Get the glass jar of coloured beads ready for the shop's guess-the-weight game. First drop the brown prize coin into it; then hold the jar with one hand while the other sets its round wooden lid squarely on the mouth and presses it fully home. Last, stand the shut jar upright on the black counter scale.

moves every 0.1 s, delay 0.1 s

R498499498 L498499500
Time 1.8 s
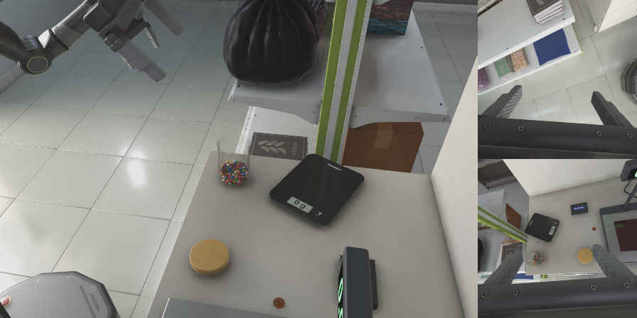C540 R470576406564577505485519403110e413538333 L417660575536593504443525422110e339642543

R499499499
R506500499501499499500
R517502499502498499500
R531507498504497499500e519530498
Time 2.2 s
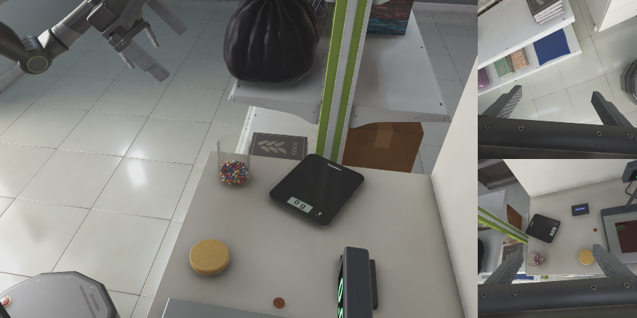C540 R472576407564576506486520403110e414538333 L417660575536593504443525422110e339642543

R540512495504498499500e523543498 L500500500
R545519490504499499500e524548499
R545526486503500499500
R541532484502500500500
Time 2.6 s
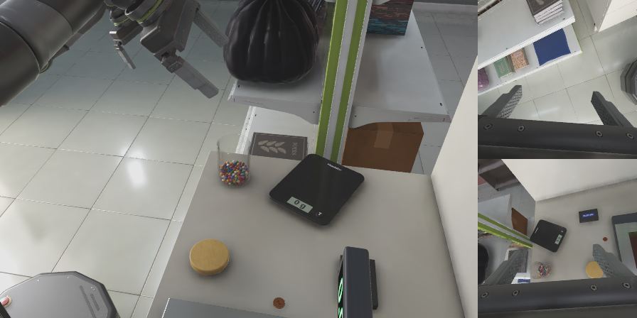C540 R491583404564575513489526404110e423554333 L418660574536593504443525422110e339642543

R533533484500501501500
R524530485
R514521490499501500500
R504510495
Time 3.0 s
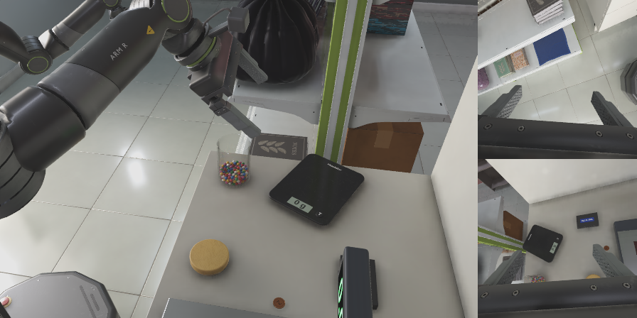C540 R506597398563576513487526404110e428572334 L418660574536593504443525422110e339642543

R498502498500500500500
hold
hold
hold
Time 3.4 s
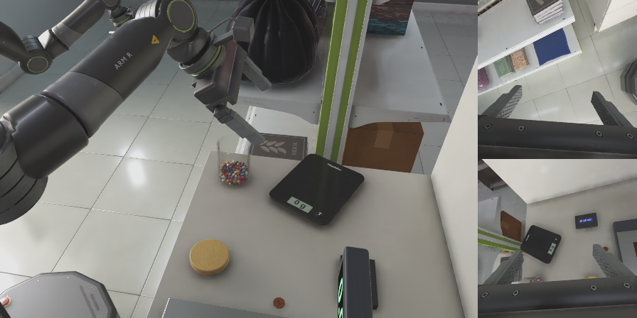C540 R506599397563577512487526404110e429575334 L417660575536593504443525422110e339642543

hold
hold
R496497499
R495497499
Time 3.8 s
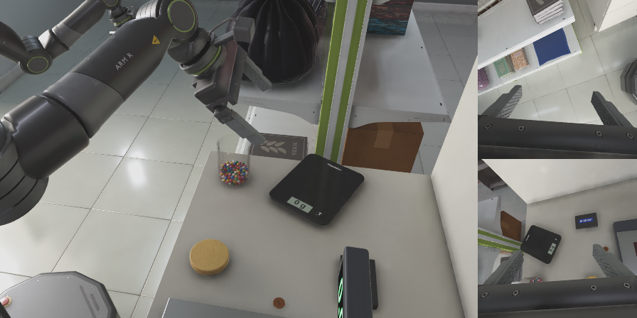C540 R507599397563577512487526404110e429575334 L418660575536593504443525422110e339642543

hold
hold
hold
R499511495499500501460 L506501491497501496500
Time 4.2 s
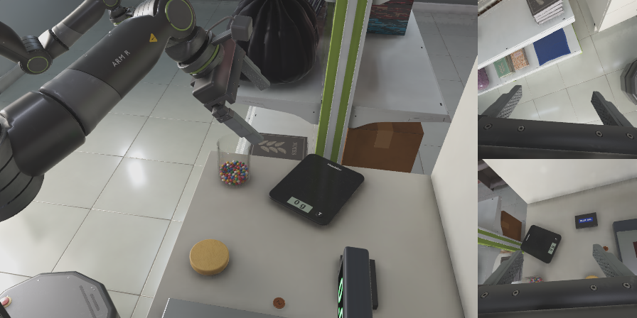C540 R506598397563577512487526404110e428573333 L417660575536593504443525422110e339642543

R501524490498501503460 L515502481493502492500
R503536485496501504460 L523504470488503488500
R504544482496501504500 L529505463485504485500
R503548480496501505500 L530504460484504483500
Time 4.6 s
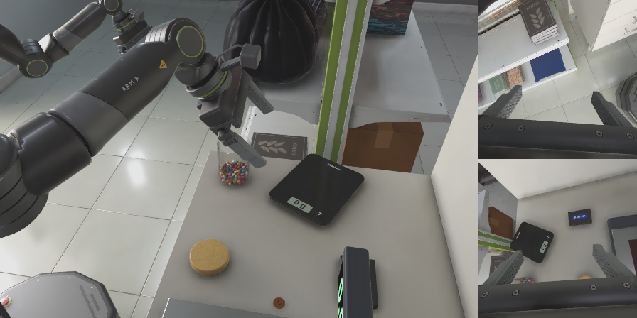C540 R508611393560580509485522403106e428579333 L426662565548587490443523421110e340644540

R502548479496501505460 L530502458483504483500
R501548480496501505460 L529502458482503483500
R500548480495501504467 L530500457481503482500
R500548480495501504500 L529499457481503482500
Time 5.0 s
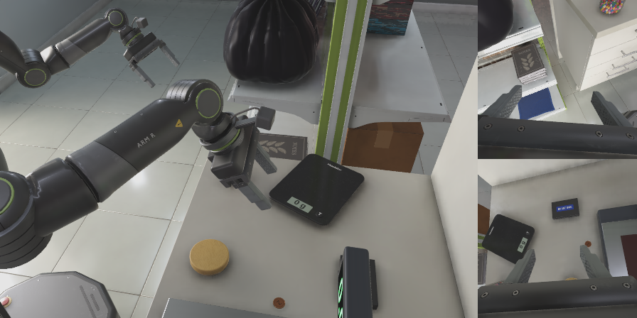C540 R510633384553585503482515403070e426593334 L440663546567567467444516419110e341647532

R500549479496501505500 L527499457482503483500
R500548479496502505500 L526498457482502483500
R499548479496502504500 L525497457482501483500
R498546480496501504500 L523496460484501485500
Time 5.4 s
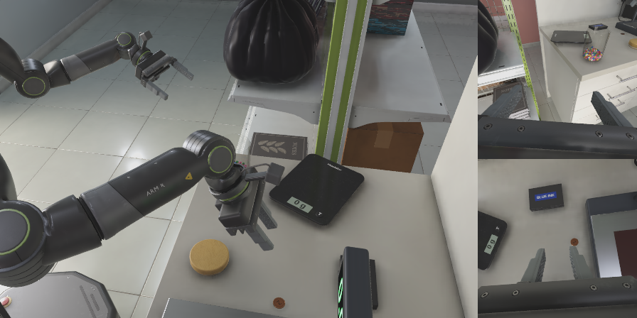C540 R511655375547588496479507402038e423608337 L453662527579535450444507418110e344650522

R497542481496501504500 L520496463486500487500
R498532486497501503500 L515496472489500490500
R498521491498501502500 L508498482492500494500
R498509496 L503498492496500497500
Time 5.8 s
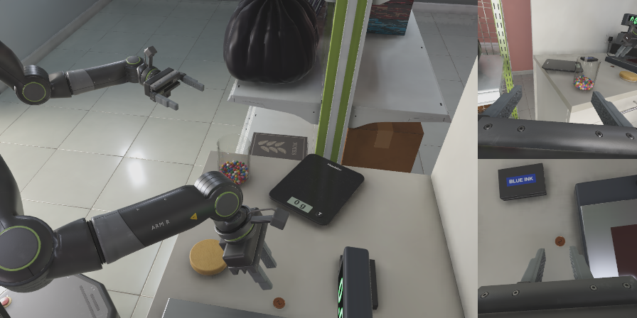C540 R510672367542591492478501402038e420618341 L461661512583511445444501417110e348650513

R498501500499500500500
hold
hold
hold
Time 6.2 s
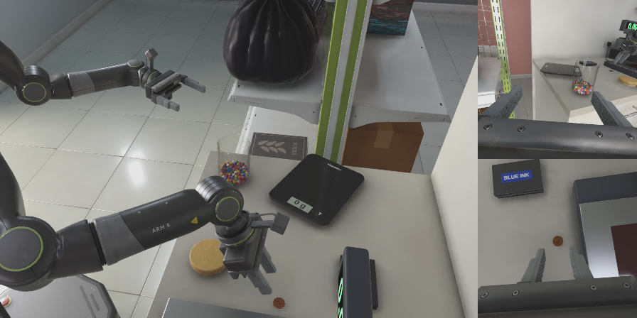C540 R510674367541591490478500402038e420620342 L462661511583509445444500417110e349650512

hold
L498498500
R499498500 L497497500
hold
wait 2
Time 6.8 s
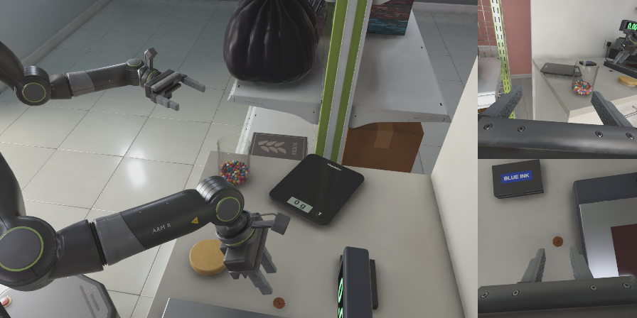C540 R510674367541591491478500402038e420620342 L462661511583509445444500417110e349650512

R503508499
R509518498
R513527498
R514530497
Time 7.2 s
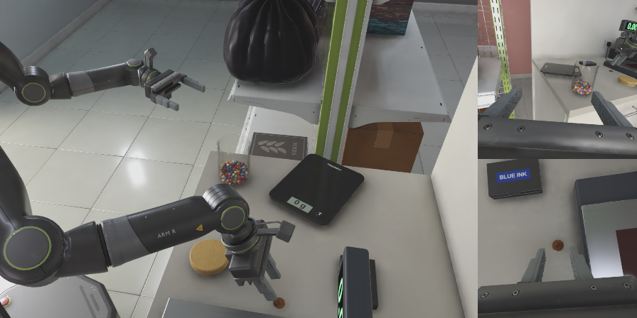C540 R514680366541591491478500402038e421623345 L462661511583509445444500417110e349650512

R509525498
R504517499
R501511499
R499508500
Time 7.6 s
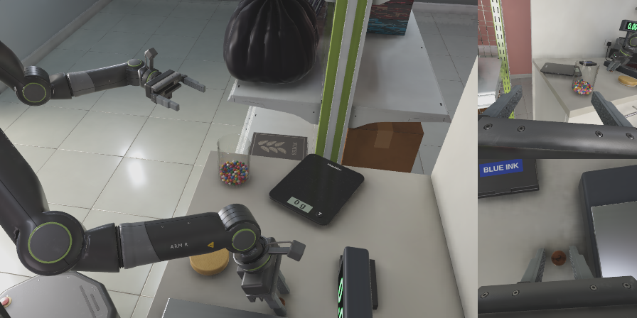C540 R518690365541591491478500402038e424628353 L462661511583509445444500417110e349650512

hold
hold
R499505499500500501495
R499501499
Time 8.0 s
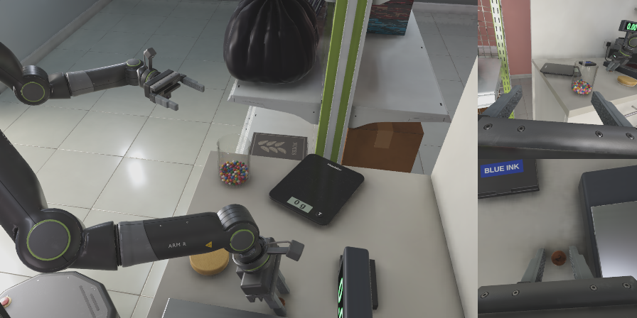C540 R518689365542590491478500402038e425629355 L461661511583509445444500417110e349650512

hold
R498499500500500500495
R498488502
R497476508500499500495
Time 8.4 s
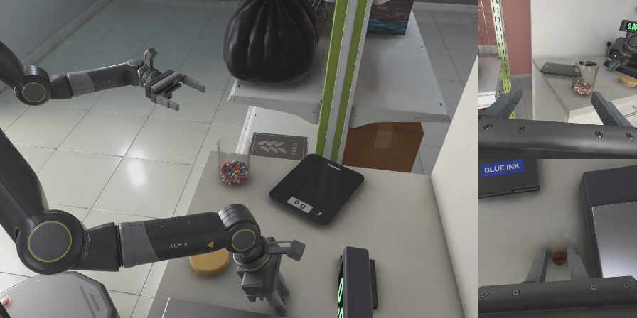C540 R518689365541591491478500402029e424628354 L462661511583509445444500417110e349650512

R494470525500497499500
R491471540499495499495
R490473548499494499500
R490475550500494499495
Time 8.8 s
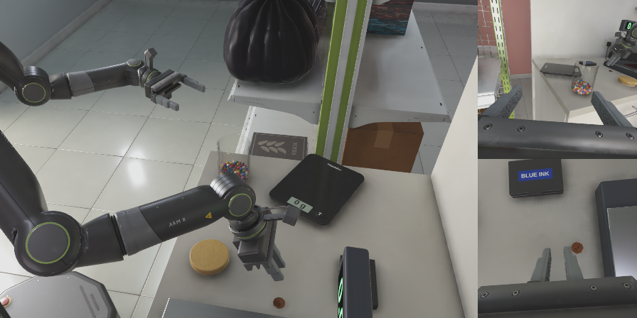C540 R516677378543590492483499401020e424627353 L461661511583509445444500417110e349650512

R490476550500494499500
R489476549500494498496
R487477549500494498500
R486478550500494498497
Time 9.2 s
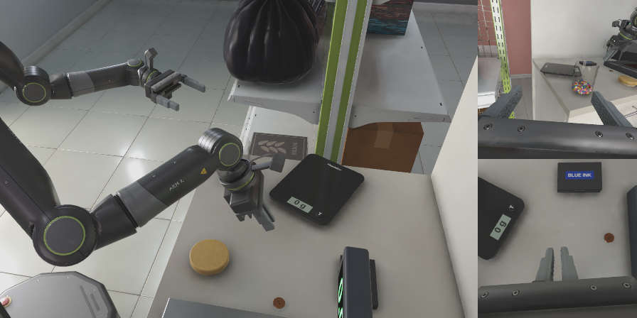C540 R512667400545589496493500400011e426631360 L462661511583509445444500417110e349650512

R486478551500494498500
R485479551500494498497
R484480550500494498500
R483483550500494498500
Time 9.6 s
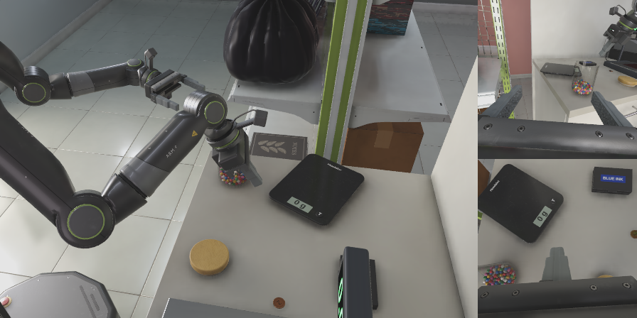C540 R506658422548588500502499400000e428637375 L462661511583509445444500417110e349650512

R482486551501493497500
R481491552501493498500
R481501550500494499500
R482509545500495499500
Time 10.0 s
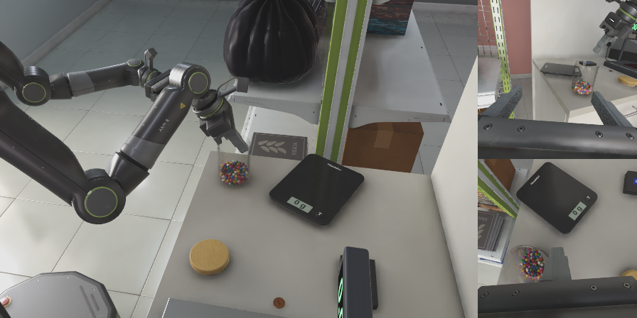C540 R498653445551586506512500401000e427644395 L462661511583509445444500417110e349650512

R485512534500496499500
R490510522500497500500
R495505510
R498501502
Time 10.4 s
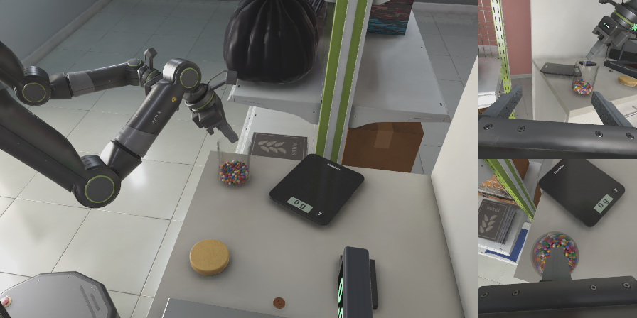C540 R493658458551586508517499401000e419648410 L462661511583509445444500417110e349650511

hold
R498499500
hold
hold
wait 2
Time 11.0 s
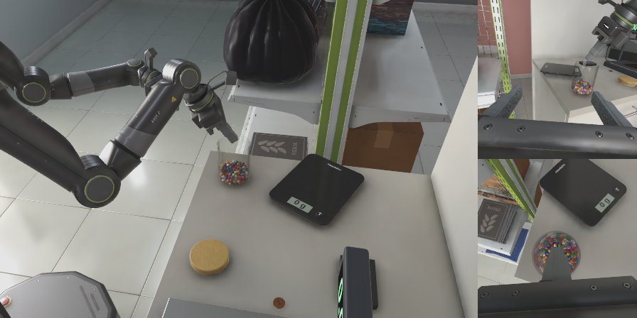C540 R493658458551586509517500401000e419649410 L462661511583509445444500417110e349650511

R498499500
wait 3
R503495489501501500538
R507491476501503500500
R512489463500505500500
R514490454500506500500
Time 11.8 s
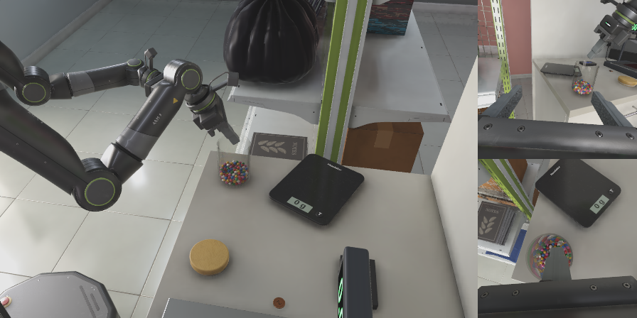C540 R495657453551586508515501401000e421647405 L462661511583509445444500417110e349650511

R514494449500506501500
R513499448500506501500
R512505448499506502500
R511509449499506502500
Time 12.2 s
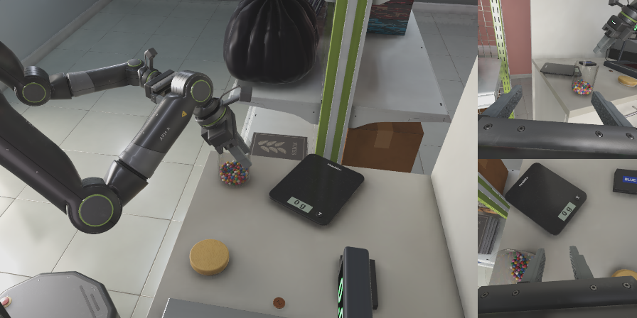C540 R501655432550586504506501400038e427641384 L462661511583509445444500417110e349650511

R510513450500506502500
R509516451500506502500
R509518450499506502500
R508519451499506502500
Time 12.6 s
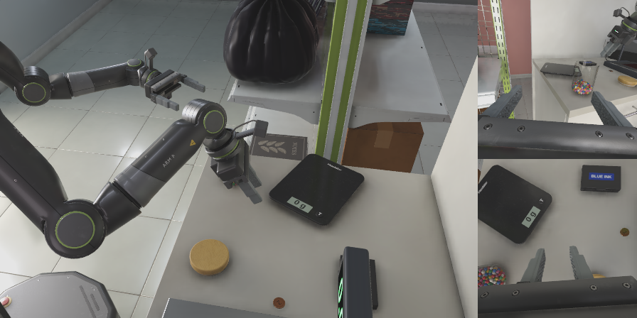C540 R507661409547588499497500400038e427634365 L462661511583509445444500417110e349650512

R507519451500506502500
R506519451500506502500
R505520451500507502500
R505521453500506501500
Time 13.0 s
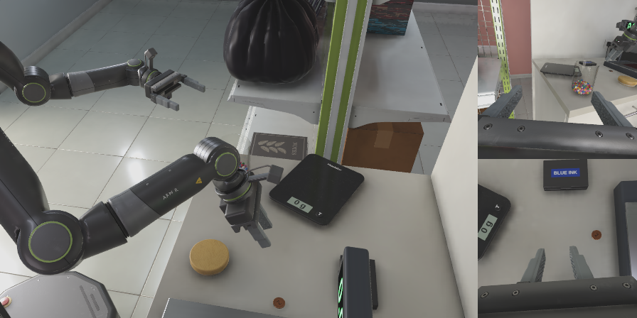C540 R511670387543590494487499401038e424628353 L462661511583509445444500417110e349650512

R506524456500505500500
R508526461501505500500
R510526475
R511524491500501500500
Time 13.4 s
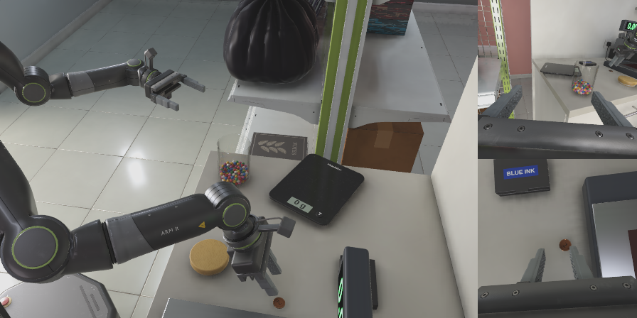C540 R514681368541591491479500402038e422625348 L462661511583509445444500417110e349650512

R506518500
R501511501
hold
R498502500
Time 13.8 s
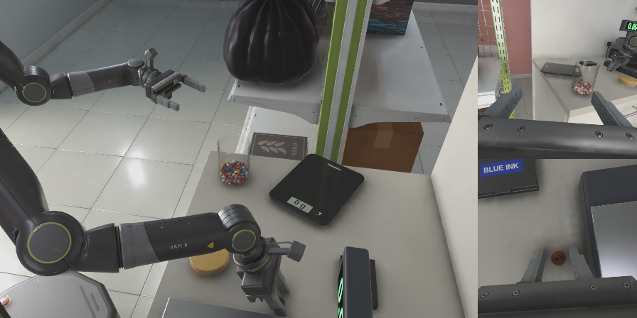C540 R518690365541591491478500402038e424628353 L462661511583509445444500417110e349650512

hold
hold
R498502500500500500495
hold
hold
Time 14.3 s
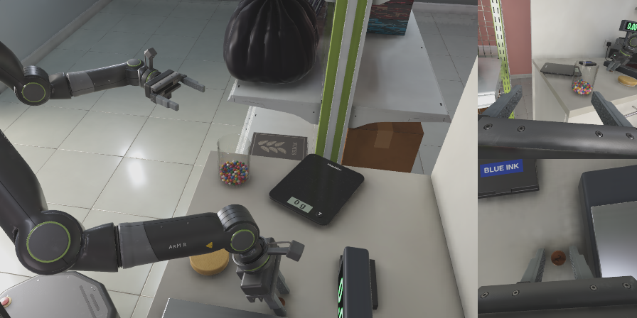C540 R518689365542590491478500402038e424628354 L461661511583509445444500417110e349650512

hold
R498502501500500501495
hold
R498502501500500500495
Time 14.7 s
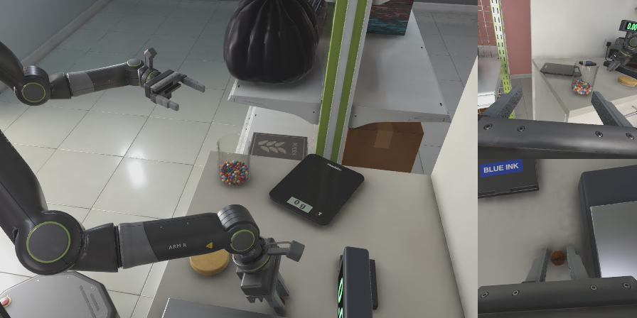C540 R518689365541591491478500402029e424628354 L461661511583509445444500417110e349650512

hold
R498502500500500500495
hold
hold
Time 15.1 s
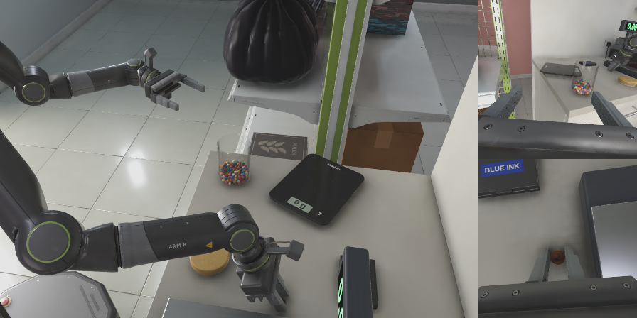C540 R518689365542590491478500402023e424629354 L461661511583509445444500417110e349650512

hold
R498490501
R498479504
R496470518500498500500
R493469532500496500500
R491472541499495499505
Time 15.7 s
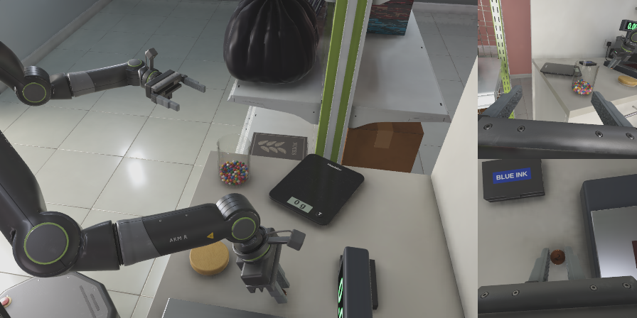C540 R518682368542590491479500402023e424626351 L462661511583509445444500417110e349650512

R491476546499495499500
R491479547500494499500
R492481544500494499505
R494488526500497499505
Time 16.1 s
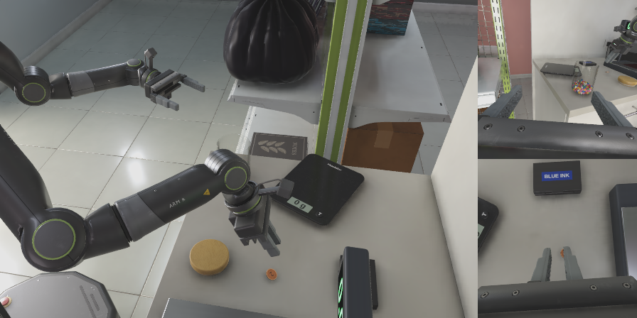C540 R514672388544590494487499401018e426629356 L462661511583509445444500417110e349650512

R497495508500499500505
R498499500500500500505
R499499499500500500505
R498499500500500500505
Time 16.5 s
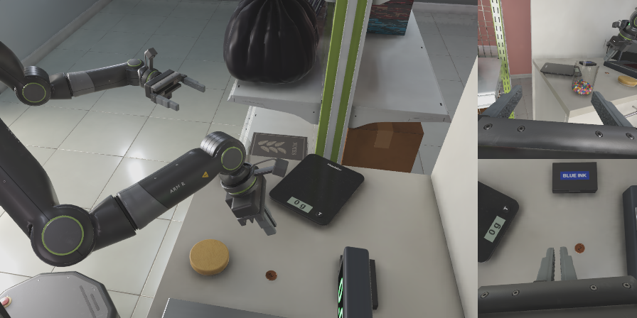C540 R513669394544590495490499400008e427630359 L462661511583509445444500417110e349650512

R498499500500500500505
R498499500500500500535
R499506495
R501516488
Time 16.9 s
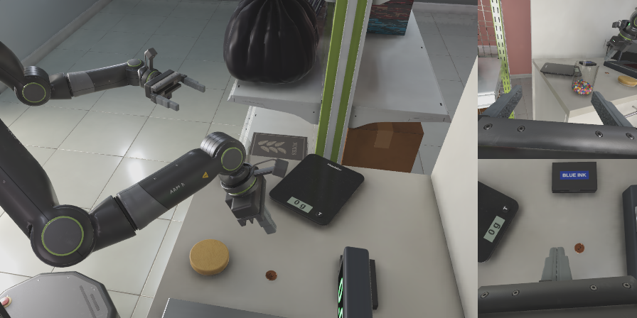C540 R513669394544590495490499400000e426630359 L462661511583509445444500417110e349650512

R502527481501501501500
R502535476501502501500
R501533477
R500526483500501501500
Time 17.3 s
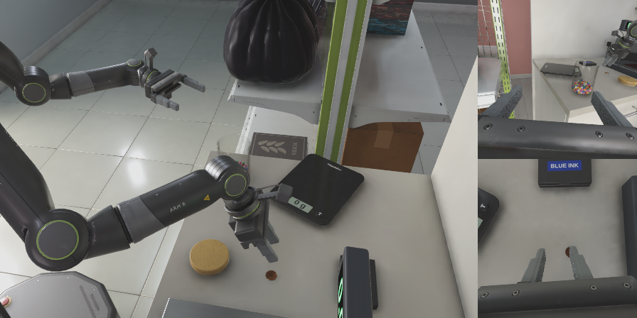C540 R514680387543590495489500401038e424632358 L462661511583509445444500417110e349650512

R500516491
R499510497
R498505499
R498501500
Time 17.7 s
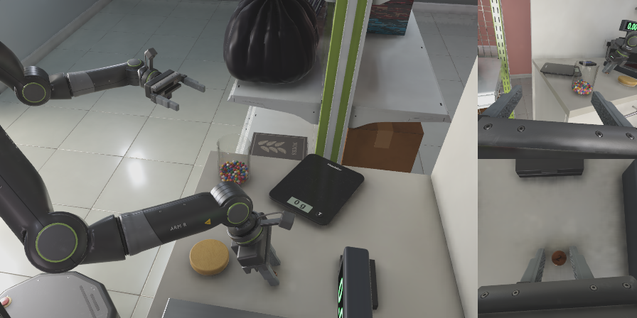C540 R515690382542591495488500401038e423633359 L462661511583509445444500417110e349650512

hold
hold
R498501500500500500495
hold
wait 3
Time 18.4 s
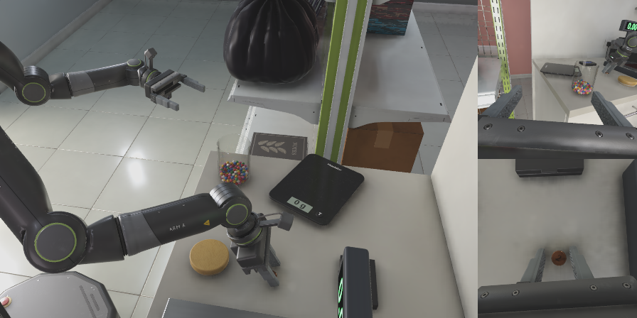C540 R515689382542590495488500401038e423634359 L462661511583509445444500417110e349650512

R498501500500500500495
hold
R499501500500500501495
hold
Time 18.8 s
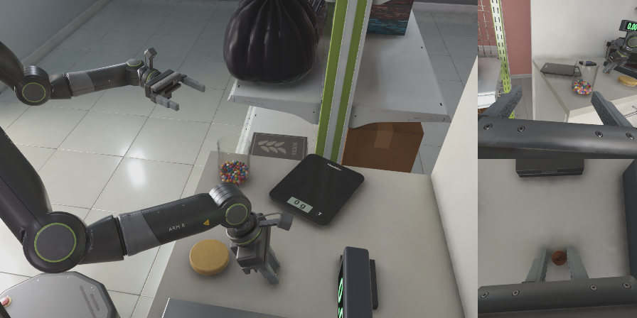C540 R515689382543590495488500401029e423634359 L462661511583509445444500417110e349650512

R499501500500500500495
hold
R498501499500500500495
hold
hold
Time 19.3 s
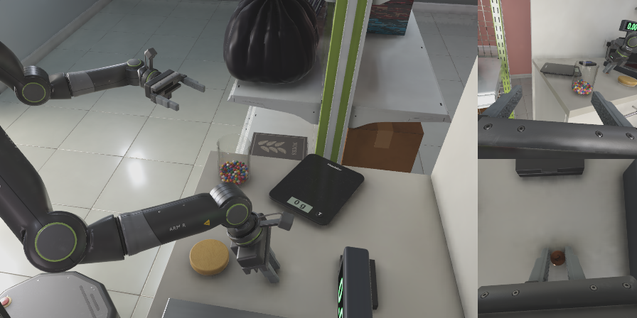C540 R515689382542591495488500401023e423634359 L462661511583509445444500417110e349650512

R498490500
R498479503
R497472512500499499500
R495470522500497499500
R492472533499496499500
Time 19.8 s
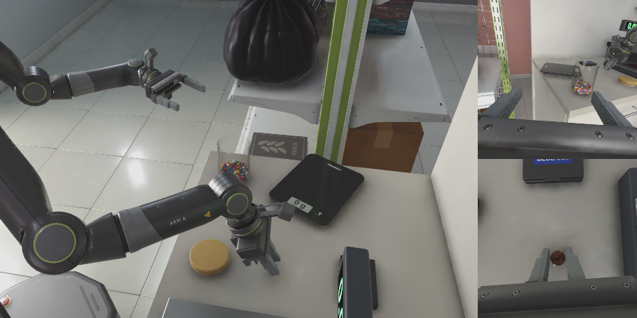C540 R515683384542590495489500401023e424632357 L462661511583509445444500417110e349650512

R491474541499496499500
R490476545500495499500
R490476545500495498500
R489477544500495498500
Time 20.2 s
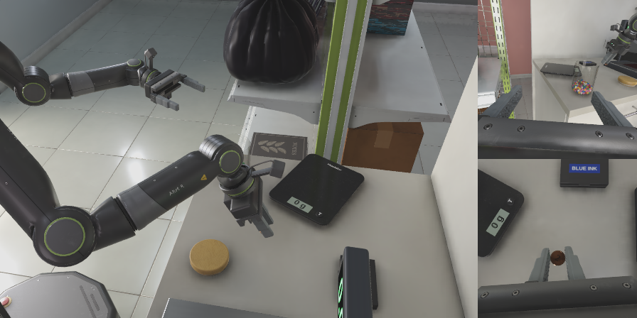C540 R511671400544590498495499400023e426634363 L462661511583509445444500417110e349650512

R488477544500495498500
R487477545500496498500
R487478546500496498500
R486480546501495497500
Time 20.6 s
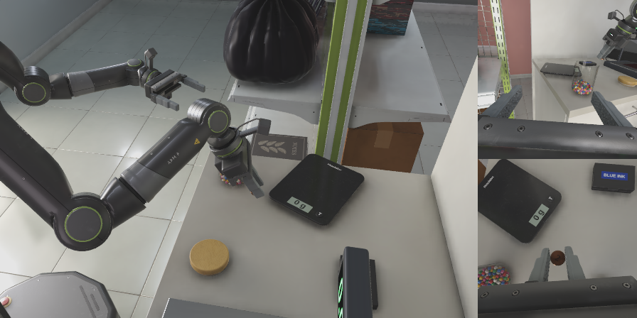C540 R507662420547588501502499400023e428638376 L462661511583509445444500417110e349650512

R485482546501495497500
R484486546500495498500
R484490546500495498500
R484500544501495498500
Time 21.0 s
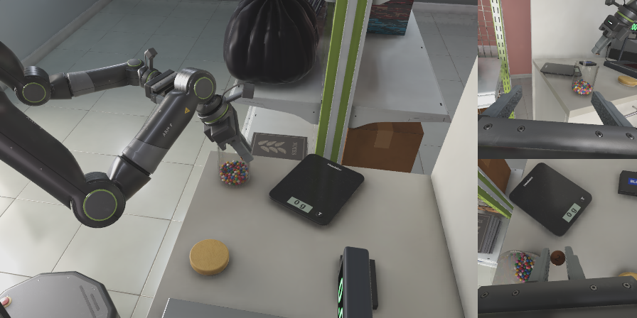C540 R501654440550587505510500400023e427643394 L462661511583509445444500417110e349650512

R485510540501495499500
R488512529
R492509518500498500500
R495505509
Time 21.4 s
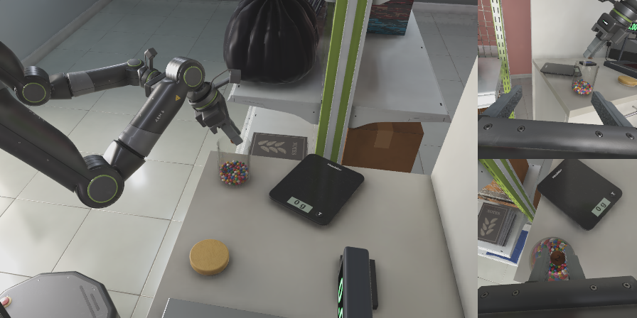C540 R495657457551586509516500401023e421647409 L462661511583509445444500417110e349650511

hold
hold
hold
hold
R498499500500500500540
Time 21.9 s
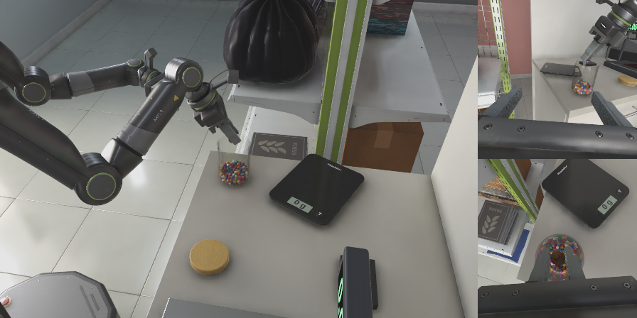C540 R494658460551586509517500402023e420648412 L462661511583509445444500417110e349650511

R498499500500500500540
R499499500500500500540
R499499500500500500540
R499499500500500500540
R498499500500500500540
R498499500500500499540
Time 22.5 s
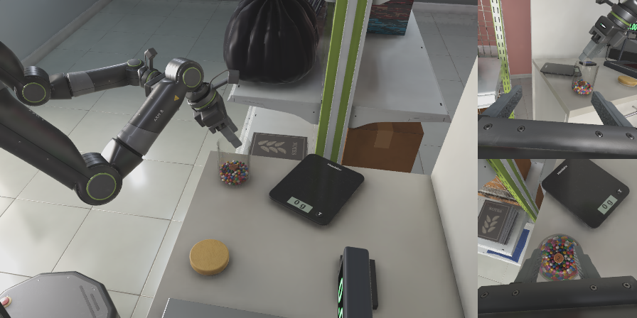C540 R494659460550586509517500402057e420648411 L462661511583509445444500417110e349650511

R498499500500500499540
R499499500500500500540
R499499500500500500528
hold
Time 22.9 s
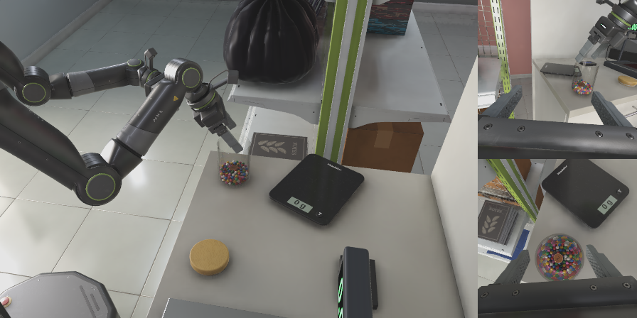C540 R494659460551586509517500402096e420648411 L462661511583509445444500417110e349650511

hold
R499500500
R500507500
R502515499
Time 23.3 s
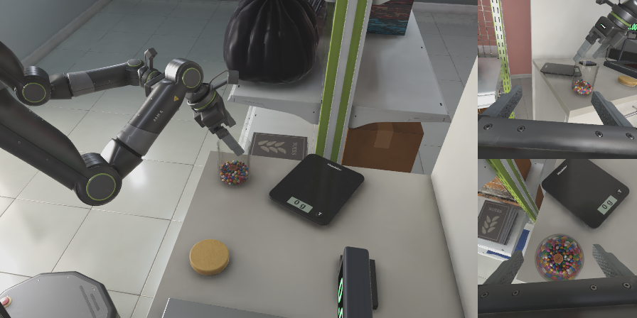C540 R494659460551586509517500402110e420648411 L462661511583509445444500417110e349650511

R501522499
R499524500
R498521500
R499515500
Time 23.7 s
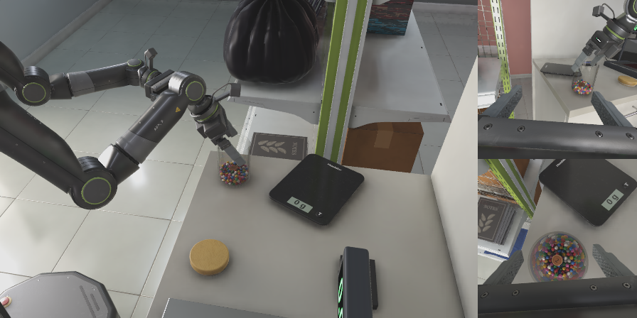C540 R495668459551586509517500402110e416650410 L462661511583509445444500417110e349650511

R499507500
hold
R498499500
hold
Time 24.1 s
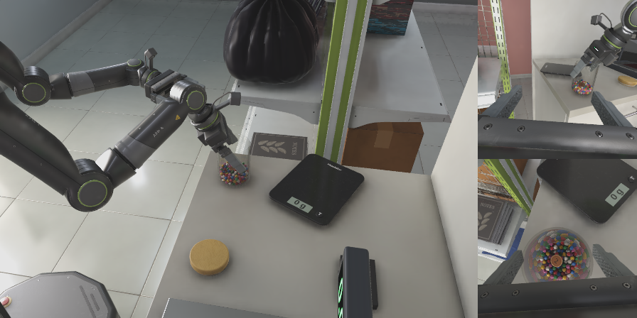C540 R495672459551586509517500402110e415651410 L462661511583509445444500417110e349650511

hold
hold
hold
hold
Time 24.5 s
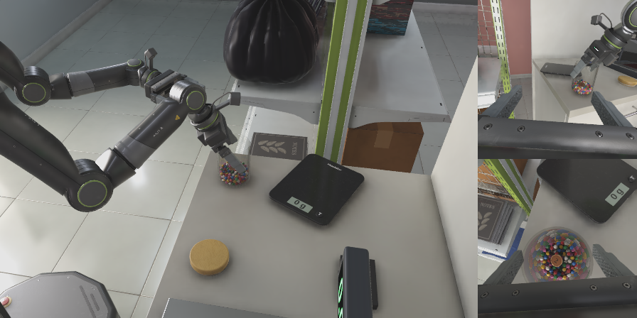C540 R495672459551586509517500402110e415651410 L462661511583509445444500417110e349650511

hold
hold
hold
hold
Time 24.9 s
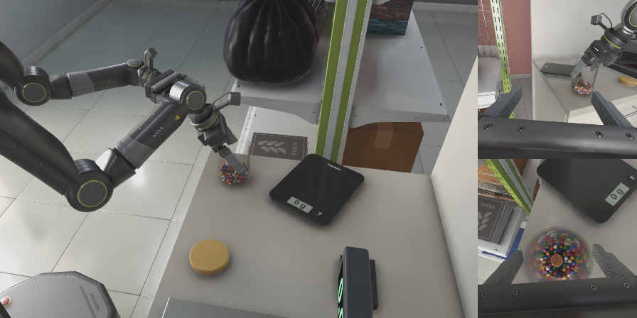C540 R495672459551586509517500402110e415651410 L462661511583509445444500417110e349650511

R499499500500500500460
R499499500500500500460
R498499500500500500460
hold
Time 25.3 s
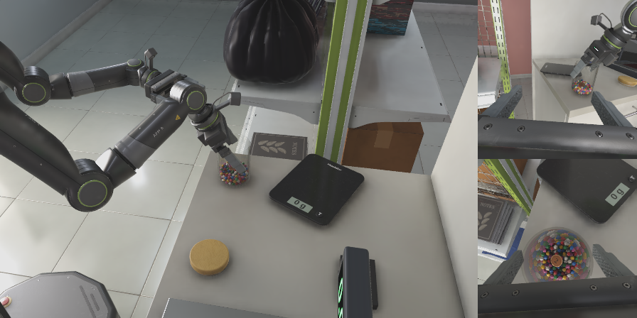C540 R495672459551586509517500402110e415651410 L462661511583509445444500417110e349650511

R498499500500500500460
R499499500500500500460
R499496500500500500490
R499487500500500500490
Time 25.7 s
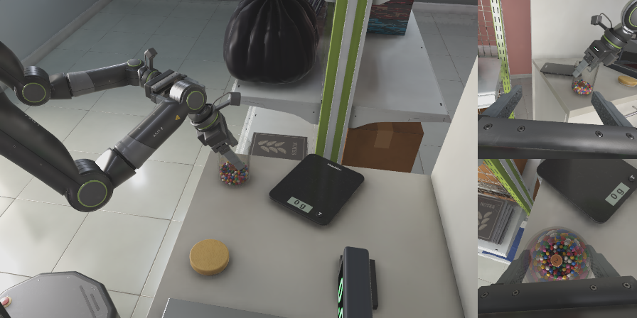C540 R495672459551586509517500402085e415651410 L462661511583509445444500417110e349650511

R498476504500500499490
R493473517500498499500
R488474532500497500500
R485480542500496500500
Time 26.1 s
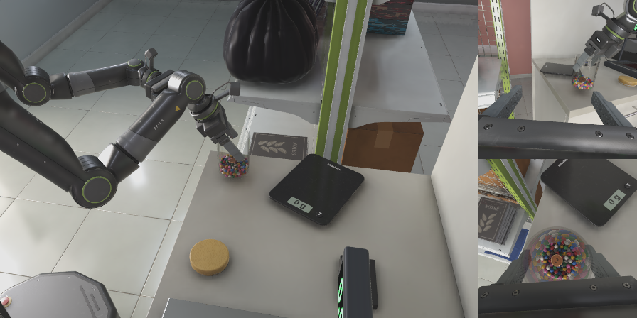C540 R495665462551586510518500402085e417650413 L462661511583509445444500417110e349650511

R484485546500495499500
R483488547500495500500
R483488546500495500500
R483488543501495500500
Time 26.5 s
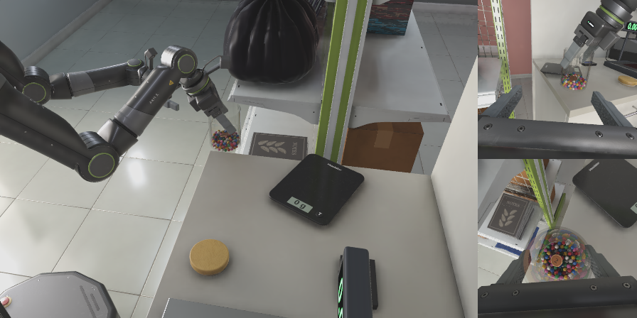C540 R488659482550586513525500403085e414646430 L462661511583509445444500417110e349650511

R484489538501495500500 L500498497
R487491529 L508499492
R491494519500498499500 L517500487
R496496508 L527500481
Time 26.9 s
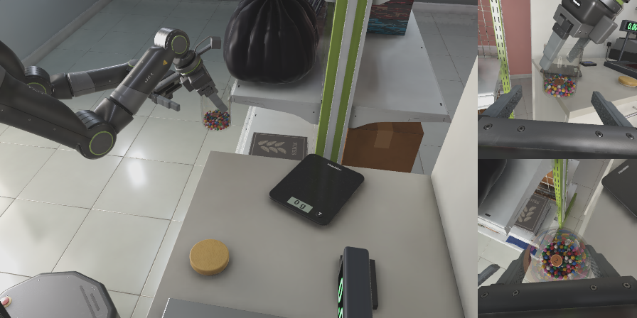C540 R482655499549586516531500405085e410642443 L463661510583509445444500417110e350649511

L532500476
L530500478
L523500483
L516499487
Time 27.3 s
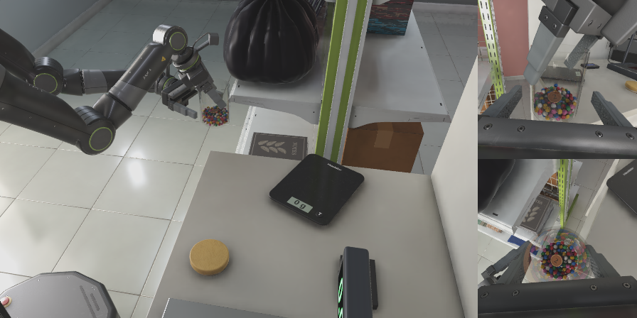C540 R482655501549586517532500405085e409641445 L477662501583508444444500417110e362641510

L511499491
L504499495
hold
hold
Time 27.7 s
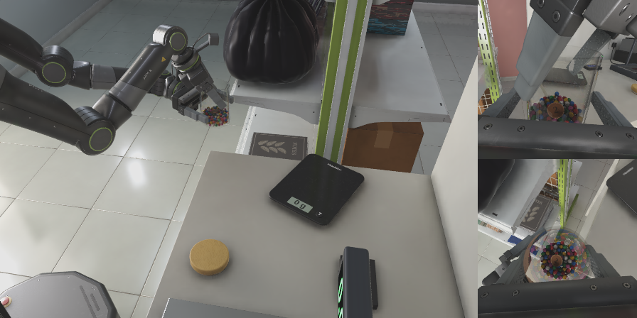C540 R482655501549586517532500405085e409641445 L483662497583509445444500417110e369634510

hold
hold
hold
R499498499 L496496499
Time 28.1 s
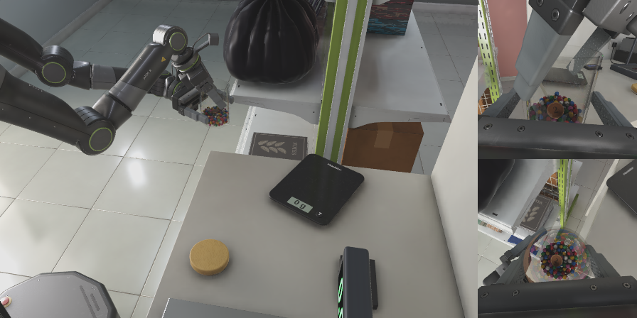C540 R482655501549586517532500405085e409641445 L483662497583509445444500417110e369634510

L495496498
R498498499
L497498499
hold
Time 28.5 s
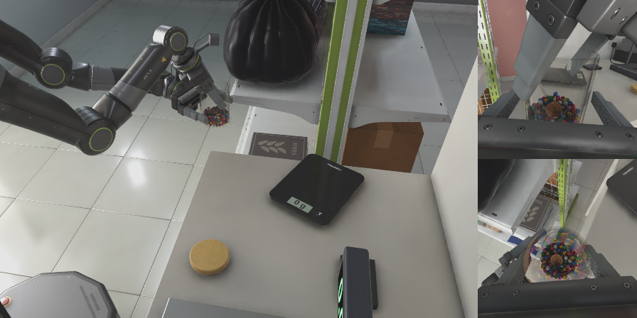C540 R482655501549586517532500405085e409641444 L482662497583509445444500417110e368635509

hold
hold
hold
hold
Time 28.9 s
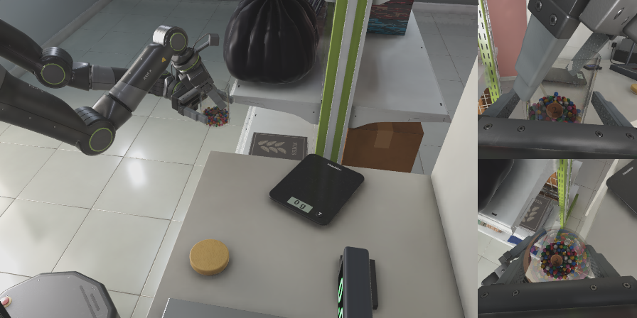C540 R482655501549586516532500405085e409641444 L483662497583509445444500417110e369635510

hold
hold
hold
hold
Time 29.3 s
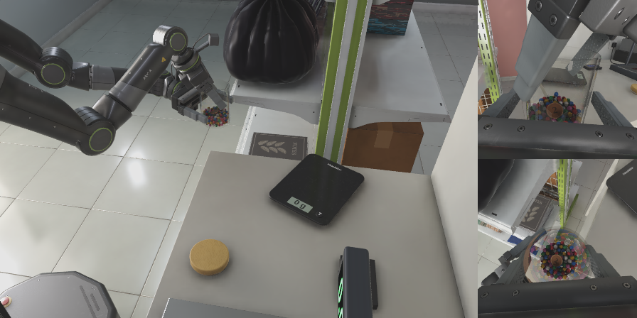C540 R482655501549586517532500405085e409641444 L483662497583509445444500417110e369635510

hold
hold
hold
hold
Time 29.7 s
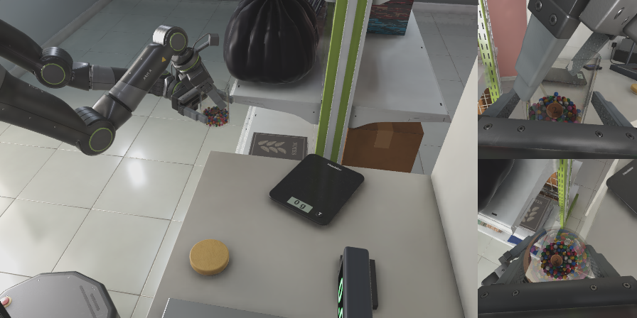C540 R482655501549586517532500405085e409641444 L483662497583509445444500417110e369635510

L497497499500500500460
L497497499500500500460
L497498499500500500460
hold
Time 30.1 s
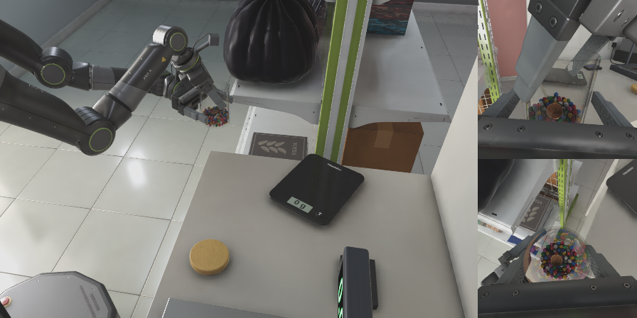C540 R482655501549586517532500405085e409641444 L483662497583509445444500417110e369635510

L497498499500500500460
L496497499500500500460
L496497499500500500490
L497498499500500499490
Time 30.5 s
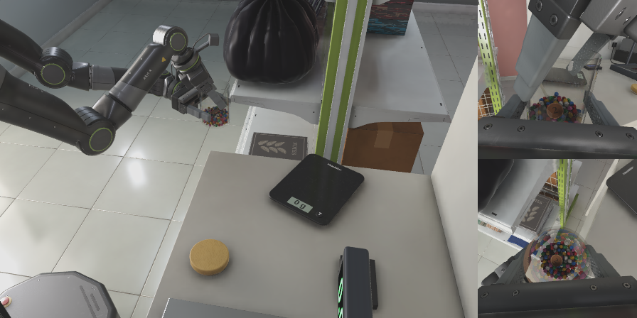C540 R482655501549586517532500405085e409641444 L483662497583509445445500417084e368635509

L497498499500500499490
hold
hold
hold
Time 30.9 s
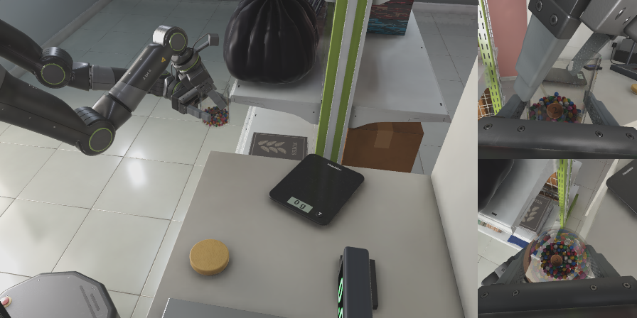C540 R482655501549586516532500405085e409641444 L483662497583509445445500417084e369635510

hold
hold
hold
hold
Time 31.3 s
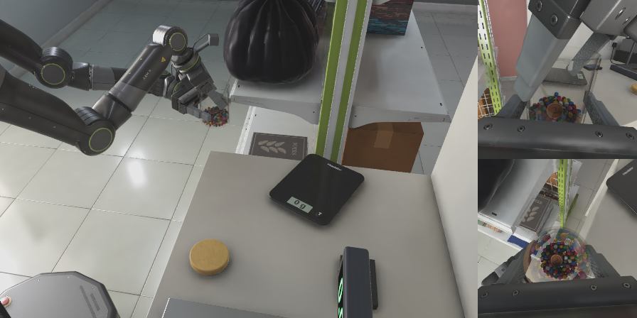C540 R482655501549586516532500405085e409641444 L483662497583509445445500417084e369635510

hold
R499498500500500500519
hold
hold
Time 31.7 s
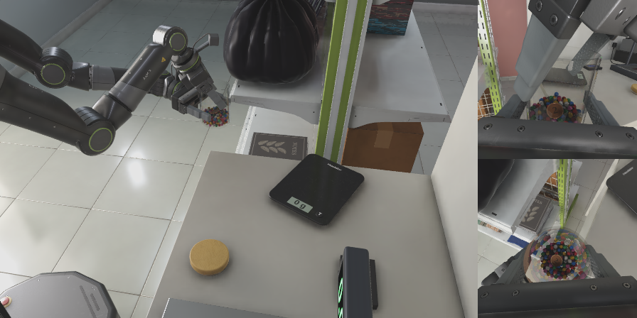C540 R482655501549586516532500405085e409641444 L483662497583509445445500417084e369635510

hold
hold
R498500499
hold
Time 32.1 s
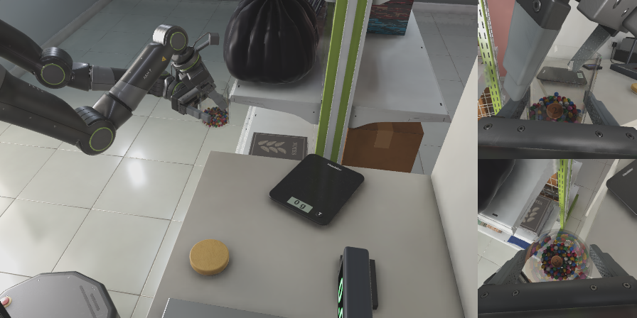C540 R482654501549585517532500405104e409641445 L482663497583509445445500417084e368635510

R498493499
R498480499
R499468495
R500459489501501500500
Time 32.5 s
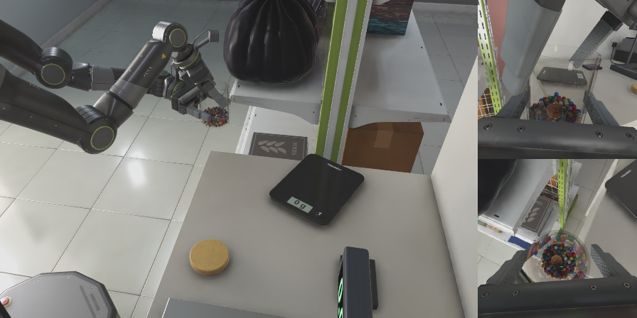C540 R482651501549586516532500405104e410640445 L483662497583509445445500417084e368635510

R502464476503503500500
R505477461505504499500
R506492450504505499500
R505499447502505499500
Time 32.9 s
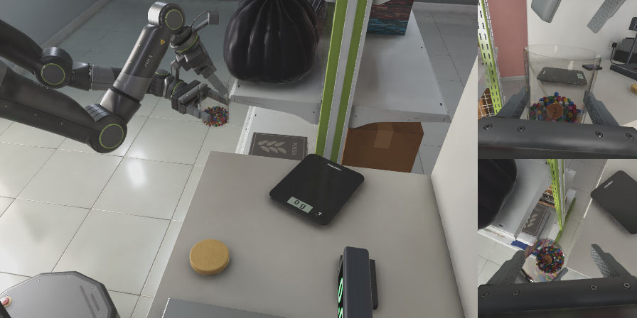C540 R483637490550584518529504404104e418639440 L483662497583508445445500417084e368635510

R504506448501505499500
R503511450500505499500
R501515451499505500500
R500517451498505500500
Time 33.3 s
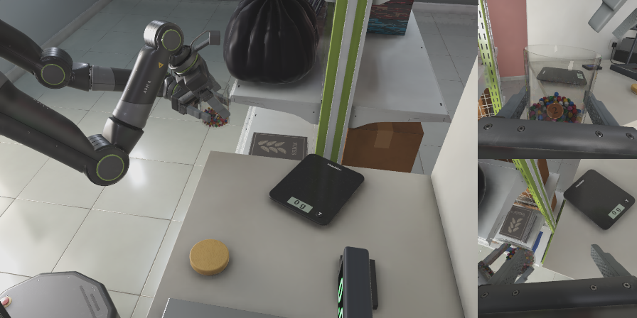C540 R486639467553583517521506402104e422645420 L483662497583509445445500417084e368635510

R499519451498505501500
R498520452498505501500
R498521452499505500500
R497522452499505500500
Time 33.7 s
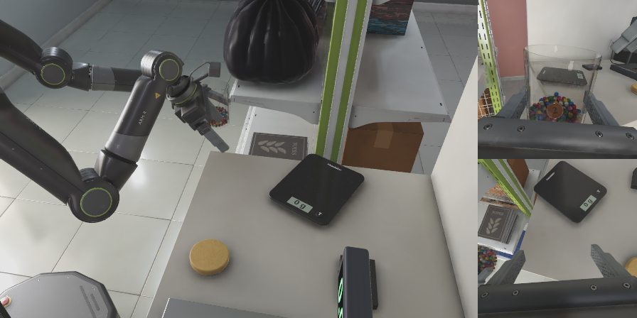C540 R486648446553584510514503401104e421648397 L483662497583509445445500417084e368635510

R496522452498505501500
R495522453498505501500
R495522454499506500500
R495522454499506500500
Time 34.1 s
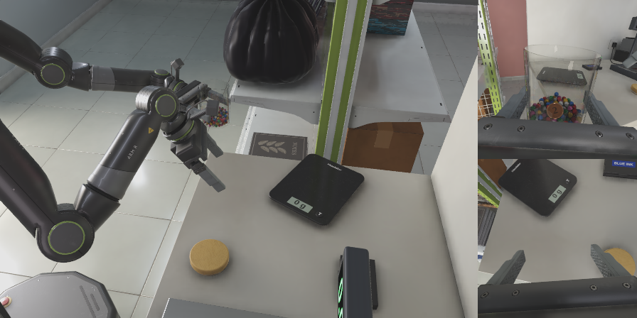C540 R485658424553585505506502400104e415647372 L483662497583509445445500417084e368635510

R494522453499505501500
R494522453499505501500
R494522456499505500500
R494523461500504500500
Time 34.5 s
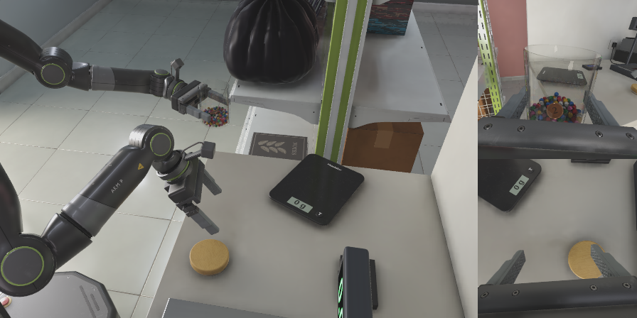C540 R484669404552585499498500400104e408639351 L483662497583509445445500417084e369635510

R495523472500503500500
R496524485
R497523494
R499520498
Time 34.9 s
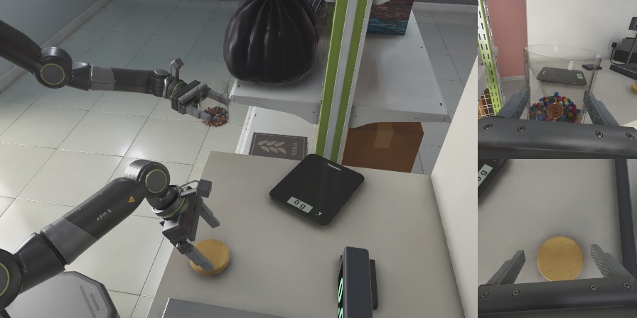C540 R482680391552586497493500400104e400636342 L482662497583509445445500417084e369635510

R498513500
R498505501
hold
hold
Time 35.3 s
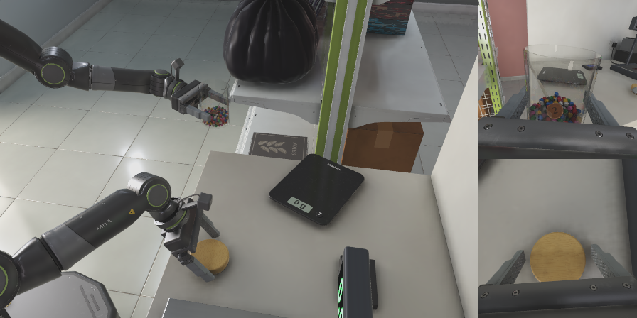C540 R482686391552585497493500400104e397639345 L483662497583509445445500417084e369635510

hold
hold
hold
R499497501
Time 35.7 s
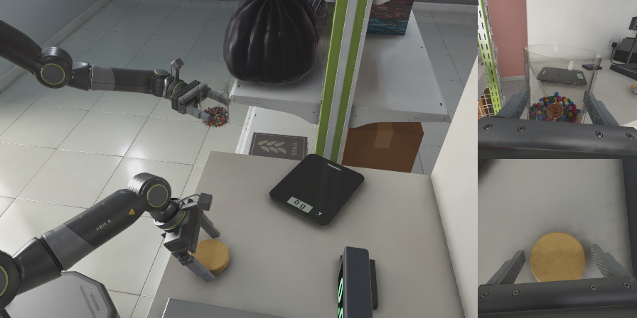C540 R482686391552585497493500400104e397640345 L483662497583509445445500417084e369635510

hold
hold
R498499500
hold
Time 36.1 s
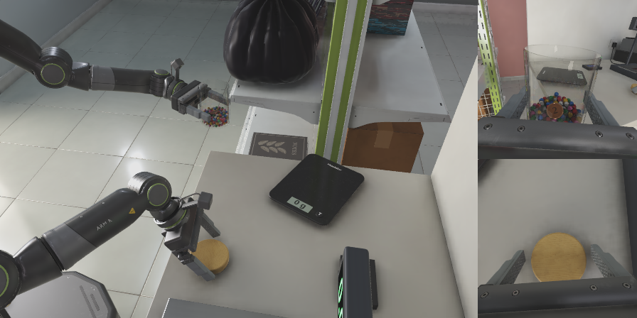C540 R482686391552585497493500400104e398639345 L483662497583509445445500417084e369635510

hold
hold
hold
hold
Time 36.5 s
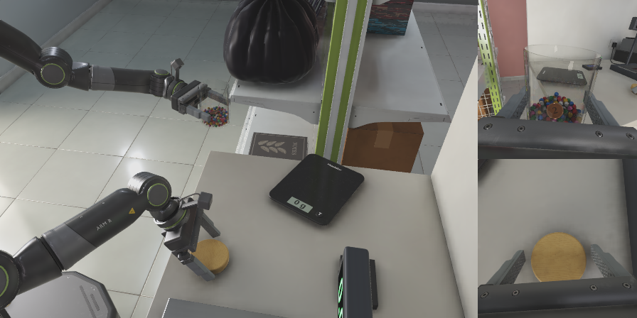C540 R482686391552585497493500400104e398640345 L483662497583509445445500417084e369635510

R498499500500500500460
R498499500500500500460
R499499500500500500460
R499498500500500500460
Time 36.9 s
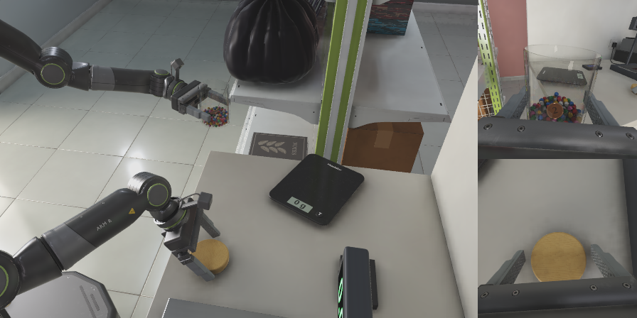C540 R482686391552586497493500400101e398640345 L483662497583509445445500417084e369635510

R498498500500500500460
R498498500500500500490
R498498500500500500490
R499491502500500500490
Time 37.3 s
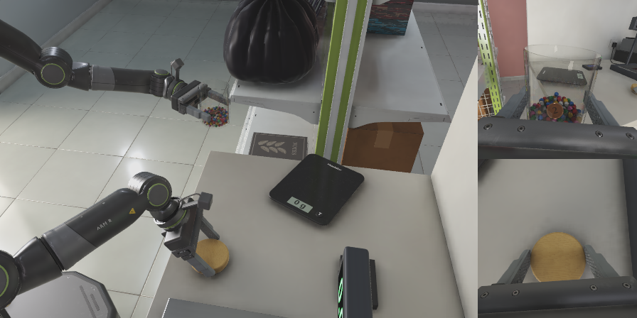C540 R482686391551586497493500400083e398639345 L483662497583509445445500417084e369635510

R499480505
R500473517500498500500
R500471533500496499500
R500472543499495499500
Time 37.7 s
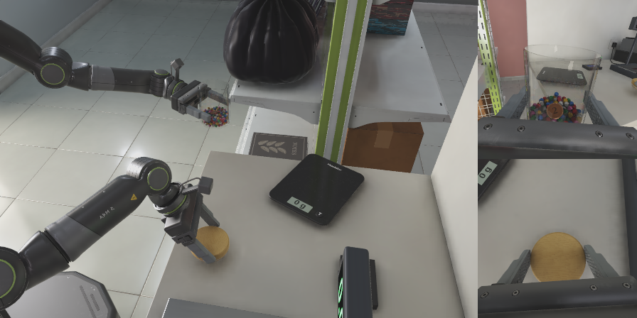C540 R482678396552586498496500400083e401638345 L483662497583509445445500417084e369635510

R501474547499495500500
R501474547500495500500
R500473547501494499500
R499474545501494499500
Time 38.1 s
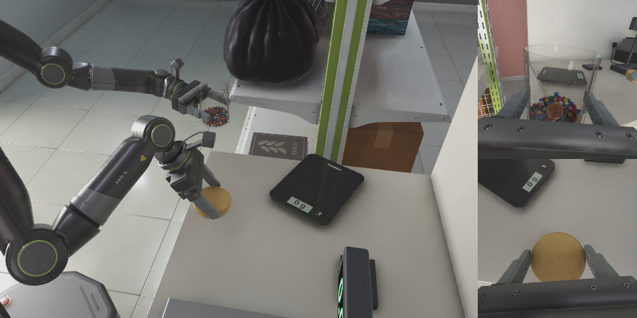C540 R483666417552585501503500400083e409646362 L483662497583509445445500417084e369635510

R498473545501495499500
R497472546501495499500
R497473546501494498500
R497473547501494497500
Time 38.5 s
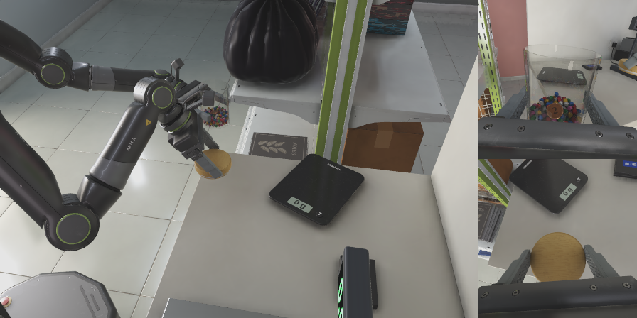C540 R483655437553585507512501401083e415650384 L483662497583509445445500417084e369635510

R496472546501494497500
R494472545501494497500
R493473545502495497500
R492473546502495496500
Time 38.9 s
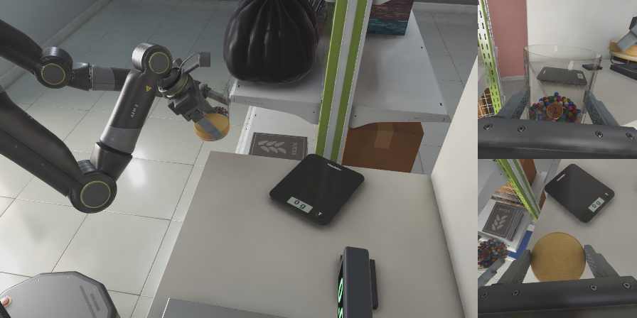C540 R482643457556582513521502402083e417650408 L483662497583509445445500417084e368635510

R490475547502495496500
R486479547502496498500
R483484547501496500500
R482493546499496503500
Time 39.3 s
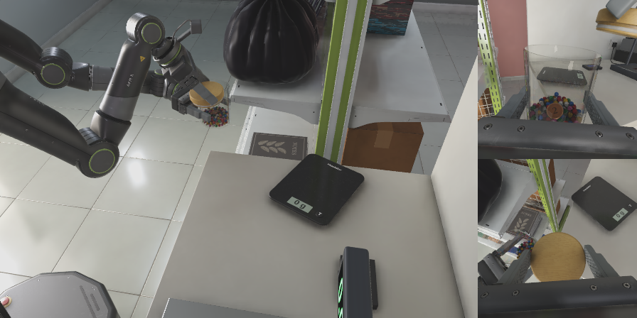C540 R478634478557580519528504404083e413646431 L483662497583509445445500417084e369635510

R481502544496497505500
R483506535496498505500
R487507523497498504500
R493504511498499503500
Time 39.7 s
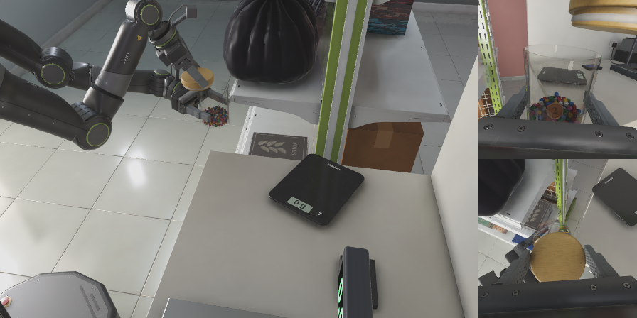C540 R471635495551584517531501405083e406640448 L483662497583509445445500417084e368635510

R497501503
hold
hold
hold
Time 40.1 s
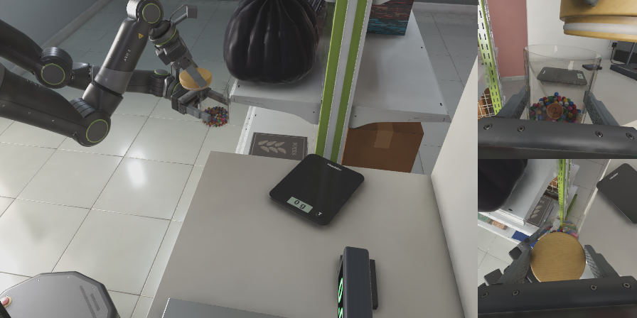C540 R470636497549586517532500405083e405639450 L483662497583509445445500417084e368635510

hold
hold
R498499499
hold
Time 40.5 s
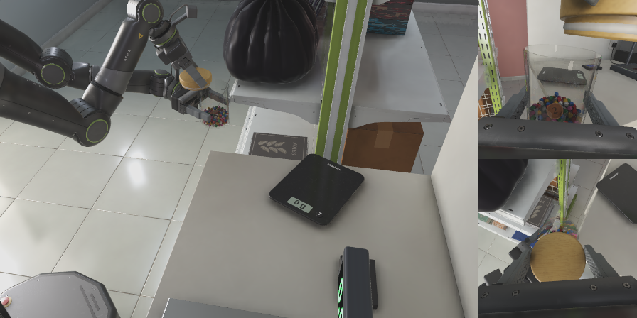C540 R470636497549586517532500405083e405639450 L483662497583509445445500417084e368635510

R498499499
hold
hold
hold
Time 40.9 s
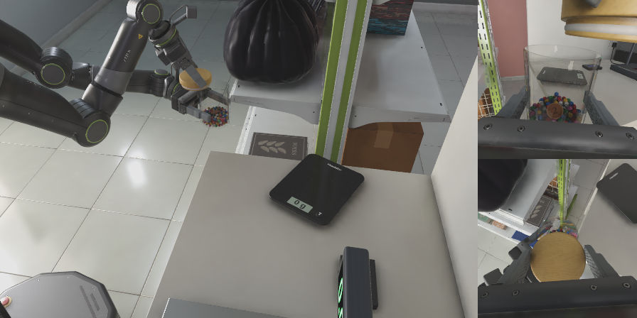C540 R470636497549586517532500405083e405639450 L483662497583509445445500417084e368635510

hold
hold
hold
hold
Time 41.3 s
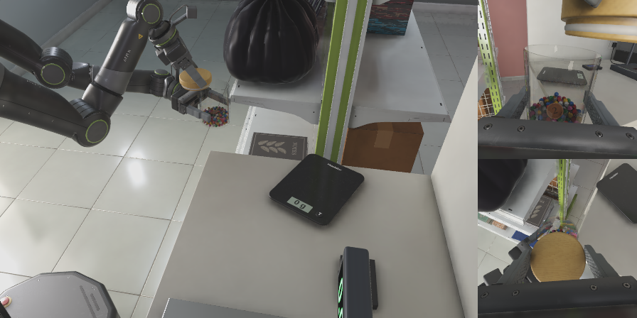C540 R470636497549586517532500405083e405639450 L483662497583509445445500417084e368635510

R507501502
R516502505
R521503506
R521504506
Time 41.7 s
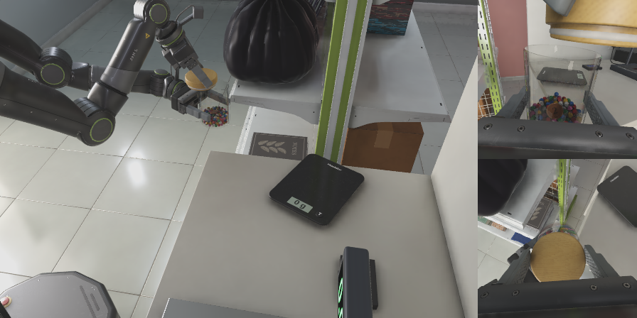C540 R475637499549586516532500405083e409638449 L482662497583509445445500417084e368635510

R515505504
R508505503
hold
R499500500
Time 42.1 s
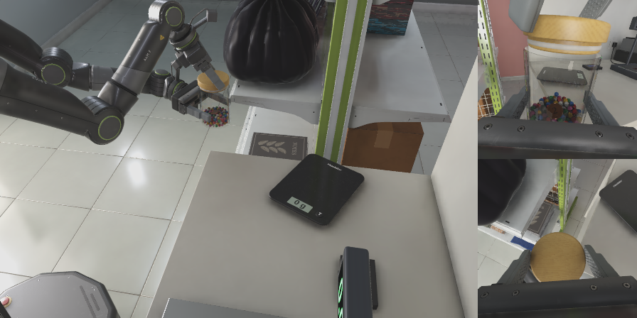C540 R481640500549586516532500405083e414636448 L483662497583509445445500417084e368635510

R498503500
R498506500
R498507500
R498507499
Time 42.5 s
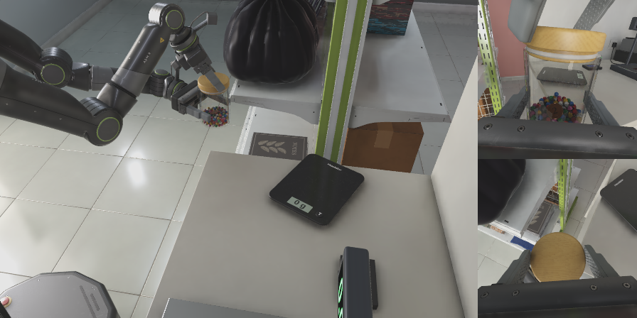C540 R481642501549586517532500405083e414637447 L483662497583509445445500417084e368635509

R498504499
hold
hold
hold
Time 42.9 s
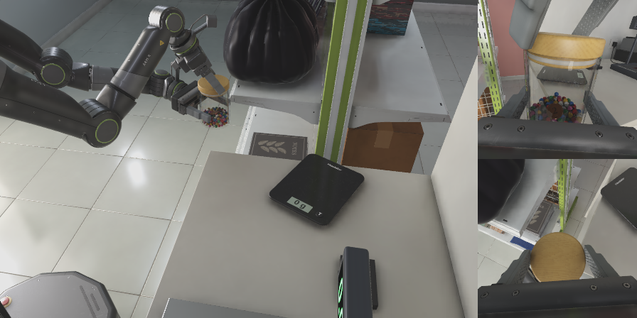C540 R481643500549585517532500405083e413637447 L483663497583509445445500417084e368635510

hold
hold
hold
hold
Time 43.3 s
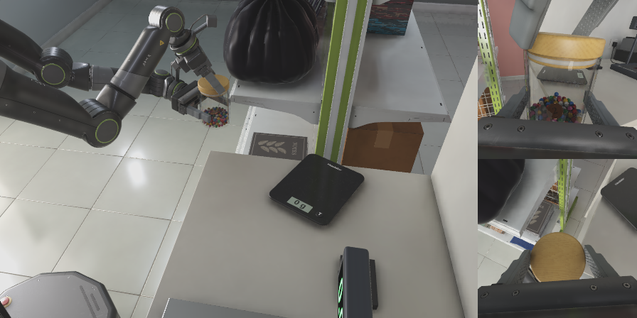C540 R481643500549585517532500405083e413637447 L483663497583509445445500417084e368635510

hold
hold
hold
R499505499 L497493499
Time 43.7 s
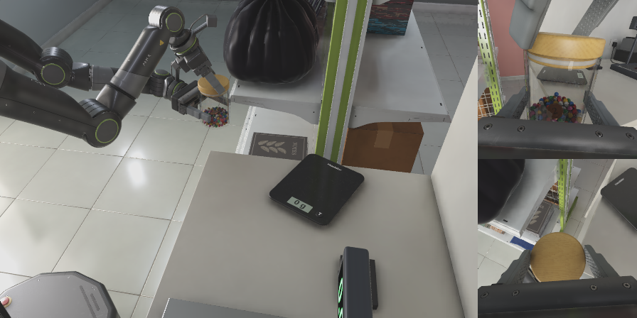C540 R481643500549585517532500405083e413637447 L483663497583509445445500417084e368635510

R499508499 L497491499
R498511499 L497489499
R498512499 L497487498
L498486498
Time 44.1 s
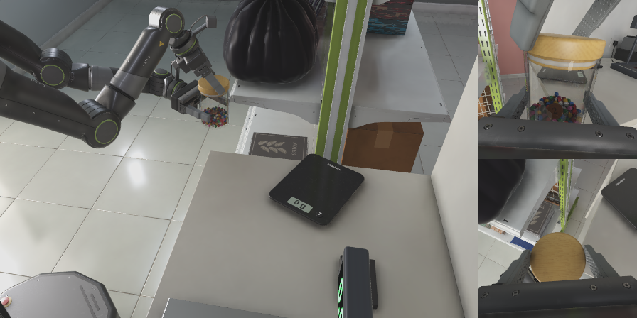C540 R481643501550585517532501405083e412638447 L482663497583511445445499417084e368636509

hold
R499508498 L499489498
R499504498 L499491498
R499500499 L498493498
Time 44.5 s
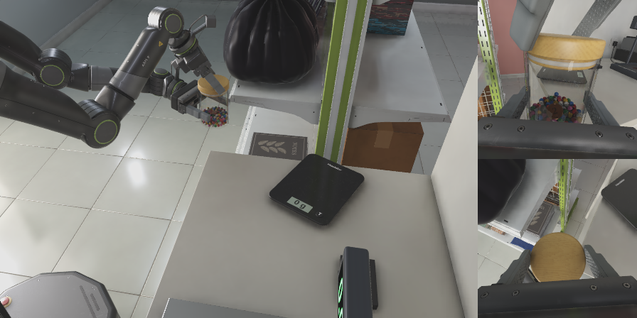C540 R481643501550585517532500405083e412638447 L482662497583510445445499417084e368636509

R498498499 L497496499
R498498499 L497498499
hold
L496500500
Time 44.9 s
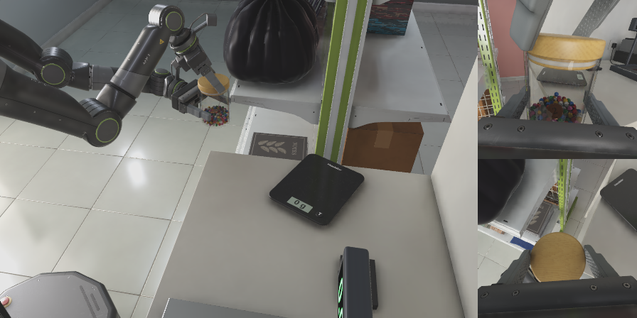C540 R481642500549585517532500405083e413637447 L483661497583508445445500417084e369635509

hold
hold
hold
hold
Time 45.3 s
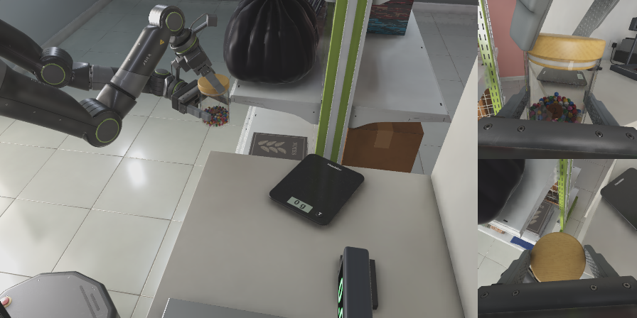C540 R481642500549585517532500405083e413637447 L483662497583509445445500417084e369635510

hold
hold
L496498499500500500500
hold
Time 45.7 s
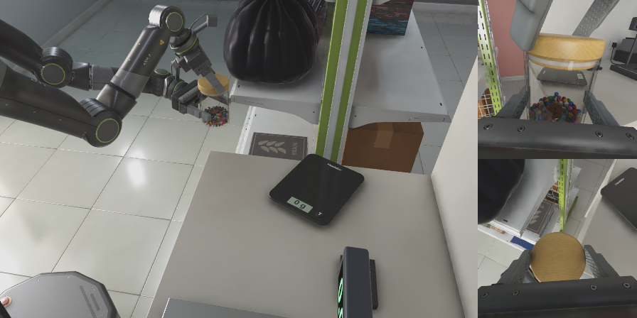C540 R481642500549586517532500405083e413637447 L483662497583509445445500417084e369635510

hold
hold
hold
hold
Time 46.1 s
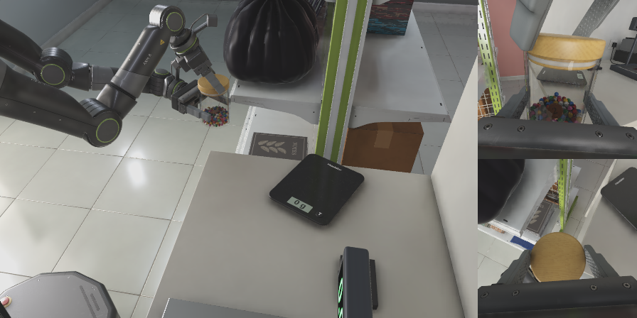C540 R481642500549586517532500405083e413637447 L483662497583509445445500417084e368635509

hold
hold
hold
R499498500500500500521
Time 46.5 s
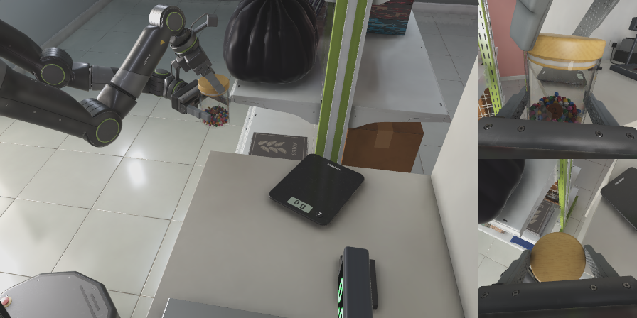C540 R481642500549586517532500405083e413637447 L483662497583509445445500417084e368635509

hold
hold
hold
hold
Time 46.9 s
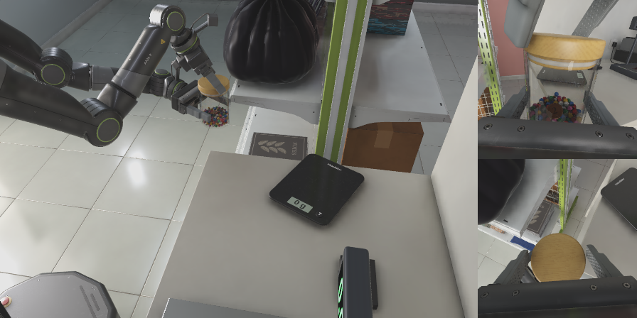C540 R481642501549586517532500405097e413637447 L482663497583509445445500417084e368635509

hold
hold
R497505499501500497500
R497512499502500493500
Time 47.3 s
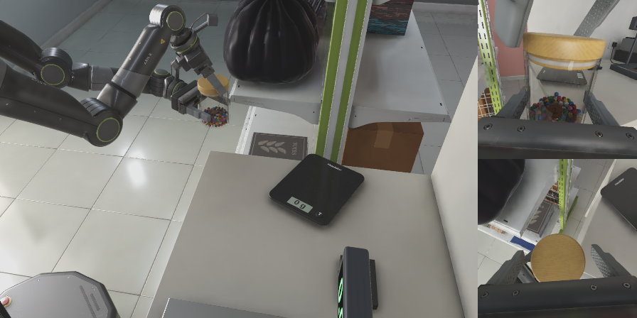C540 R481642501549585517532500405104e414637447 L482662497583509445445500417084e368635509

R498517500503500490500
R499519500504500489500
R501518500503500490500
R502514501503500491500
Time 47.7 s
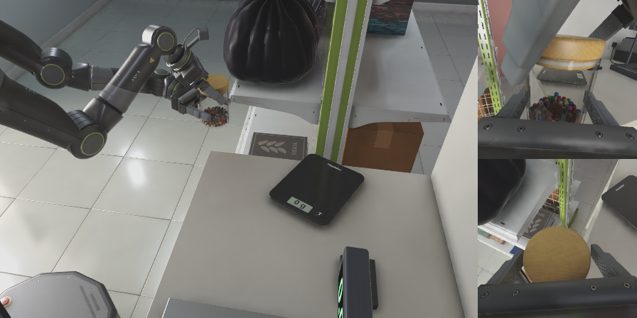C540 R481650500561577521532500405104e404644445 L482662497583509445445500417084e368635509

R501508501502500494500
hold
hold
hold
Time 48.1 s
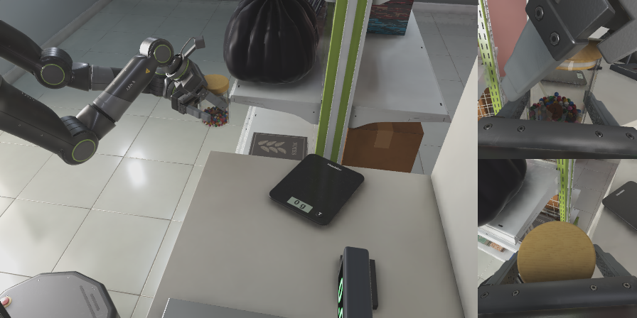C540 R482654501566572522532500405104e398647443 L483662497583509445445500417084e368635509

hold
hold
hold
hold
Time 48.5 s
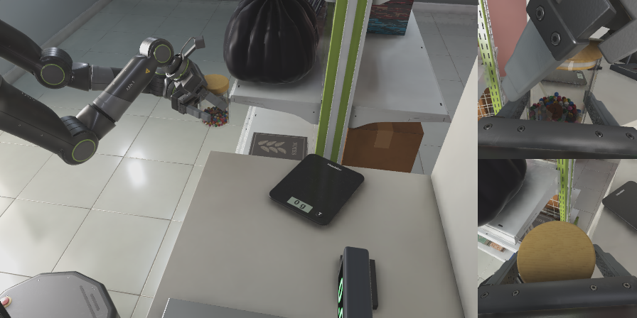C540 R482654501566572522532500405104e398647443 L483662497583509445445500417084e368635509

hold
R499499500500500500460
R499499500500500500460
R499499499500500500460
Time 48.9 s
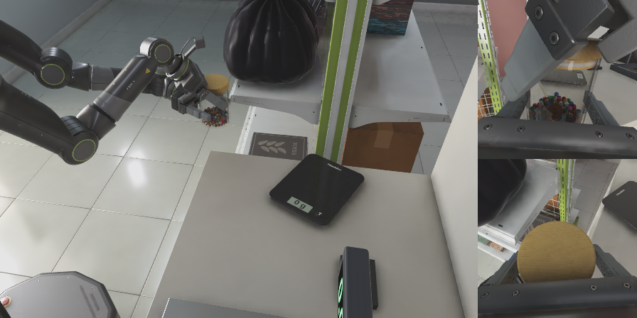C540 R482654501566572522532500405104e398647443 L482662497583509445445500417084e368635509

R498499499
hold
R498499500500500500460
R498499500500500500490 L497497500500500500526
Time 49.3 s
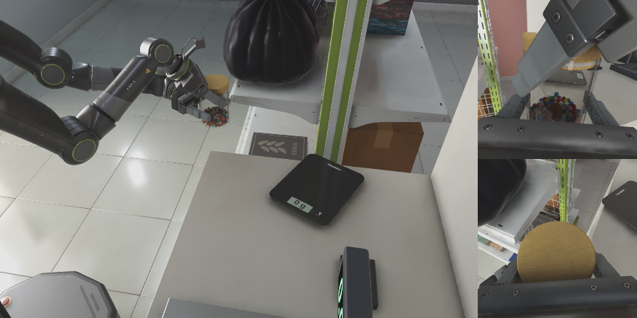C540 R482654501566572522532500405085e399647443 L482662497583509445445500417084e368635509

R499499500500500500490
R499499499500500500490
L497498499
hold
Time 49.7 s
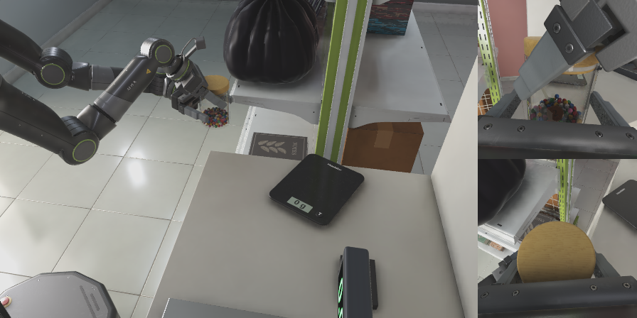C540 R482654501565572522532500405085e399647443 L483662497583509445445500417110e368635510

R498497500
hold
R504496496 L492498502
R513495490 L485497507
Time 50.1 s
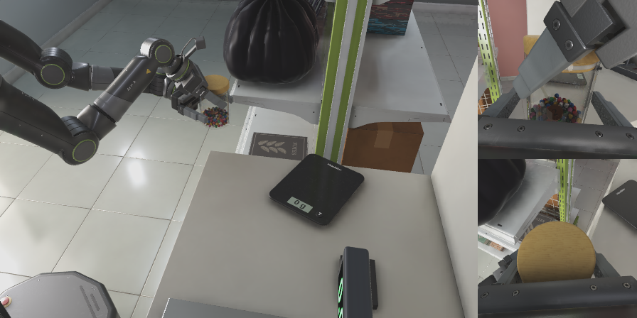C540 R483654501565572522532500405085e399647443 L482662497583509445445500417110e368635509

R525496482 L476496514
R534498476500502499500 L468495519
R540500473500503499500 L466495521
R541503472500503500500 L467494520
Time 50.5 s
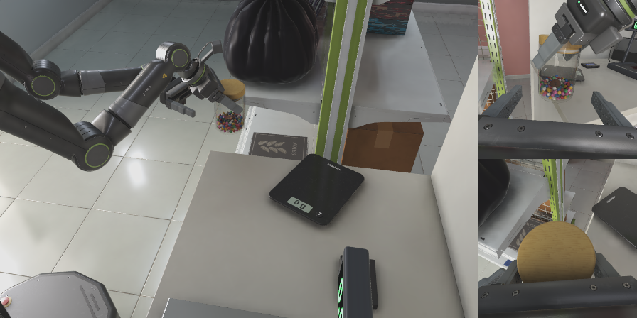C540 R496654492566572521530500405085e409646436 L472661504583509445445500417110e359644509

R541503471500503500500 L472495517
R540502471500504499500 L480497511
R539502471500504499500 L488498506
R540501470500503499500
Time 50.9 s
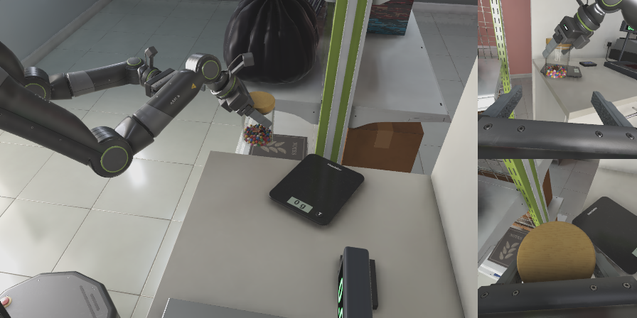C540 R514656480567572517525500403085e423642426 L462660511583509445445500417110e349650511

R539500469500503500500
R539499469500504500500
R538499468500504500500
R537497468500503499500
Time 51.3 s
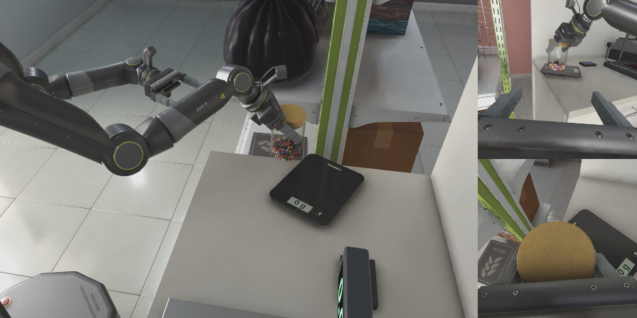C540 R533658466568572514520501402085e435634418 L461660511583509445445500417110e348651511

R535499469499503499500
R532504470499504499500
R524507476500503500500
R515507483500502500500
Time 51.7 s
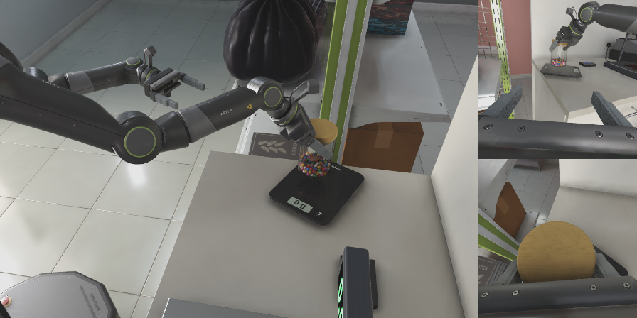C540 R549660453569572510514500401085e444623415 L461659511583509445445500417110e348651511

R507503491
R500499497
hold
hold
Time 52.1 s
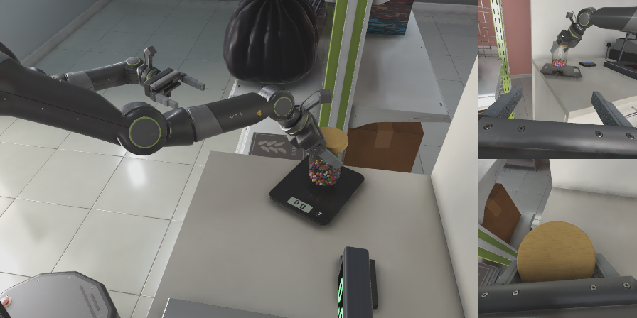C540 R553662449569572509513500401085e447618415 L461659511583509445445500417110e348651511

hold
hold
hold
R496495501 L499499501
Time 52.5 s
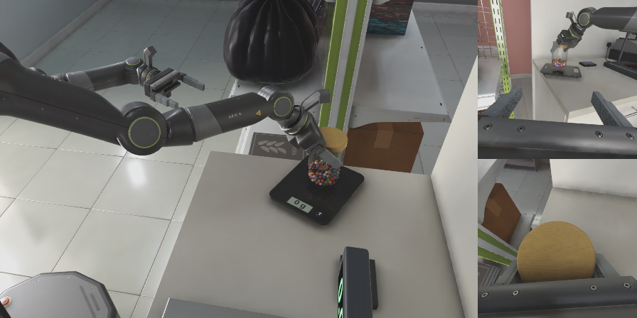C540 R553662449569572509513500401085e447618415 L461659511583509445445500417110e348651511

R495495501
hold
hold
hold
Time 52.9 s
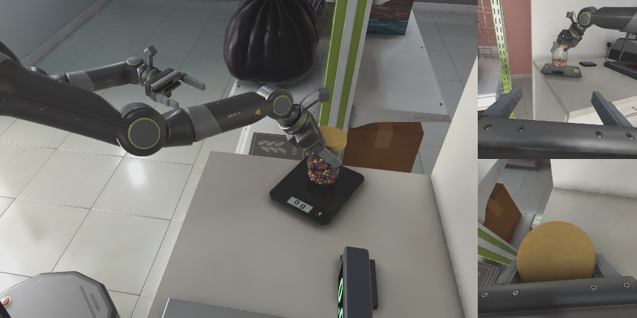C540 R553662450569572509513500401085e447619415 L462660511583509445445500417110e348651511

hold
hold
hold
hold
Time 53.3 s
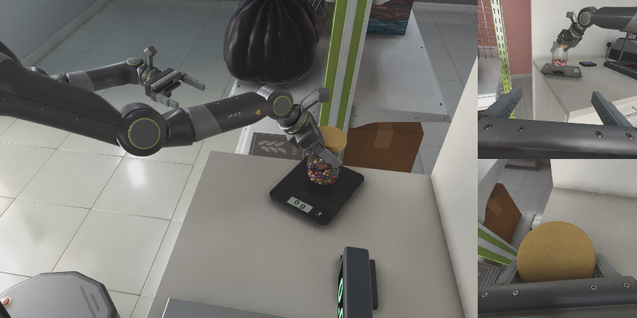C540 R553662450569572509513500401085e447619415 L462660511583509445445500417110e348651511

hold
hold
hold
R497503499
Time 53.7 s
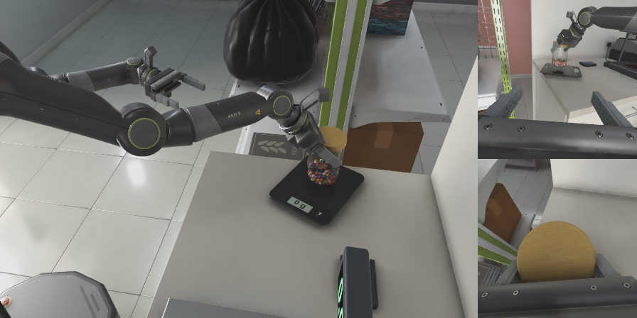C540 R553662450569572509513500401085e447619415 L462660511583509445445500417110e348651511

R497509498
R496510498
R496505499
R496501500
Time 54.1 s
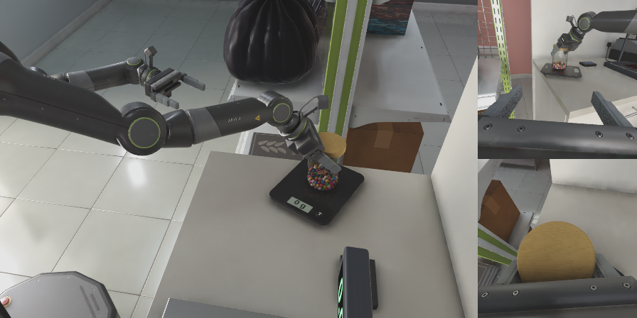C540 R553667449569572509513500401085e446619416 L462660511583509445445500417110e348651511

hold
hold
hold
hold
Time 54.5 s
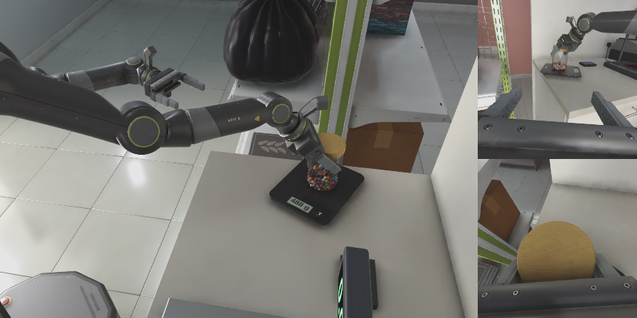C540 R553667449569572509513500401085e447618416 L461660511583509445445500417110e348650511

hold
hold
hold
R497499499500500500525
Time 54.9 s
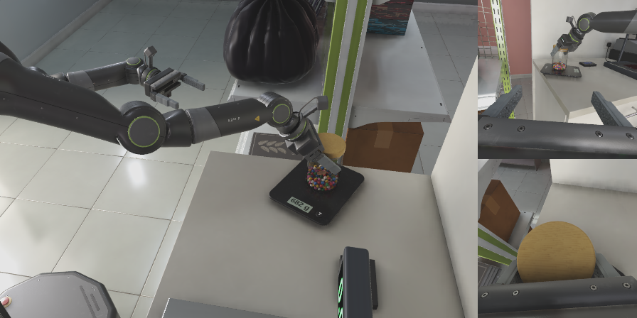C540 R553667449569572509513500401085e447618416 L461660511583509445445500417110e349650511

hold
hold
hold
hold
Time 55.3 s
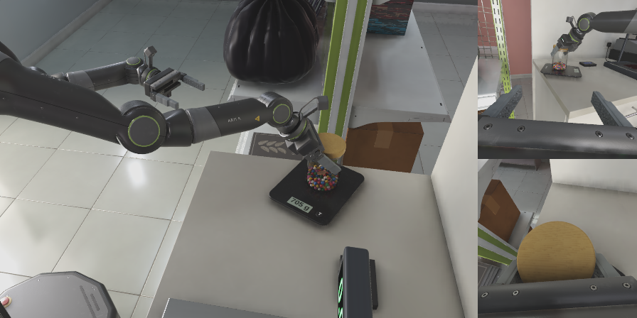C540 R553667449569572509513500401090e447618416 L461660511583509445445500417110e349650511

R497497500
hold
R492492499
R484484498
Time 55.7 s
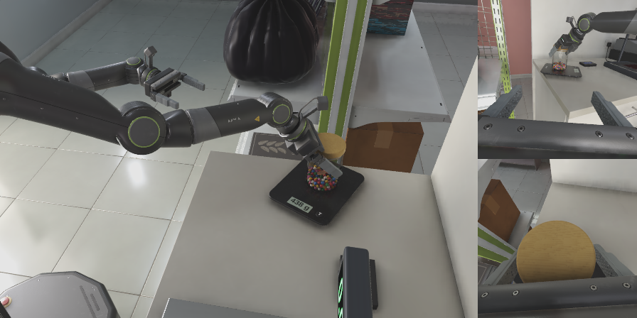C540 R552666449569572510513500401110e447618416 L462660511583509445445500417110e349650511

R475475496
R468467495
R464464495
R464464496
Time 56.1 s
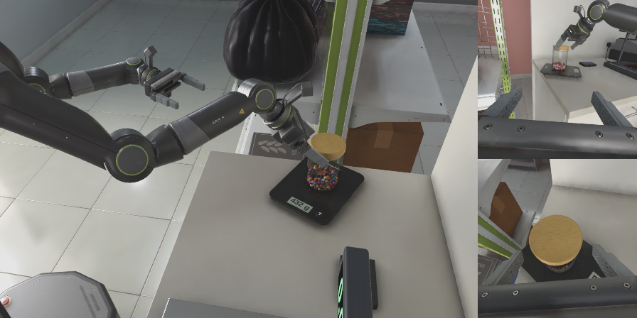C540 R541655447569572510513500401110e441628407 L461659511583509445445500417110e349650511

R471469497
R479478498
R488488499
R495494500
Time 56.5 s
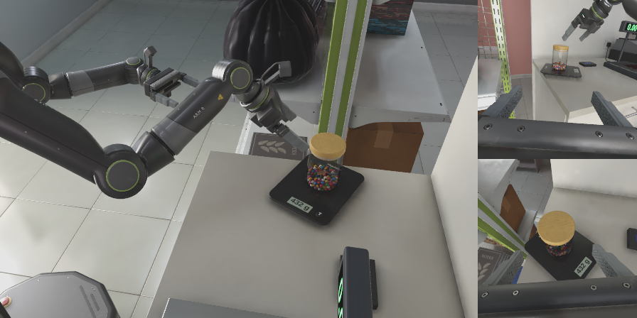C540 R530644446569572510513500401110e438633401 L461659511583509445445500417110e349650511

R498498500
hold
hold
hold
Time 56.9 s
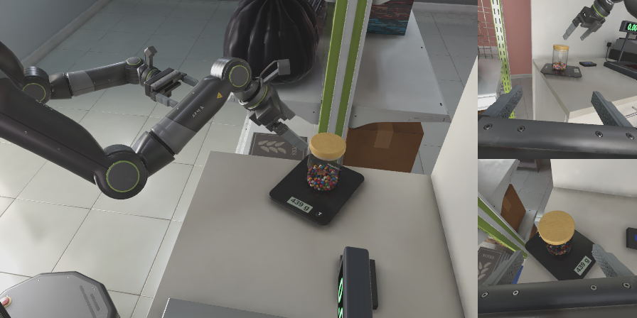C540 R530643446569572510513500401110e438633400 L462660511583509445445500417110e349650511

hold
R499500500
hold
hold
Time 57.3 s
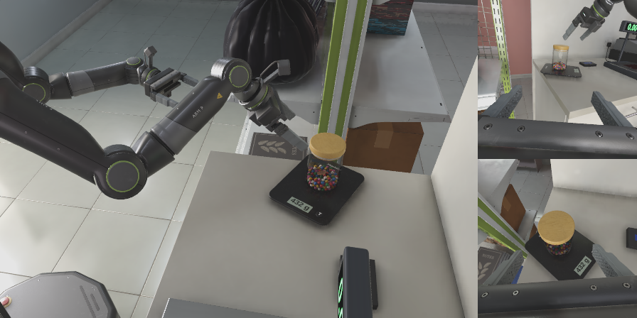C540 R530644446569572509513500401110e438633400 L461660511583509445445500417110e349650511

hold
hold
hold
hold
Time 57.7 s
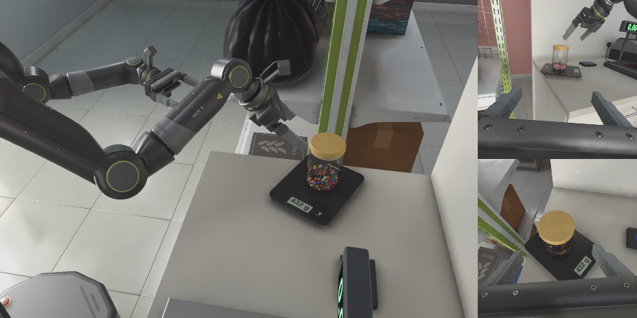C540 R530644446569572509513500401110e438633400 L461660511583509445445500417110e349650511

hold
hold
hold
hold
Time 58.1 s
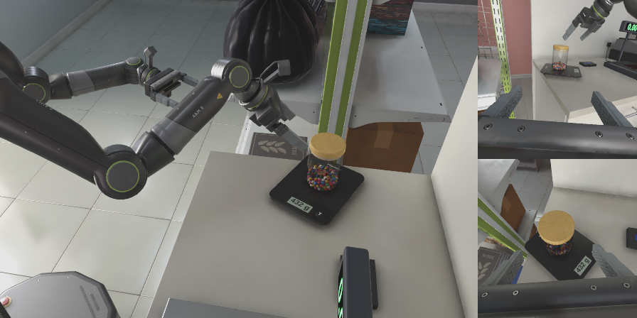C540 R530644446569572509513500401110e438633400 L461660511583509445445500417110e349650511

done
